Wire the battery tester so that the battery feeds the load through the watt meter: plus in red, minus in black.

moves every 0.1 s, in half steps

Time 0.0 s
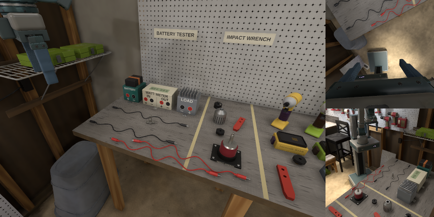C531 R429533339501600500573500431110e359470285

hold
B503500496
B510500486
B520499471
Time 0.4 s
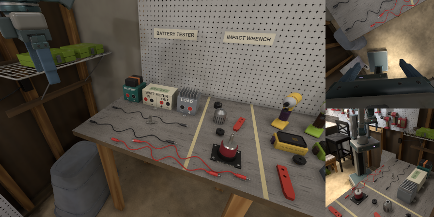C531 R431533338501600500572500431110e360470286

R504502501 B530499456
B539498445
B545497437
B549497430
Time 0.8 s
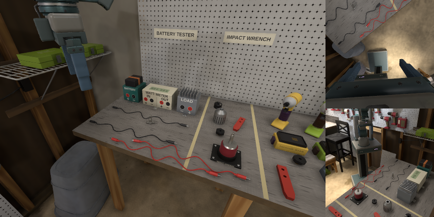C531 R457533331501600500558500418110e375470292

R504500499 B552497428
R502500498 B553496427
B551496428
B547497434
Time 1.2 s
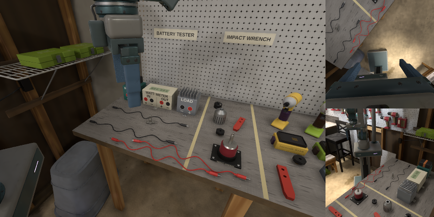C531 R486534317501600500538500408110e398470297

B541497444
B534498453
B526499465
B517499479
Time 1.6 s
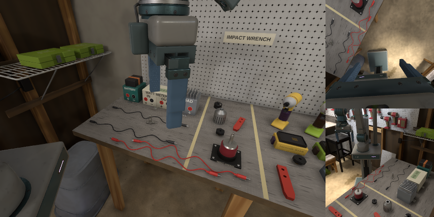C531 R502534305501600500526500403110e413470297

R496498501
R496498503
hold
R500500500
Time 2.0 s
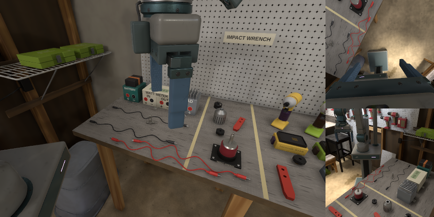C531 R502533305501600500526500403110e415470297

hold
hold
hold
hold
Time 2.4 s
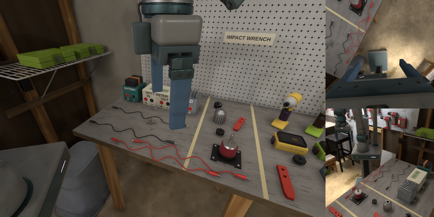C531 R503533305501600500525500403110e415470297

R497500506500496500484 B500500500
R492500517500490498467
R478500544503478496500
R467500570503464496484
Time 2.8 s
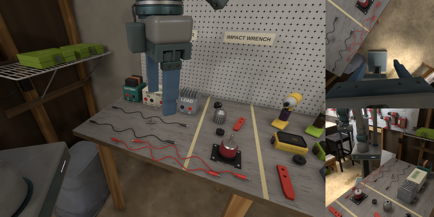C531 R499533311502600501537500407063e412470298

R458498591503452494500
R450498604505446493484
R445500610505444495500
R445500610505442495484
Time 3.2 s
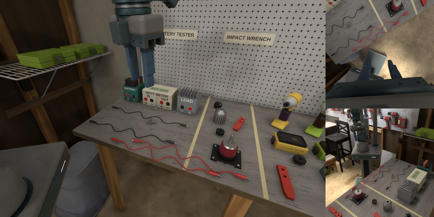C531 R488533334506600505571500429031e404469299

R449500610507442495500
R447500610508442497500
R445498612508442497500
R445500612508442497500
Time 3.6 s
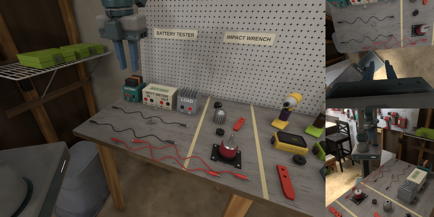C531 R476533358505599513594500467029e401469301

R445500612508442497500
R445500612508442499500
R445502610510442501500
R443506610510444501500
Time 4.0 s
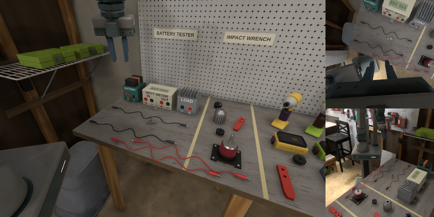C531 R463534382498598520599500510029e406469304

R443522610510444501500
R443544610508442503500
R443566610508442503500
R441582609507442505500
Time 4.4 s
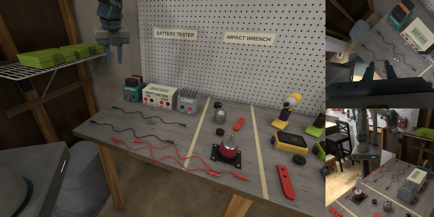C531 R450544406487597521586500552029e417473314

R442588607507442505500
R444590606507444505500
R444590604507444505500
R445592598505446507500
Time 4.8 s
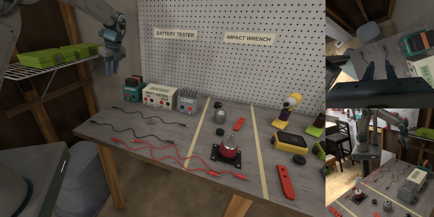C531 R437564429474595517556500583029e433484333

R457592579505458507500
R470592557503470504500
R486590528502484500500
R497590510502494500500
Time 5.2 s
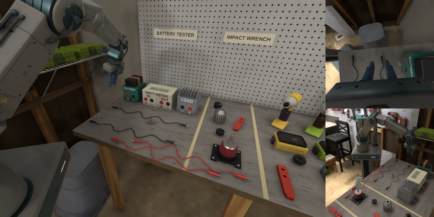C531 R431584440469594513539500592029e441498349

R502590500
R502588498
R500580498
R498566498
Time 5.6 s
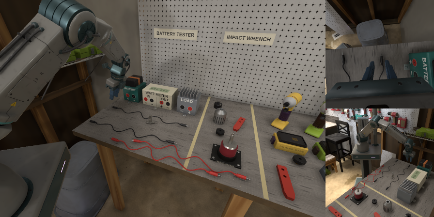C531 R431602439468594513539500592029e445505353

R500542498
R500520500
R500506500
hold
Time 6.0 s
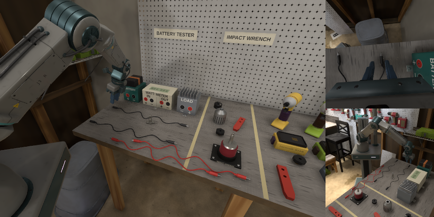C531 R431606439468594513539500592029e446508355

hold
R500502500
R499506504
R497516508500502500500
R494526511
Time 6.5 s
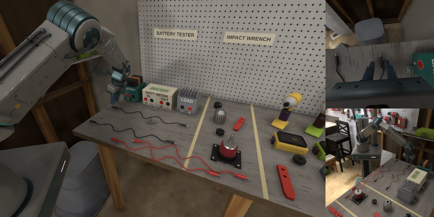C531 R431609441468594514539500592029e446509356

R495536509
R497542504
R500540500
R500532500
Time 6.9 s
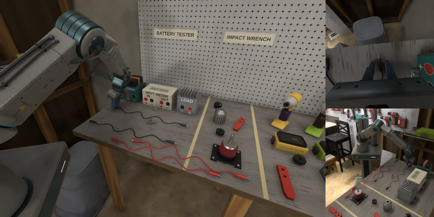C531 R430616442468594514539500592029e447514359

R500520500
R500510500
R500508500498500500471
hold
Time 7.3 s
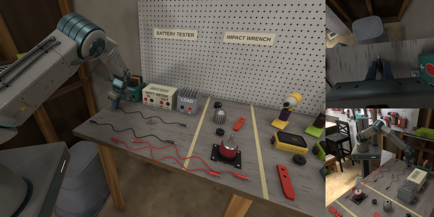C531 R431618442469594514540499592018e447515360

hold
hold
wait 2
R499504496
R499494496
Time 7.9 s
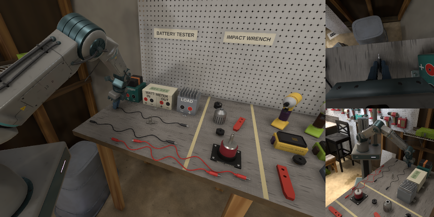C531 R431618442469594514539500592010e447515360

R499470496500502500500
R500444498500504500500
R504424499500512500500
R510418503500524500500
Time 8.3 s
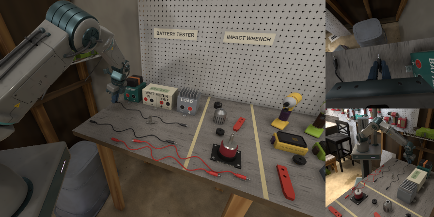C531 R431608442469594515544500590010e445509356

R514426504500538500500
R518444502500548500500
R520468503500556500500
R522486505500558500500
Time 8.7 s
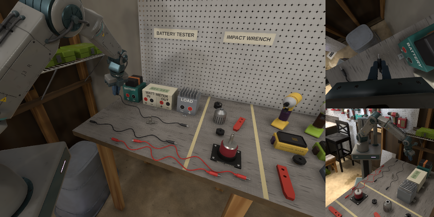C531 R435595442477594526575500566010e439499351

R522494503500558500500
R522498501500558498500
R522500501500558498500
R522500501500558500500
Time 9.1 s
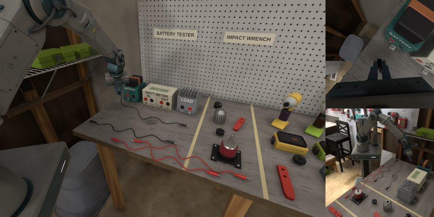C531 R440595443491594533596500527010e432494350

R524498501500558500500
R524500499500558498500
R524506499500558498500
R522516499500556500500
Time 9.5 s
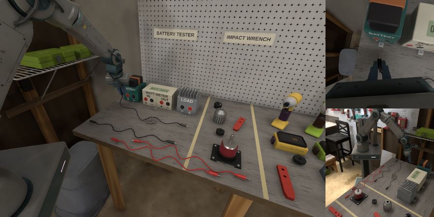C531 R444595443504594534599500489010e422491353

R520532503500548500500
R519544511500536500500
R515550520500520500500
R515548526
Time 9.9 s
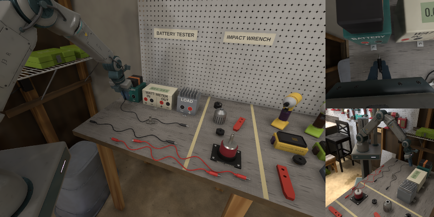C531 R449605446512594532593500463010e418496360

R513536526500502498500
R511522524
R506510517500500500500
R505502509
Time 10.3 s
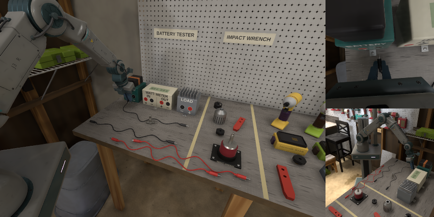C531 R451610451513594532593500462010e419502365

hold
hold
hold
R500500502
R501500504
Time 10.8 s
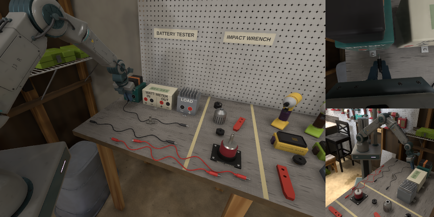C531 R451610451513594532593500462010e420503366

R503500508
R506500513
R508498519
R507500521
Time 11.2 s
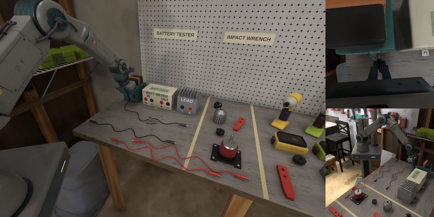C531 R452610455513594532593500462010e420505367

R509500521
R509500521
R511500526
R509500523
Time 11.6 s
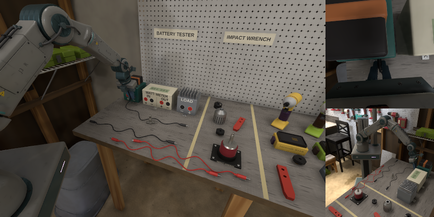C531 R453610457512595530593500462010e421508369

R511500526
hold
hold
R506500513
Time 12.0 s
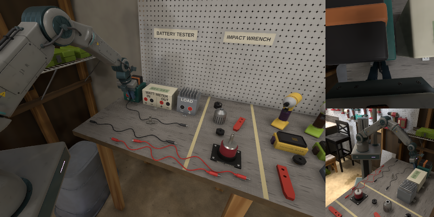C531 R454610458512595530592500462010e421509370

R503500508
R502500502
R500500498
R498500498
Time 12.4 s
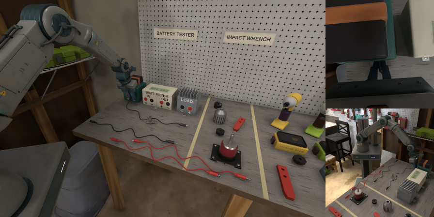C531 R454610458513594532593500462010e421508369

hold
hold
R498500498500500500518
hold
R500498498
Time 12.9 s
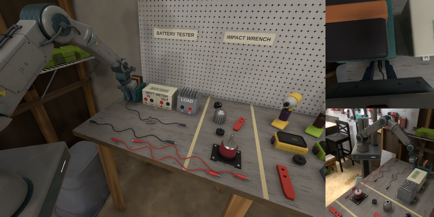C531 R453610458513594532592500462028e421507369

hold
hold
hold
R498496498
R499490494
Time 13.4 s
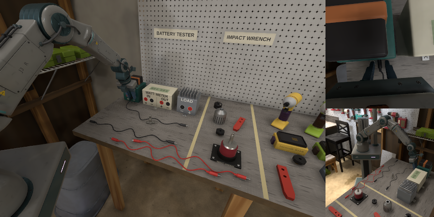C531 R453609458513594532593500462028e421507369

R496474485
R497456475500504500500
R513442459500514500500
R534440444500524500500
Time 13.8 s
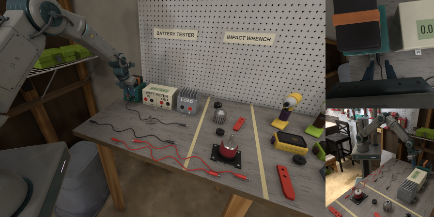C531 R454601452515594531591500458028e419500364

R563448432500540500500
R586462427500552500500
R598480428500556500500
R604492433498558500500
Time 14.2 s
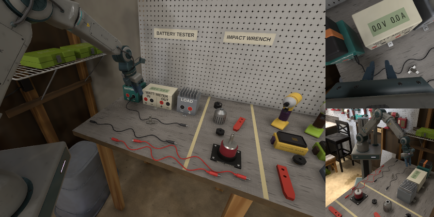C531 R471593437524594525571501429028e418494357

R606498433498558500500e506514513
R603500435500558500500e512518516
R601500435500560498500
R604500433498560498500
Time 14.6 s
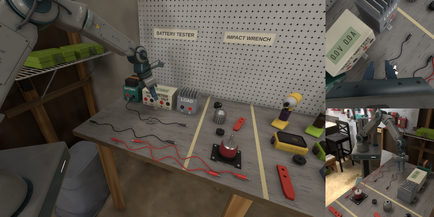C531 R491592425531594513538500408028e421497360

R604500433500558500500
R602502433500558500500
R597512436500556500500
R588524443500550498500
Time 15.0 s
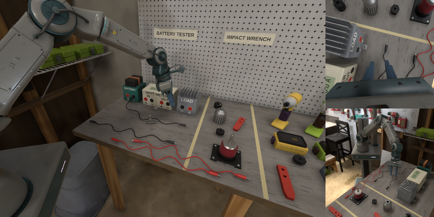C531 R516594409534594497489500401028e430506364

R566538456498538498500
R542546471500524500500
R520546486500512500500
R507540495
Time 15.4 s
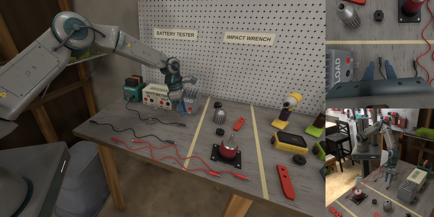C531 R527602402532594490470500405028e438515366

R500526500
R500514500
hold
hold
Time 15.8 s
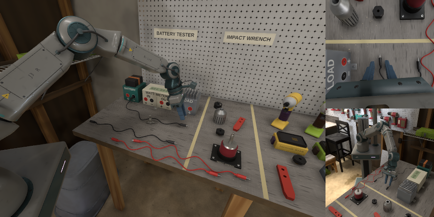C531 R527607402532594489469500405028e439517367

hold
hold
R500502498
R498506498500502500500
R498516498
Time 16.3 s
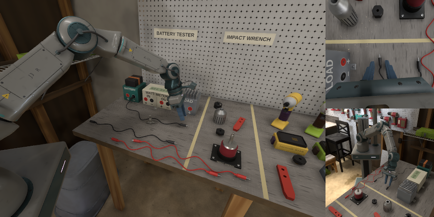C531 R527607402532594489469500405028e439517367

R500526498
R500536498
R500540498
R500538500
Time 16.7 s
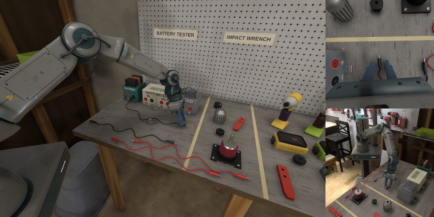C531 R527614402532594489468500405028e440520369

R500530500
R500520500
R500510500
R500506500
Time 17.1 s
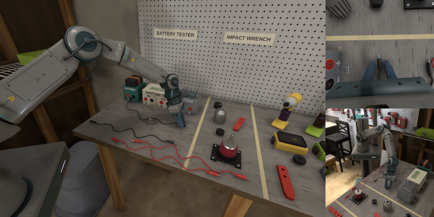C531 R527619402533594489468500405028e441522370

hold
R500506500500502500472
hold
hold
hold
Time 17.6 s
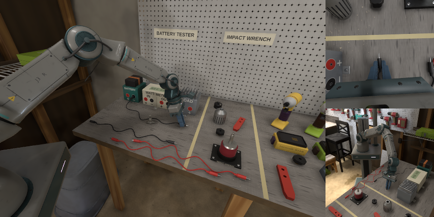C531 R527619402533594490468501405010e440522370

hold
hold
R500500498
R500492498
R500468498
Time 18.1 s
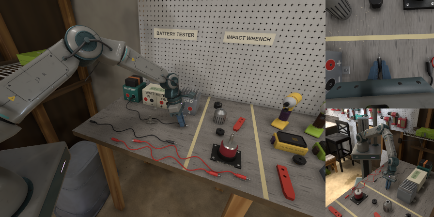C531 R527617402532594489467500405010e440522370

R498442500500498500500
R489422505500492500500
R480414512500482500500
R465412522500468500500
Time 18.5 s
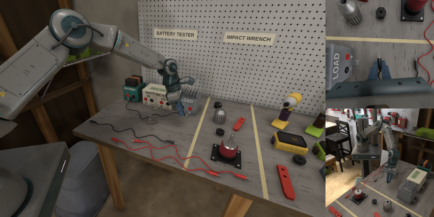C531 R525603403533594491474500403010e437513366

R449418532500454502500
R441434537500446502500
R436454538500444500500
R434476542500442500500
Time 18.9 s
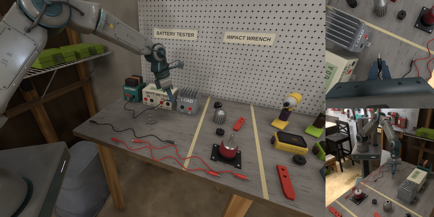C531 R511588411534594506518500402010e429499358

R434492542500440500500
R434500540500442502500
R433500538500442502500
R432500540500442502500
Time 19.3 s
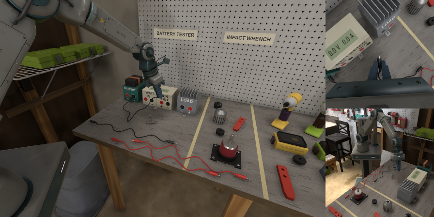C531 R498587419529594518554500416010e427492352

R432502540500442500500
R433512538500442500500
R435524536500444502500
R449544536502454502500
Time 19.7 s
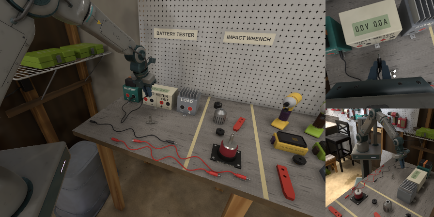C531 R481591428517594529587500450010e428491348

R463566534502464502500
R484578532500478500500
R502574531
R508556529500498500500
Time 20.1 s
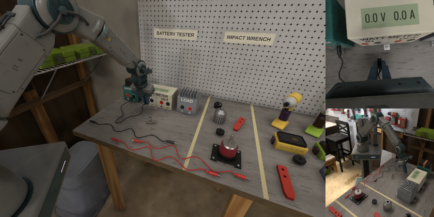C531 R479607435513594531593500462010e435499354

R511534526
R506514517
R503504508e495508509
hold
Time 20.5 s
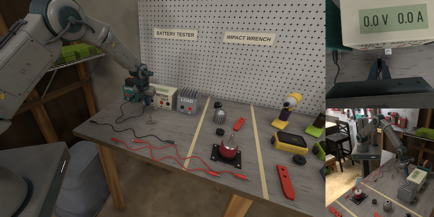C531 R480610439513594532593500462010e436504358

hold
hold
R500500500
R501500504
R505500509
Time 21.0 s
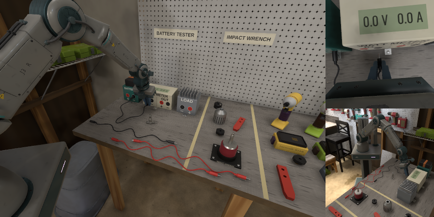C531 R480610439513594532593500462010e436504359

R506498515
R508498519
R509500521
R509500523
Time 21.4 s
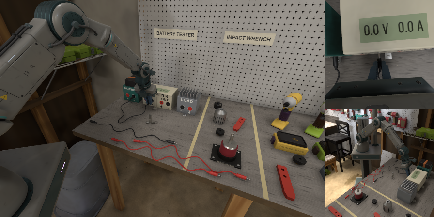C531 R482610443513594531593500462010e437507361

R511500524
R511500522
R511500522
R510500517
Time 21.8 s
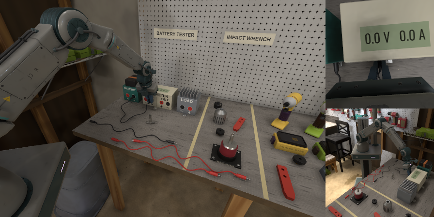C531 R483610446512595530593500462010e437510363

R510500517
hold
hold
R509500511
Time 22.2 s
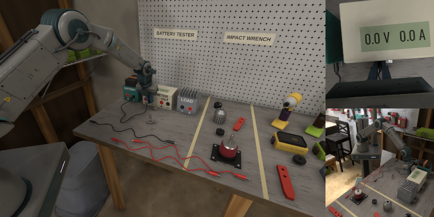C531 R483609446512595529593500462010e437510364

R507500507
R504500501
R501500496
hold
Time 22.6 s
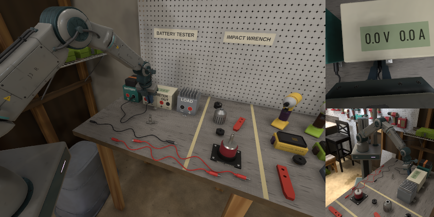C531 R483610446513594531593500462010e437509362

hold
R501500496500500500518
hold
hold
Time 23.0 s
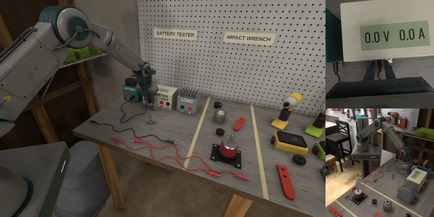C531 R483610445513594532593500462028e437509362

hold
hold
hold
R498494498
R499488496
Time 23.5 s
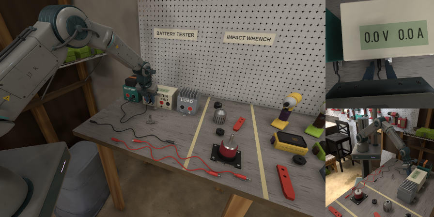C531 R483609445513594532593500462028e437508362

R496472485500502500500
R493456473500504500500
R498442451500514500500
R509438431500526500500
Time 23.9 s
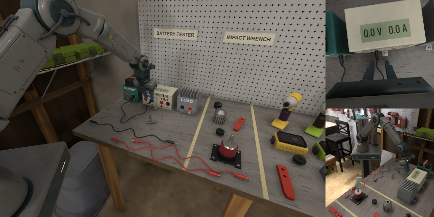C531 R482601439515594531591500458028e434500357

R521448416500542500500
R530464407500552500500
R537482406500558500500
R543494407498560500500
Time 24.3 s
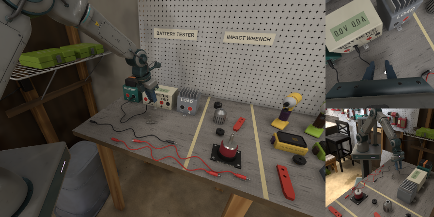C531 R489592417526594523565500424028e426490349

R544498411498560500500
R542500413500560500500
R540500410500560500500
R540498408498558500500
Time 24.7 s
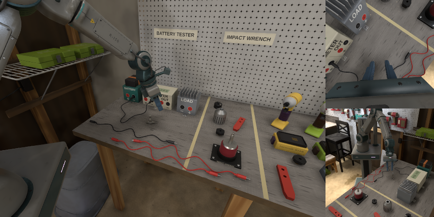C531 R498592400532594511531501405028e422488348

R540500410498558500500
R540502410500560500500
R538510414500558500500e501514520
R533522420498552500500
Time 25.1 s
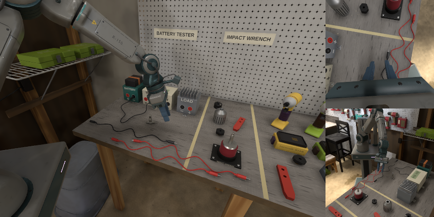C531 R508594379533594494482500402028e422490350

R524538441498540500500
R517550460500526500500
R509550479500514498500
R503544492
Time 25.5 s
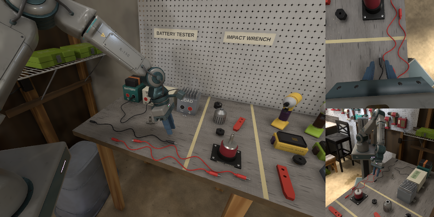C531 R511604371532594488465500406028e425495355

R500528500
R500514500
hold
hold
hold
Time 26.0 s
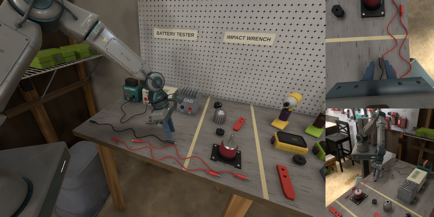C531 R511607372532594488465500406028e427497357

R500502500500500500490
R500506498500498500500
R500514498
R498522498500498502500
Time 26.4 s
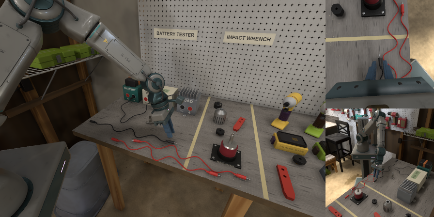C531 R511608371533594489466500406018e427498357

R498530500
R500534500
R500532500
R500524500
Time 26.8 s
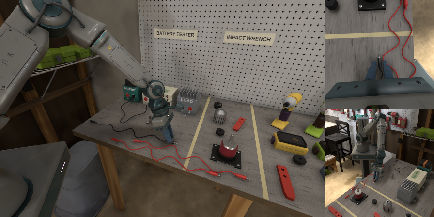C531 R511615371532594489467500406018e430501359

R500512502
R502504502
R503500508
R504502513
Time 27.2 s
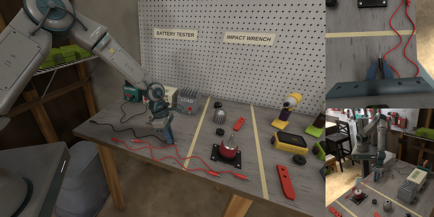C531 R511617372532594489467500406018e431502360

R504506513
R503508508
R502510502
R502510500
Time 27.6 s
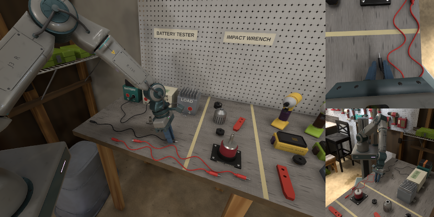C531 R511619374532594489467500406018e431504362

hold
hold
R500506500500500500482
hold
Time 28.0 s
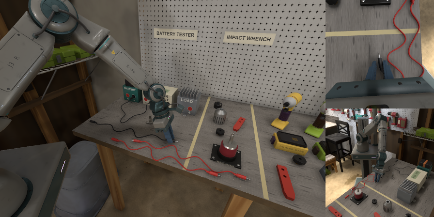C531 R511619374532594489467500406011e431504362

R500506498
hold
hold
R500506498498500500500
hold
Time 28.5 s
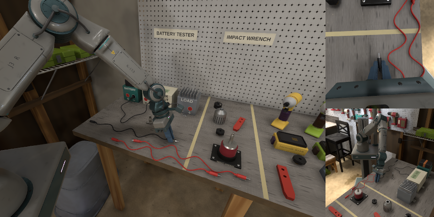C531 R511619375533594489467500406010e431504362

hold
R501500496
R501492496
R500468498
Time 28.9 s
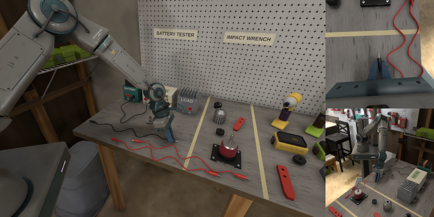C531 R512617374532594488467500406010e431504362

R502444502500498500500
R509424505500490500500
R523416509500480500500
R540416515500466500500
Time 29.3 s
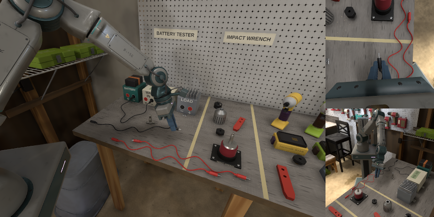C531 R515601376534594492478500403010e428496355

R553424525500454502500
R554444531500446502500
R546466536502442500500
R530484544502442500500
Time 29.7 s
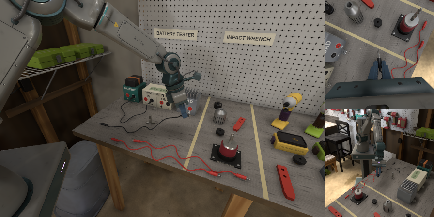C531 R525590383533594506518500402010e436493345

R515496552502442500500
R496502560500440500500
R477502566500440500500
R458500573500442500500
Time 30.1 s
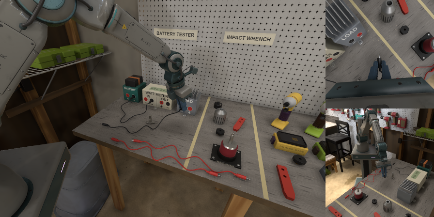C531 R523590396528594520559500419010e443494341

R443502581502442500500
R428510585502442500500
R422520585500444500500
R429540577500454502500
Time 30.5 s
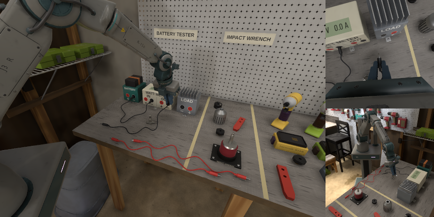C531 R507593415517594529587499450010e444495342

R447558566500466502500
R475570549500480500500
R499566538502492500500
R508548531502498500500
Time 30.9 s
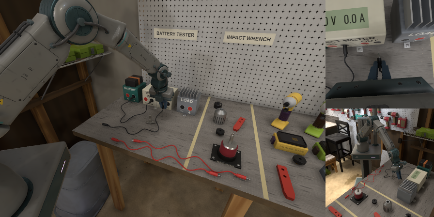C531 R503607425513594531593500462010e448503348

R511530526
R506514517
R503504508
hold
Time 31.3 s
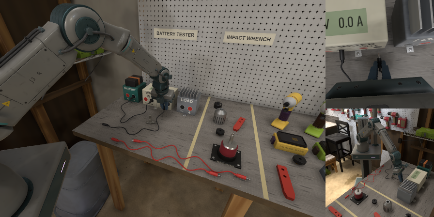C531 R504610428513594532592500462010e450508352

hold
hold
R500498502
R501498504
R503498508
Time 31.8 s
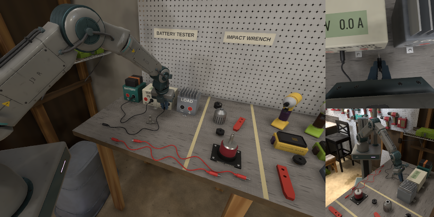C531 R505609429513594532592500462010e450508352

R504500515
R508500519
R509500521
R509500521
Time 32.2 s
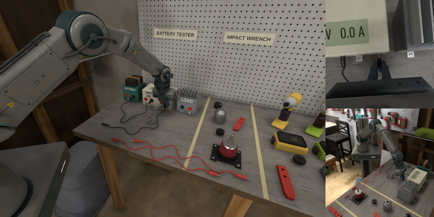C531 R506610433513594531593500462010e450511354

R511498524
R511498524
R511498524
R511498524
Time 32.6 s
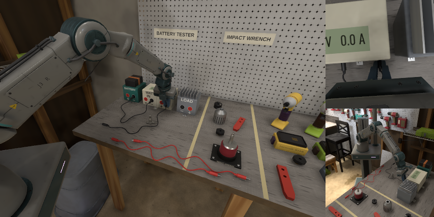C531 R507610436512595530593501462010e451515357

R510498517
hold
R510498517
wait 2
R506498513
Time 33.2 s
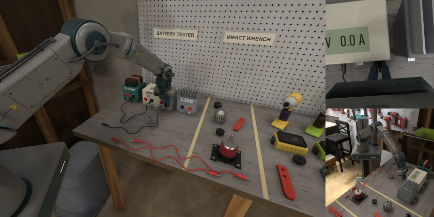C531 R507610436511595529592501462010e451516357

R505498507
R504498501
R502498498
R500498498
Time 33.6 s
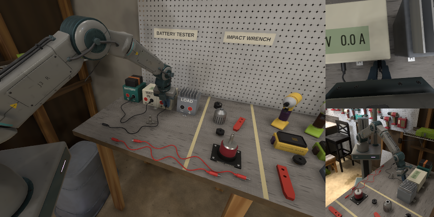C531 R507610436513594531593500462010e451514356

hold
hold
R500496498500500500518
hold
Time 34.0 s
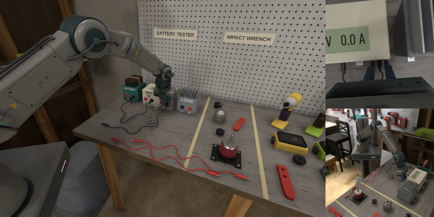C531 R507609436513594531592500462028e451514356

R500498498
hold
hold
R498500500
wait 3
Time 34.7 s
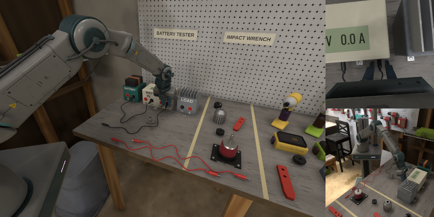C531 R507609435513594531592500462028e451514356

R500496498e494496503
R499488494
R492470485500498500500
R485454476500496500500
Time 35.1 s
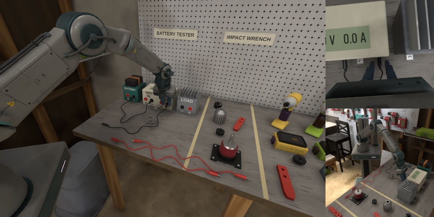C531 R506606434513594531593500462028e449511355

R464442465500484500500
R441440456500472500500
R419450453500458500500
R403466453500446502500
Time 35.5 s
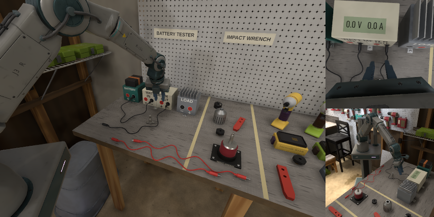C531 R494594425507594534598499481028e445497344

R397484458500440502500
R396494462500440502500
R398498466500440502500
R399500467500438502500
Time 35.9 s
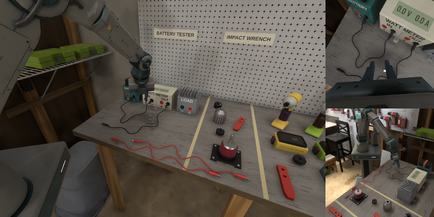C531 R472592417492594533597500525028e442489332

R400502465500438502500
R400500463500440502500
R400500463500440500500
R400502463500440500500
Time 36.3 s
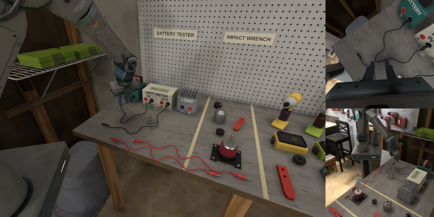C531 R451592409478594526575499566028e440485326

R402510463500442502500e487492494
R412520466500446502500
R431536473500458502500
R456548482500472502500
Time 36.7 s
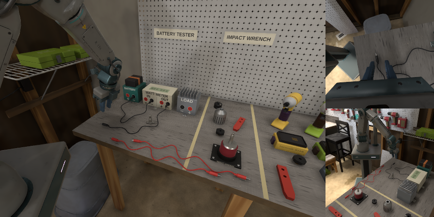C531 R432597401470594515544500590028e439484326

R479550491500486500500
R492544497
R498528500
R500514500
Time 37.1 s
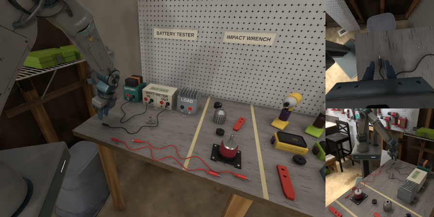C531 R429606400469594513539500592028e443488330

hold
hold
hold
R502502498500498500500
R502506498
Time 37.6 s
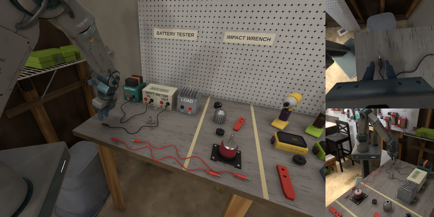C531 R429607400469594513538500593028e443489331

R504516501
R504526501500498500500
R504534501
R502540498
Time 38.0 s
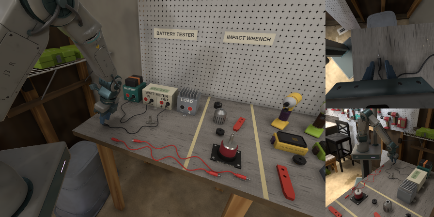C531 R430613400468594513537500593028e446492333

R500536500
R498530500
R500518500
R500510498
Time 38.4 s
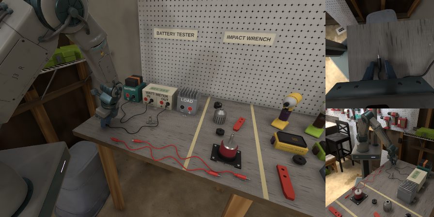C531 R430618400468594513537500593028e449495336

hold
hold
R500506498498500500472
hold
hold
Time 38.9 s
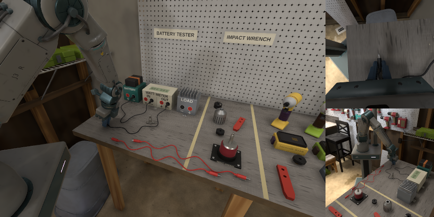C531 R430618400469594513537499593010e449495336

hold
hold
R498506498
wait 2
R498500498
R498490498
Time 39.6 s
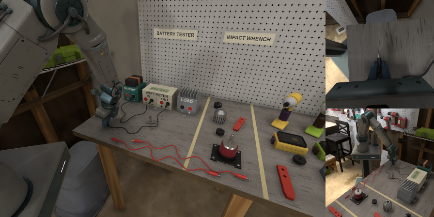C531 R430618400469594513537500593010e448495336

R500466500
R504440501500502500500
R522422503500512500500
R544414506500522502500
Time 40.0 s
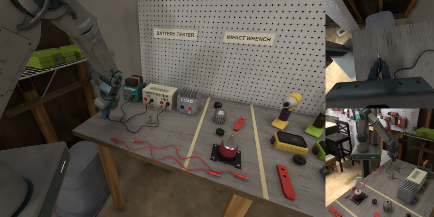C531 R433604401470594514543500590010e444489331

R575420512500536502500
R599432515500550500500
R613454517500556500500
R617476515500558500500
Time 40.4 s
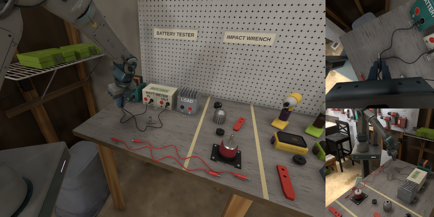C531 R451592403475594523569501573010e442485323

R619492516500560498500e511510509
R619500516500560498500e512514516
R619500516500560498500
R621500514500560498500
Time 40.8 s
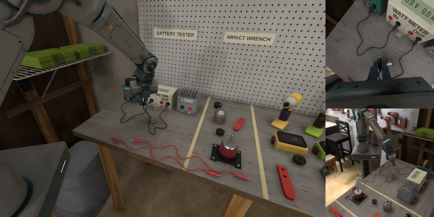C531 R481591407489594532596501530010e445488326

R621502514500560498500
R619502514500560498500
R619508514500558498500
R615518513500556498500
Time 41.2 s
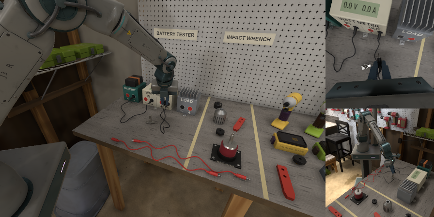C531 R504592410503594534600500491010e450495333

R599538513500548498500
R577554516500538498500
R549562525500522498500
R528562530500508500500
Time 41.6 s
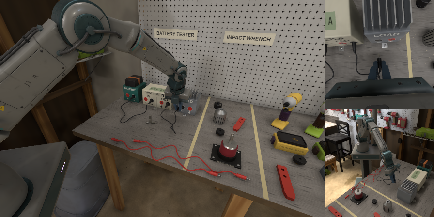C531 R522604415513594532593500463010e457506342

R516550530500502500500
R511532526
R506512517
R503502508
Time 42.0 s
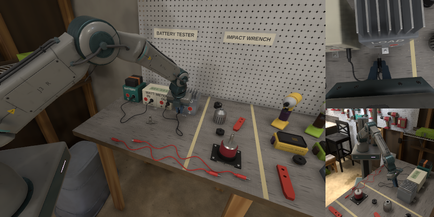C531 R524609420513594532593500462010e460514347

hold
hold
hold
R500500502
R501502504
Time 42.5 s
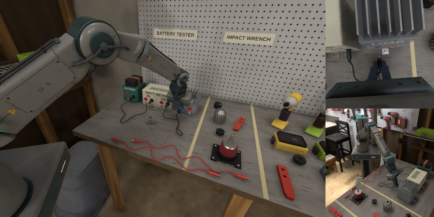C531 R524609420513594532593500462010e460515347

R503502508
R506502515
R509500521
R509500523
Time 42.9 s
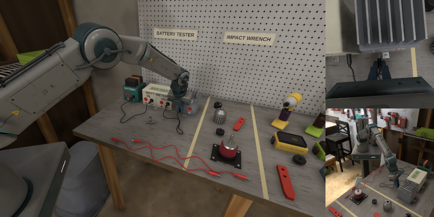C531 R525610423513594532593500462010e461518349

R509500521
R511498524
R511498526
R513500526
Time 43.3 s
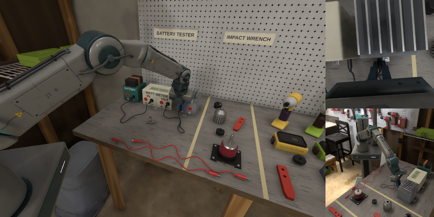C531 R527609427511595530593501462010e461522352

R513502526
R511502524
hold
hold
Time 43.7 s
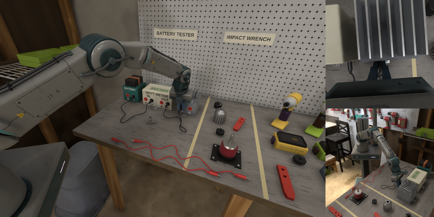C531 R527609428511595530593501462010e462524353

R504502513
R503502508
R502502502504500497500
R500502498
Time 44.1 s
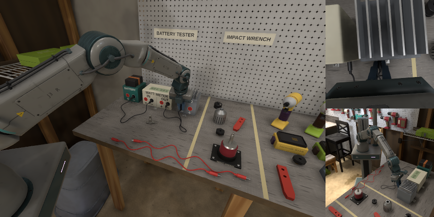C531 R527609428513594531593500462010e461523352

R500502498
R498502498
hold
hold
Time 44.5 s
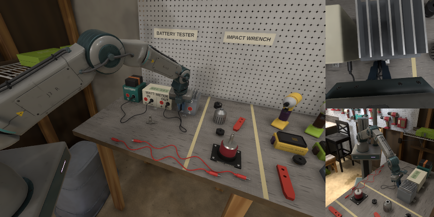C531 R527609428513594532593500462010e461522352

R500502498500500500519
hold
hold
R498500500
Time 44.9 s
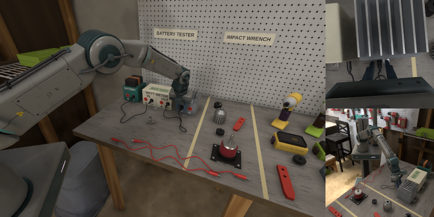C531 R527610427513594532593500462029e461522352

hold
hold
hold
R500494498
R499488494
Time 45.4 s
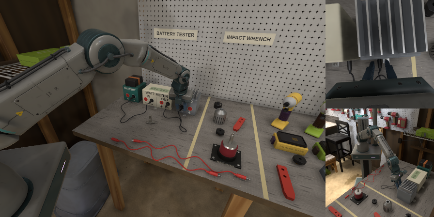C531 R527609427513594532593500462029e461521351

R494472485
R487456476500496500500
R475442462500486500500
R462440449500474502500
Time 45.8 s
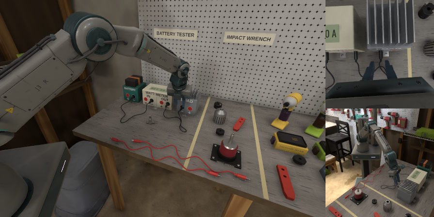C531 R524601422512594532594499467029e459512346

R450448439500460502500
R440464438500448502500
R437480441500442502500
R439494444500440502500e497468447
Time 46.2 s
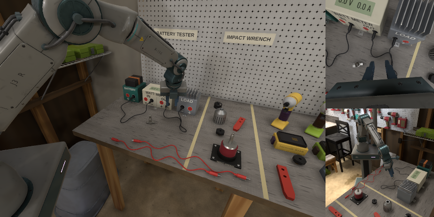C531 R510592408498594534600500507029e457500332

R439500446500440502500
R438500448500440502500
R439500446500440502500
R441500444500440502500
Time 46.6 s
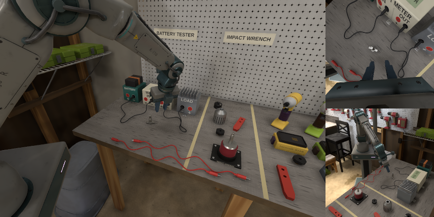C531 R499592397485594531589500545029e456495322

R441500444500440500500
R441500444500442500500
R441500444500442502500
R443502444500440502500
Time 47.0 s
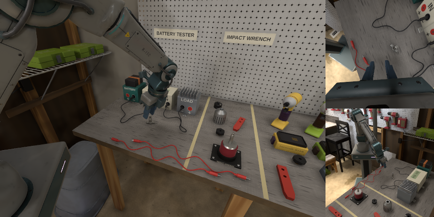C531 R484593383472594519556500583029e455491314

R445512446500442502500
R448522449500448502500
R463536461500460500500
R475548475500474500500
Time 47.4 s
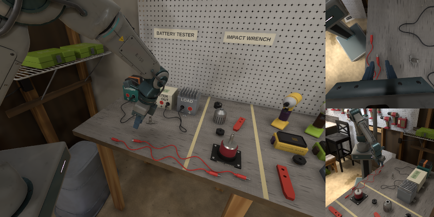C531 R475597374467594509527500596029e454490310

R487550488500488500500
R497544496500496500500
R500528498
R500514500
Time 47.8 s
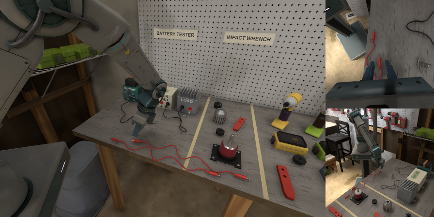C531 R474607373467594507521500598029e458494312

hold
R500500500
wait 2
R500502500
R502506498500498500500
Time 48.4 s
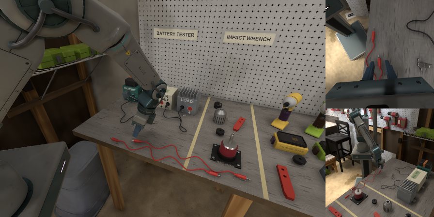C531 R474607373467594507521500598029e459494312

R503514496
R503524496500498500500
R502534498500498500500
R502538500
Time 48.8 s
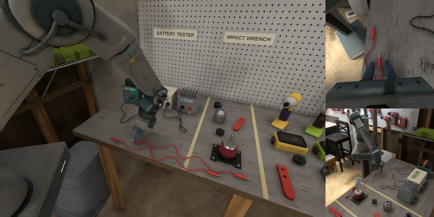C531 R475613372466594507520500598029e462497313

R500534500
R500528498
R500518500
R500508500
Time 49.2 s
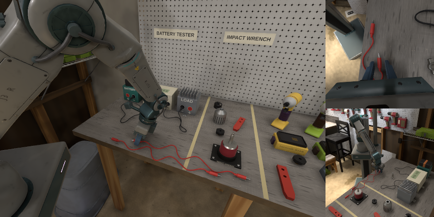C531 R475618372466594507520500598029e465500314

hold
R500502500500500500471
hold
hold
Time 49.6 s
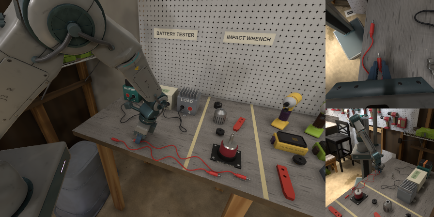C531 R475618372467594507519499598010e465500314

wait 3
R500498500
R500488500
R500464500
R497442504500502500500
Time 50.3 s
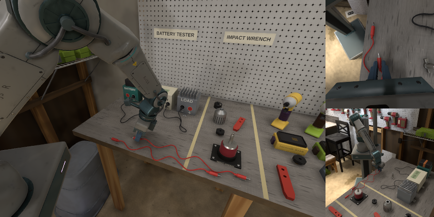C531 R475613372467594507520500598010e463498313

R490426515500510500500
R483418534500522500500
R472422557500536500500
R462436574500548502500
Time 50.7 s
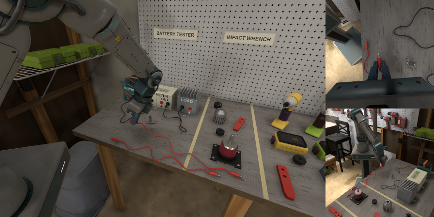C531 R470597381469594514540500592010e453489312

R459458585500556502500
R458480587500558500500
R458494587500558500500
R458498587500560498500
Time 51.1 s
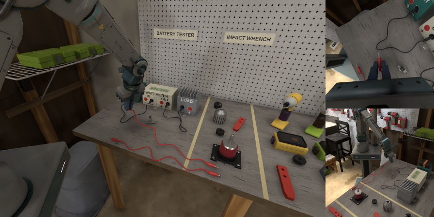C531 R460592400477594525575500566010e444485320

R458500587500560498500
R458500587500558500500
R460498586500558500500
R461500584500560498500
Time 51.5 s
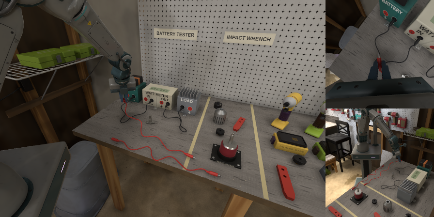C531 R452592417488594532594500533010e435484332

R459500583500560498500
R459500585500560498500e424508571
R459508583500558500500e422516574
R459516579500556500500
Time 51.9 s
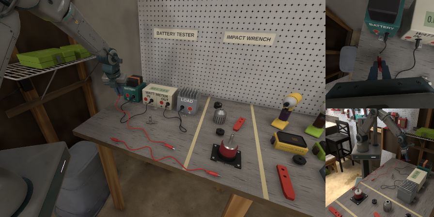C531 R443593435503594534599500490010e420487347

R469536569500548498500
R480550560502536498500
R494558548502520500500
R507556537500508500500
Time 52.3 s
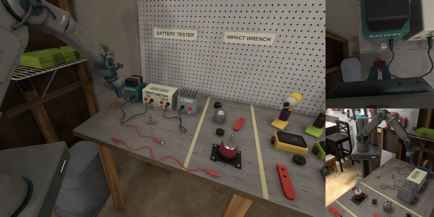C531 R439605449513594532593500463010e410496362

R512544530
R509526525
R506512515
R505502507
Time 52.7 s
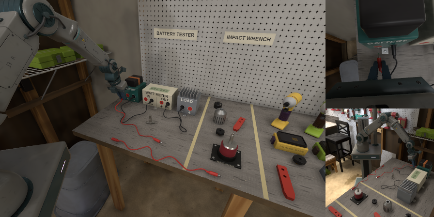C531 R440610454513594532593500462010e412502368

R502500502
hold
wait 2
R500498500
R501500504
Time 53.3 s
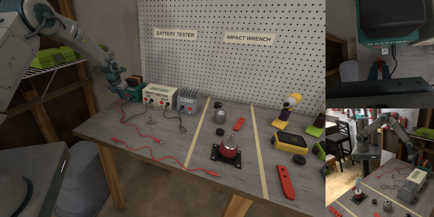C531 R441610454513594532593500462010e412503368

R503500508
R504500515
R508498519
R509500521
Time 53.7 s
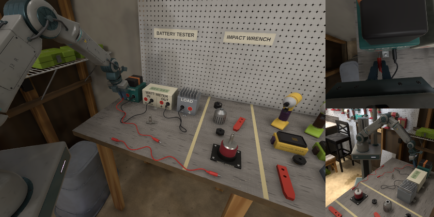C531 R441610457513594532593500462010e412505370

R509500521
R509500521
R511500526
R511500524
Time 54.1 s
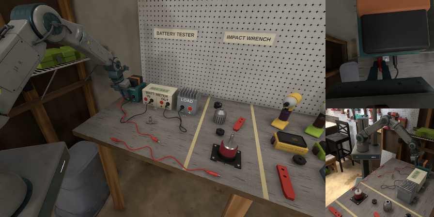C531 R443610460512595530593500462010e414508372

R511500526
R509502523
hold
hold
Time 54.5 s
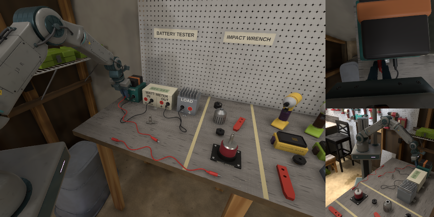C531 R443610461512595529593500462010e414509373

R506500513
R503500508
R502500502
R500500498
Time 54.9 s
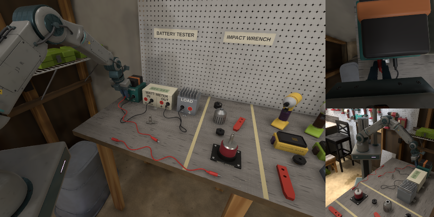C531 R443610461512594531593500462010e414508372

R501500496
hold
hold
R501500496500500500518
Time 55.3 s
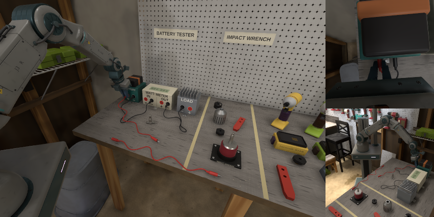C531 R443610461513594532593500462010e414508372

hold
R498498498
hold
hold
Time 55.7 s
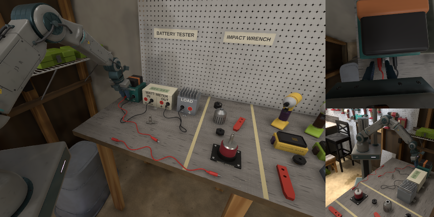C531 R443610461513594532593500462028e414507371

hold
R500496498
R499490496
R496474485500502500500
R495458473500504500500
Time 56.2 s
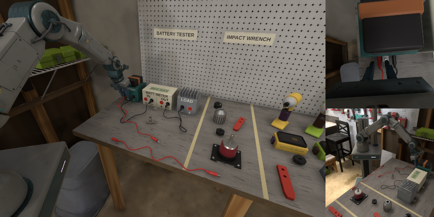C531 R443607460513594532592500462028e413505370

R502442456500512500500
R512438437500524500500
R528446423500540500500
R544462413500550500500
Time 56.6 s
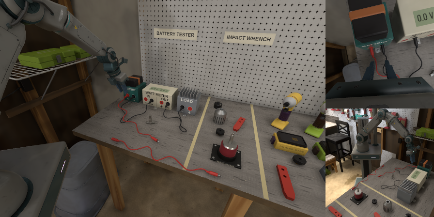C531 R445595447519594530584500446028e408494360

R554480412498556500500
R558492415498558500500
R555498418498558500500
R555500418500558500500
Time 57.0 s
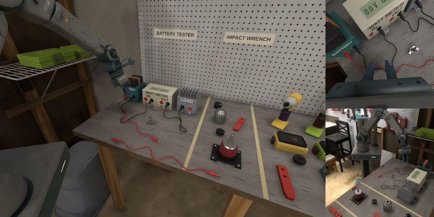C531 R457592429529594519554500416028e403489355

R557498417500558498500
R555498417498560500500
R553500418498558500500e489504505
R555500418500558500500e493506507
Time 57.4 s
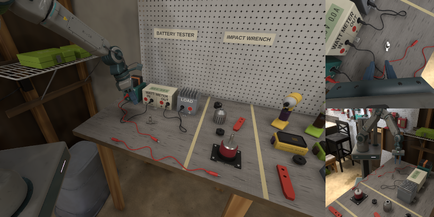C531 R470592411534594504513500401028e401488354

R553500416500558500500e501506508
R553500416498558500500e509508509
R553500418498558498500
R551502418500558498500
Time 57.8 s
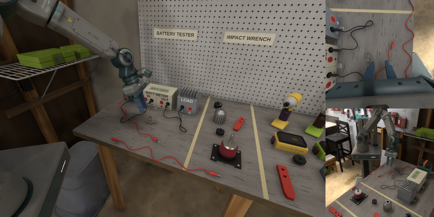C531 R482592393533594489469500405028e403490356

R549512422500554500500
R546524427500550500500
R533540448500538500500
R521548466500524500500
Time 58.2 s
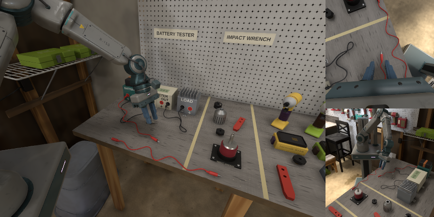C531 R491598378527594479437500422028e409494360

R510548483498512500500
R503540494
R500526500
R500514500
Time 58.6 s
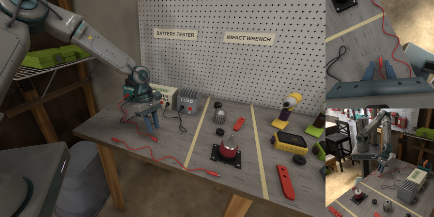C531 R493606376525594477433500426028e412499364

hold
hold
hold
R498502500
R498506500
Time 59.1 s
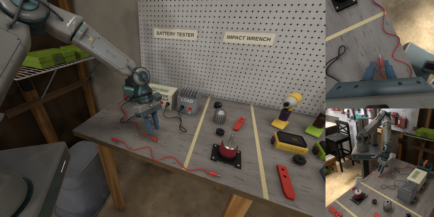C531 R492607376525594477433500426028e412499365

R496516497
R498524498500498500500
R500534498
R500540500
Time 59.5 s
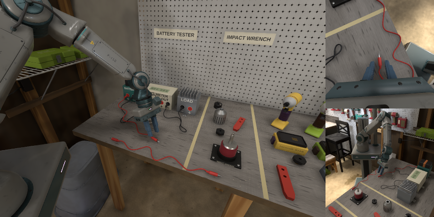C531 R492612376526594477434500425028e413501366

R500538500
R500530500
R500518500
R500508500
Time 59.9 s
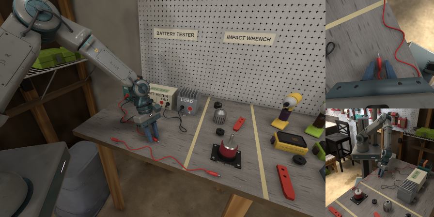C531 R492619376526594477434500425028e415505369

hold
R500504500500500500472
hold
hold
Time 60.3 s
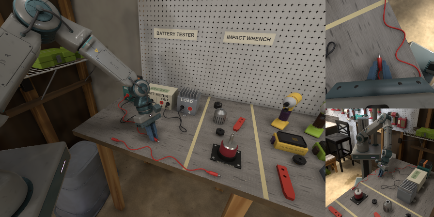C531 R492619376526594477434500425010e415505369

hold
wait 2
R498498498
R498490498
R500468498
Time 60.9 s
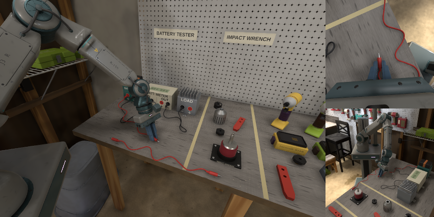C531 R492618376526594477434500425010e415504368

R498444500502498500500
R495426507502492500500
R494416517500482500500
R489416535498468500500
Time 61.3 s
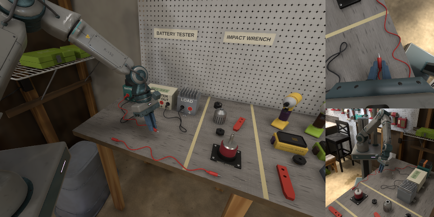C531 R491603378527594480439500421010e410496362

R484424548498456500500
R481444556500448500500
R478464560500444500500
R478484562500442502500
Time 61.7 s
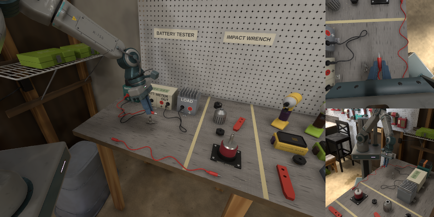C531 R487590389533594490472500404010e406488353

R478496564500442502500
R478500562500442500500
R476500561502442500500
R474500561502444500500
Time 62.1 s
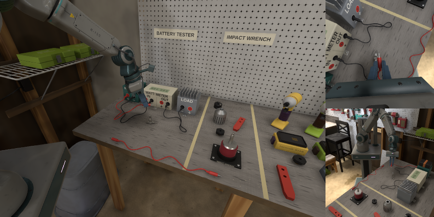C531 R481590403534594505516500401010e408486350

R476500561500444500500
R474500561500442500500
R474500561502442502500
R474500561502442502500
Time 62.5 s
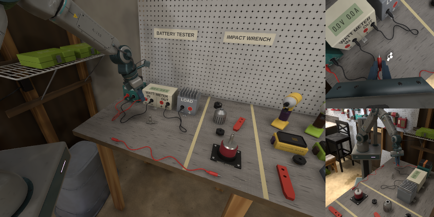C531 R476590416528594519556500417010e413486348

R472504559500442500500
R472512559500444500500
R474524557500446500500
R481542550500456500500
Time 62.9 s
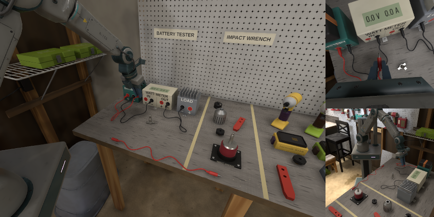C531 R470592429518594529585499448010e421489349

R488560545502468502500e534538535
R497568538502482502500e529544540
R508564533500492500500e525546540
R512546528
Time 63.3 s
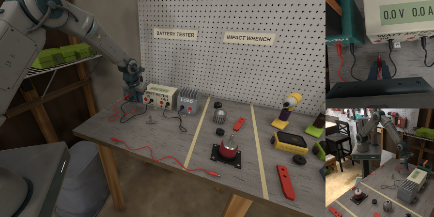C531 R469606438513594531593500462010e428498357

R511528524
R506512517
R503504508
hold
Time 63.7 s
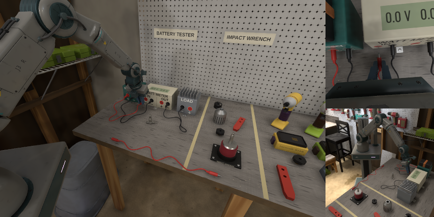C531 R470610442513594532593500462010e429502361

hold
R500498500
R501498504
R505500509
R506502515
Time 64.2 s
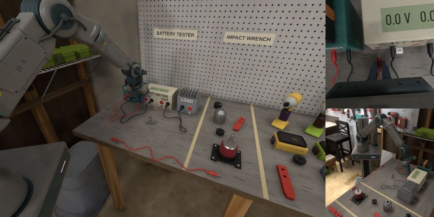C531 R471610443513594532593500462010e430503362

R508500519
R509498521
R511498524
R511500524
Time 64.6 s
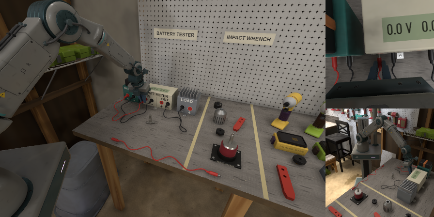C531 R472610447513594531593500462010e430506364

R511500524
R511500524502500498500
R511500522
R510500519
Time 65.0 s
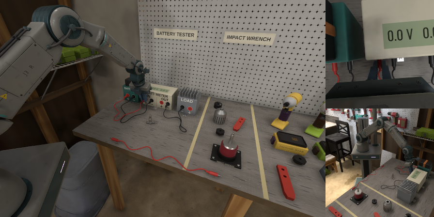C531 R473610449512595530593500462010e431509366

hold
hold
R508500513
R505500507
R502500502
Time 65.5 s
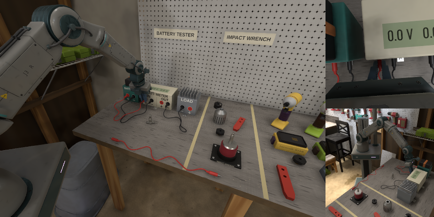C531 R473610449512594530593500462010e431508365

R501500496
hold
hold
R499500496500500500518
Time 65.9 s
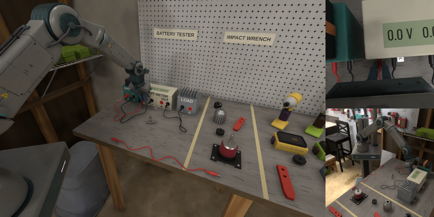C531 R473610449513594532593500462010e431507365

hold
hold
R500498500
hold
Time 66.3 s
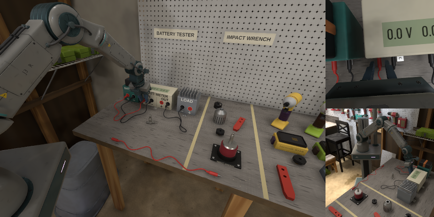C531 R473610449513594532593500462028e431507365

hold
hold
R501496496
R499488494
R494470485
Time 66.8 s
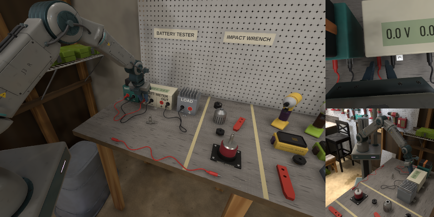C531 R473609448513594532593500462028e430506364

R488454472500496500500
R480442451500484500500
R475438432500472502500
R471448415500458502500
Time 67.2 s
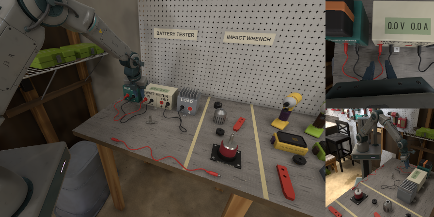C531 R468596436508594534597500477028e430495353

R468466407500448502500
R468482407500442502500
R468494409500438500500
R467500411500438502500
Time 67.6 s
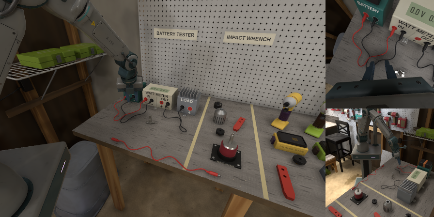C531 R463592418496594534599499514028e435485334

R469500411500438502500
R471500411500440502500
R472500410500440502500
R472500410500438502500
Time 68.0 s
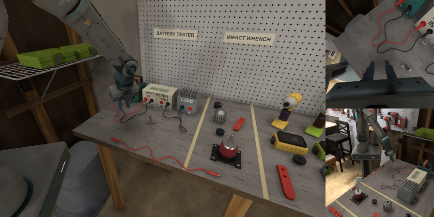C531 R456592396479594527579500561028e438482320

R472502410500440500500e497486459
R473510412500442500500e496490467
R473522418500446502500
R482538437500458502500
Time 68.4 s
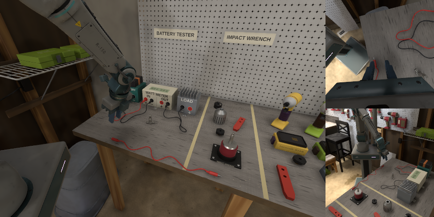C531 R451595380471594518551499586028e438480312

R489548458498472500500
R493550479498484500500
R497542494
R500528498
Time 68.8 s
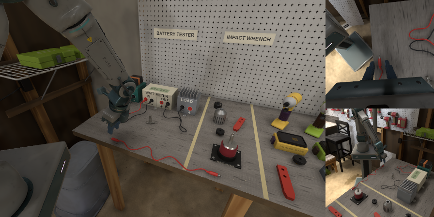C531 R449606374468594513538500592028e445484313

R500514500
R500506500
hold
hold
hold
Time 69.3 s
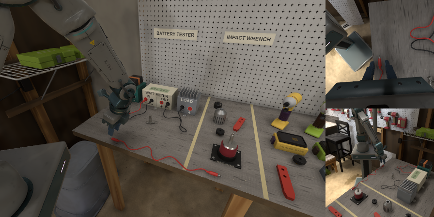C531 R449607374468594513539500592028e446485314

R500500500
R502504498500498500500
R503516496
R504526497500498500500
R502534498
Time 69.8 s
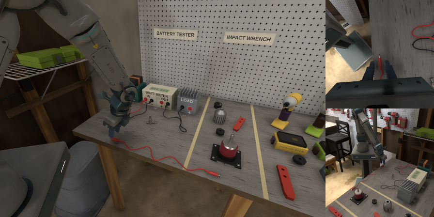C531 R450610373468594513537500593028e449486315

R502538500
R500536500
R500530500
R498518498
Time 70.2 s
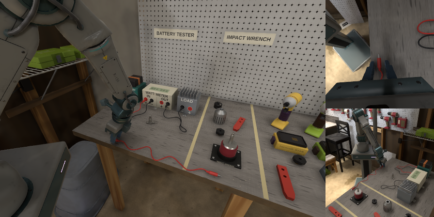C531 R450618374468594513537500593028e454491317

R500508498
R500504500500500500471
hold
hold
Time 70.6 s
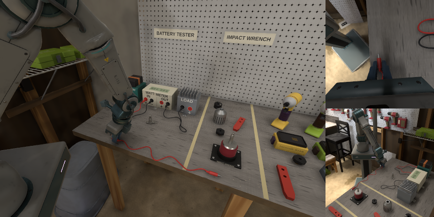C531 R450618374468594513537500593010e454491317

R499504496
hold
hold
R499498496
R499490496
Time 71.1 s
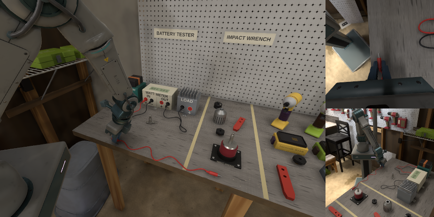C531 R450618374468594513537500593010e454491317

R500468500
R504446503500502500500
R515428512500508500500
R527420524500518500500
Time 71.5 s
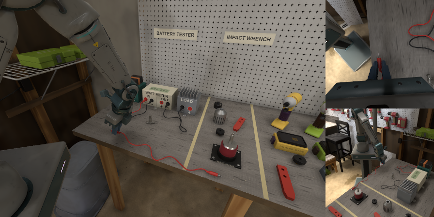C531 R452605375469594514542500591010e448486314

R547422540500534500500
R565432555500546500500
R574454564500552500500
R578476569500556500500
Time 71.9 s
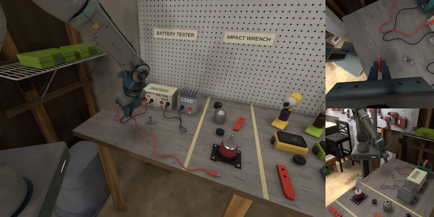C531 R466593387475594524570500571010e443483314

R573492572500558500500
R569500574500558498500
R565502575500558498500
R559500574500556498500
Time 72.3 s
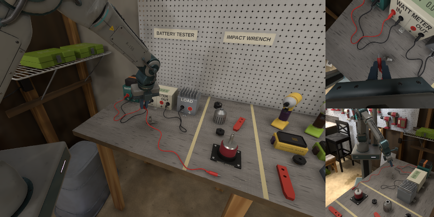C531 R480592404487594532594501535010e446488323

R552500577500556498500
R546500581500558498500
R542502582500558498500
R538502582500556498500e476528577
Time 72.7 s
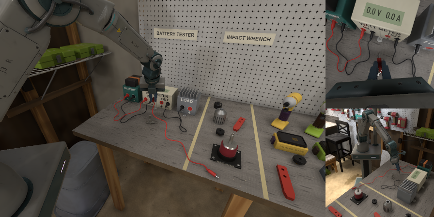C531 R490592421502594534600501493010e445493337

R533502575500552498500
R526504566500546498500
R518516545500532498500
R511530526500518498500
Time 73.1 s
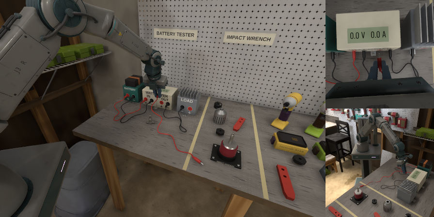C531 R495595434512594532593500464010e441500351

R505546511502508500500
R502558502
R500558498500500500500
R500546498
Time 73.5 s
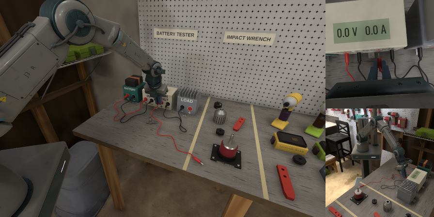C531 R495606435513594532593500462010e443505355

R498530498
R500516498
hold
hold
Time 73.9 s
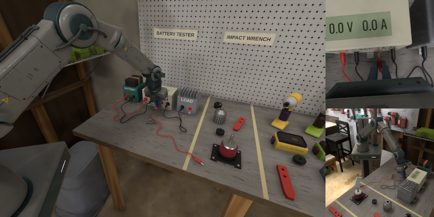C531 R495610434513594532593500462010e444507356

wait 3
R500500500
R502500502
R503500506
R505500511
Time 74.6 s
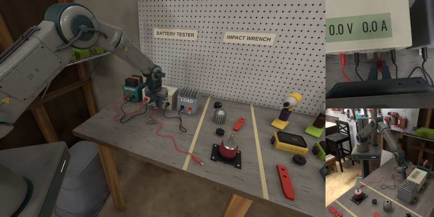C531 R496610435513594532593500462010e444508356

R506500515
R508498517
R510500519
R509502523
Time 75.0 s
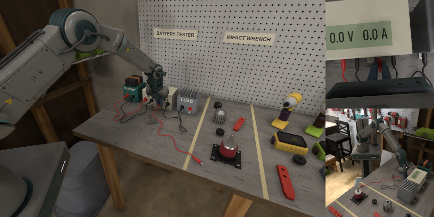C531 R497609438513594531593500462010e445510358

R508502519
R509502521
R508502517
R508502517
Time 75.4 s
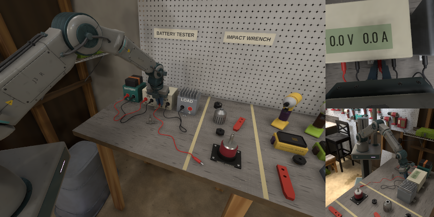C531 R498609439512595530593500462010e445512360

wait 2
R506502513
R503502506
R502502502
R498502498
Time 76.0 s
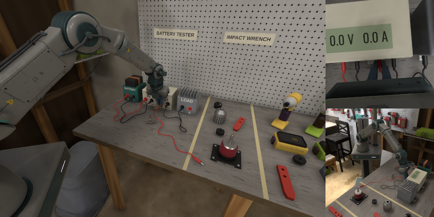C531 R498610439513594531593500462010e445511359

R498500498
hold
R498500498
hold
R498500498500500500518
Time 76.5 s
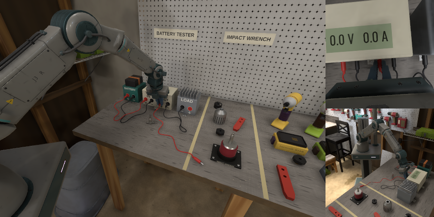C531 R498610439513594532593500462011e445511359

hold
hold
hold
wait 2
R498496498
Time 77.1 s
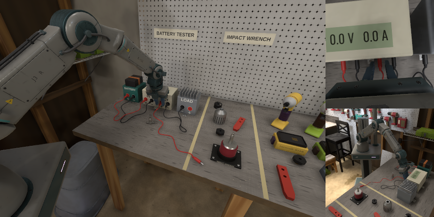C531 R497610439513594532593500462028e445511359

R497488494
R496470483
R495454473500504500500
R500442452500516500500
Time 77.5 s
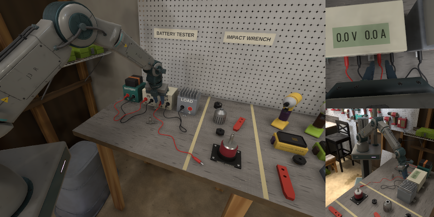C531 R497605437513594532592500462028e443505355

R509438433500528500500
R521448416500542500500
R532466407500554500500
R538482410498558502500
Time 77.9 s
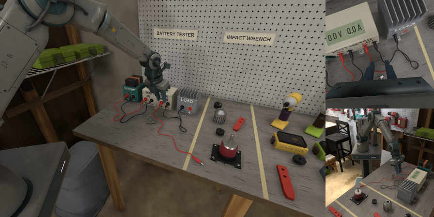C531 R501593419523594527577500436028e436494348

R544492413498560500500
R544500413500560500500
R542500413500560500500
R544498413498560500500
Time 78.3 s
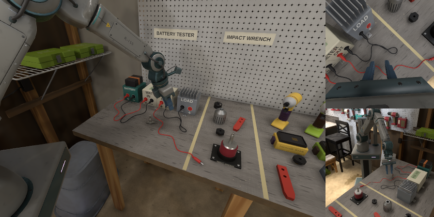C531 R509592402530594516546501411028e432491347

R541500415498560500500e487508519
R542500413500560500500
R540498412500560500500
R540500412498560500500
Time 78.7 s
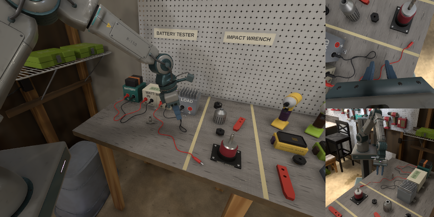C531 R520592381534594499496501400028e431493350

R540502414498560500500
R540500414500560500500
R538500412500560498500
R535510416498558500500
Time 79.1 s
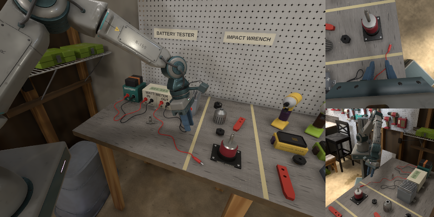C531 R527592364531594486457500410028e435497353

R532522426498554500500
R526538441500542500500
R517548460500526500500
R509550481500514500500
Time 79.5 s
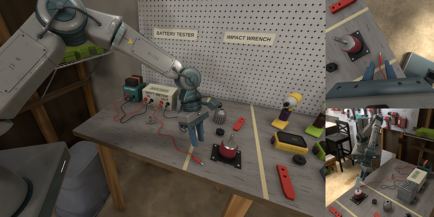C531 R534600349523594475427500431028e443505355

R503544494
R500528500
R498514500
R500506500
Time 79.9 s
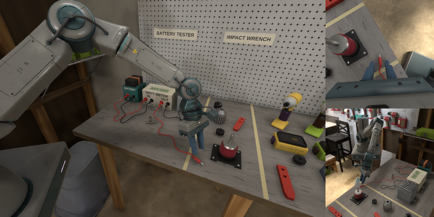C531 R535607348523594475426500433028e445509357

R500502500
hold
hold
R498500500
R500506500
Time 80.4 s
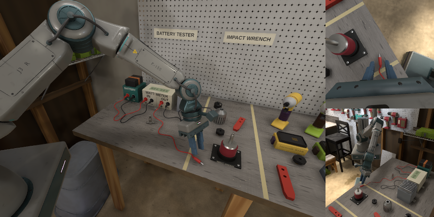C531 R534607348523594475426500433028e445509357

R500516498
R500524498
R500534498
R500540500
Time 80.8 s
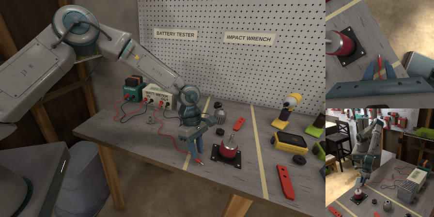C531 R535613348522594475426500433028e447511358

R500536500
R500528498
R498518498
R500510500
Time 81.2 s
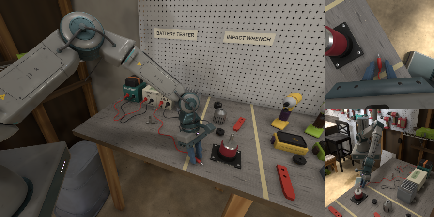C531 R535619348523594475426500433028e449514359

R500504502
hold
R500502502500500500472
hold
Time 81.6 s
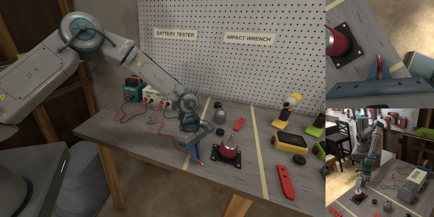C531 R535619348523594475426500433010e449514359

hold
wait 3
R498498500
R498488500
R500466500
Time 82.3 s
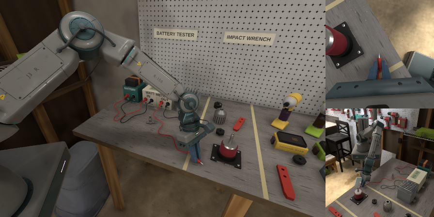C531 R534618348523594475426500433010e448514359

R502444502500498500500
R503426508500492500500
R508418519500482500500
R511420536500468500500
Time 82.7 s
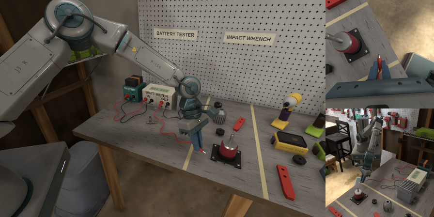C531 R535603350525594477430500428010e444506355

R516428550500454500500
R516448559500446500500e490476483
R516470563500444500500
R516488565500444500500
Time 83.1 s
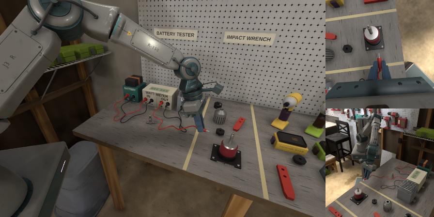C531 R538591363532594487462500407010e442501351

R514498564500442500500
R509500566500442500500
R507500570502442500500
R503500569502442500500
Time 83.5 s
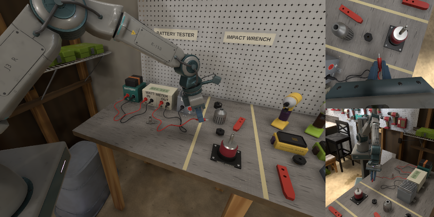C531 R540591377534594501505500400010e446500347

R501500569500444500500
R499500570500444500500
R495502572500442500500
R493502572502442502500
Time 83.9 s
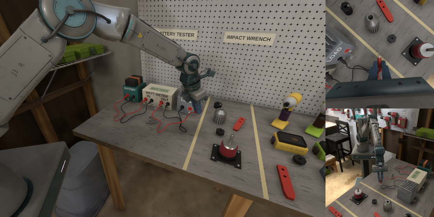C531 R540591393531594515546499411010e451502345

R491500571502442502500
R488500573500442500500
R486502573500444500500
R485502567502448500500
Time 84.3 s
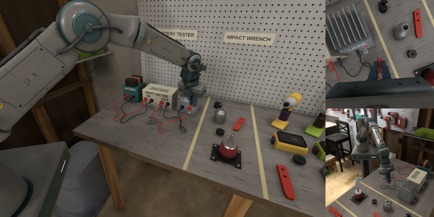C531 R537591409521594527579500439010e457509344

R488506557502454500500
R491516539500468500500
R493532523500482500500
R497550510502492500500
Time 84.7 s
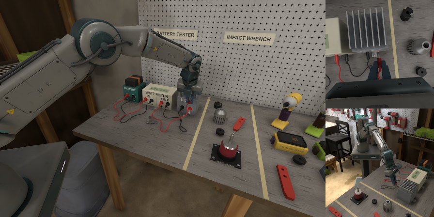C531 R535595418513594531592500461010e462516346

R500562502
R500562500500500500500
R500552500
R498534498
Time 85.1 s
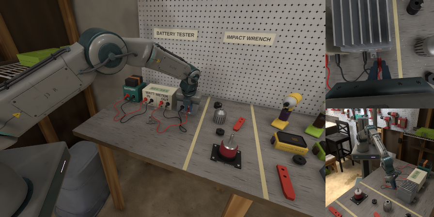C531 R535606418513594532593500462010e464521347

R500518498
hold
hold
hold
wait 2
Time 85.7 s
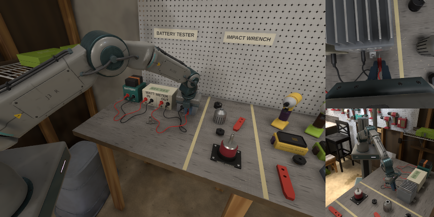C531 R535610418513594532593500462010e465522347

hold
R500498502
R501498508
R504500513
R506502515
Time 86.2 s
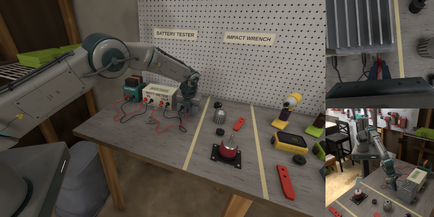C531 R536610420513594532592500462010e465523348

R508500517
R508498519
R509498521
R509498521
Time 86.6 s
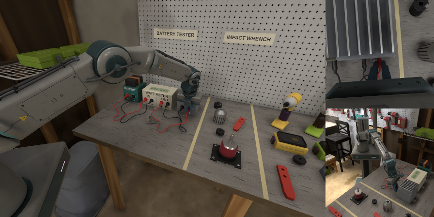C531 R537610423512594531593500462010e466528350

R509500521
R508500517
R510500519
R508500519504500497500
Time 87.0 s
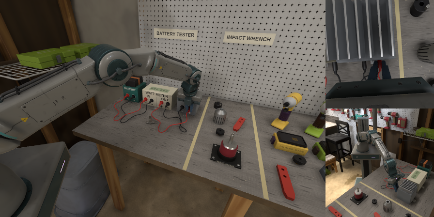C531 R537609423511595530593501462010e466530351

hold
hold
R509500521
R509500523
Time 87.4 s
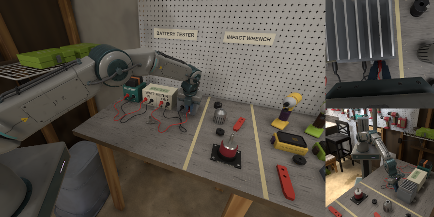C531 R537609423511595529593501462010e466531352

R511500526
R511502526
hold
hold
hold
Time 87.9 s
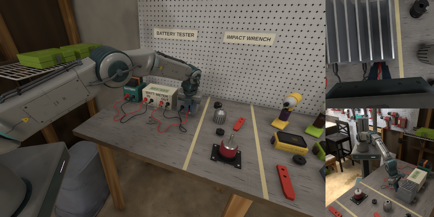C531 R537609424512595529593500462010e466532352

R506502515
R503502506
R502502502
R498502498
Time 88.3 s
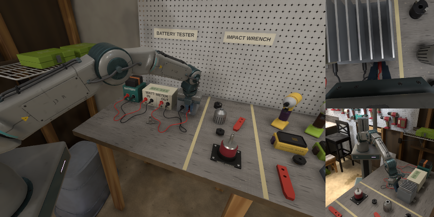C531 R537609424513594531593500462010e466529351

R496502497
R499502496
hold
hold
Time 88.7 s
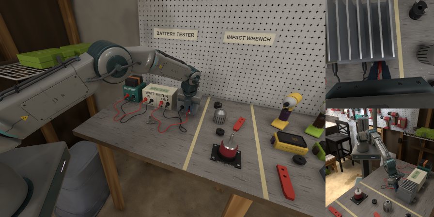C531 R537609424513594532593500462010e466528351

R499502496500500502519
hold
hold
hold
R498500502
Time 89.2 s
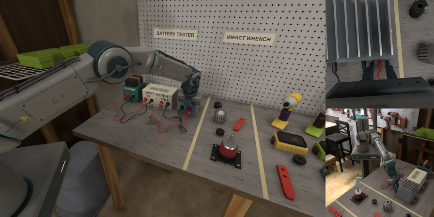C531 R537610423513594532593500462029e466528350

hold
hold
hold
R500494500
R498484498
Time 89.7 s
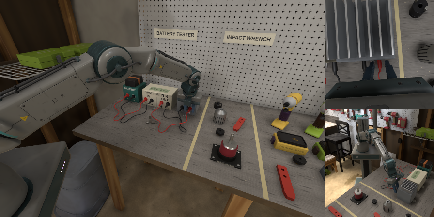C531 R537609423513594532593500462029e466528350

R495460489
R493436479
R487412464
R479402449e464414465
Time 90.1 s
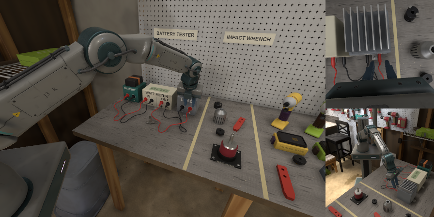C531 R536597419513594532593500462029e463517346

R476408440e459414460
R472424440e464424455
R474440438
R476450438
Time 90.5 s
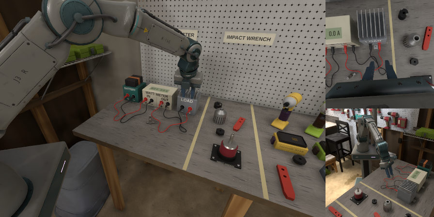C531 R531581408513594532593500462029e455500336

R477460447
R481470457
R490482472
R496490485
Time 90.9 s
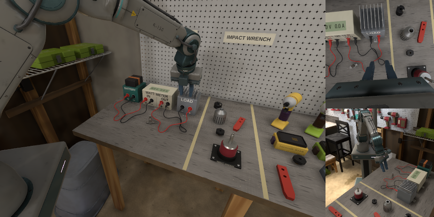C531 R526572396513594532593500462029e449492330

hold
hold
hold
R498500500
hold
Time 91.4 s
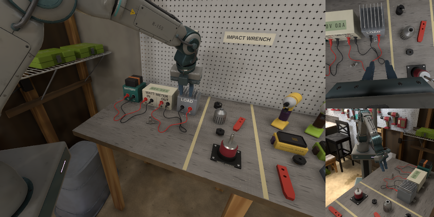C531 R526572396513594532593500462029e449492329

hold
hold
hold
hold
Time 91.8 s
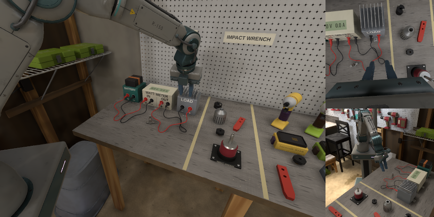C531 R526572396513594532593500462029e449492329

hold
hold
hold
hold
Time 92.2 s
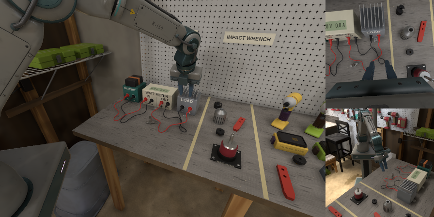C531 R526572396513594532593500462029e449492329

done
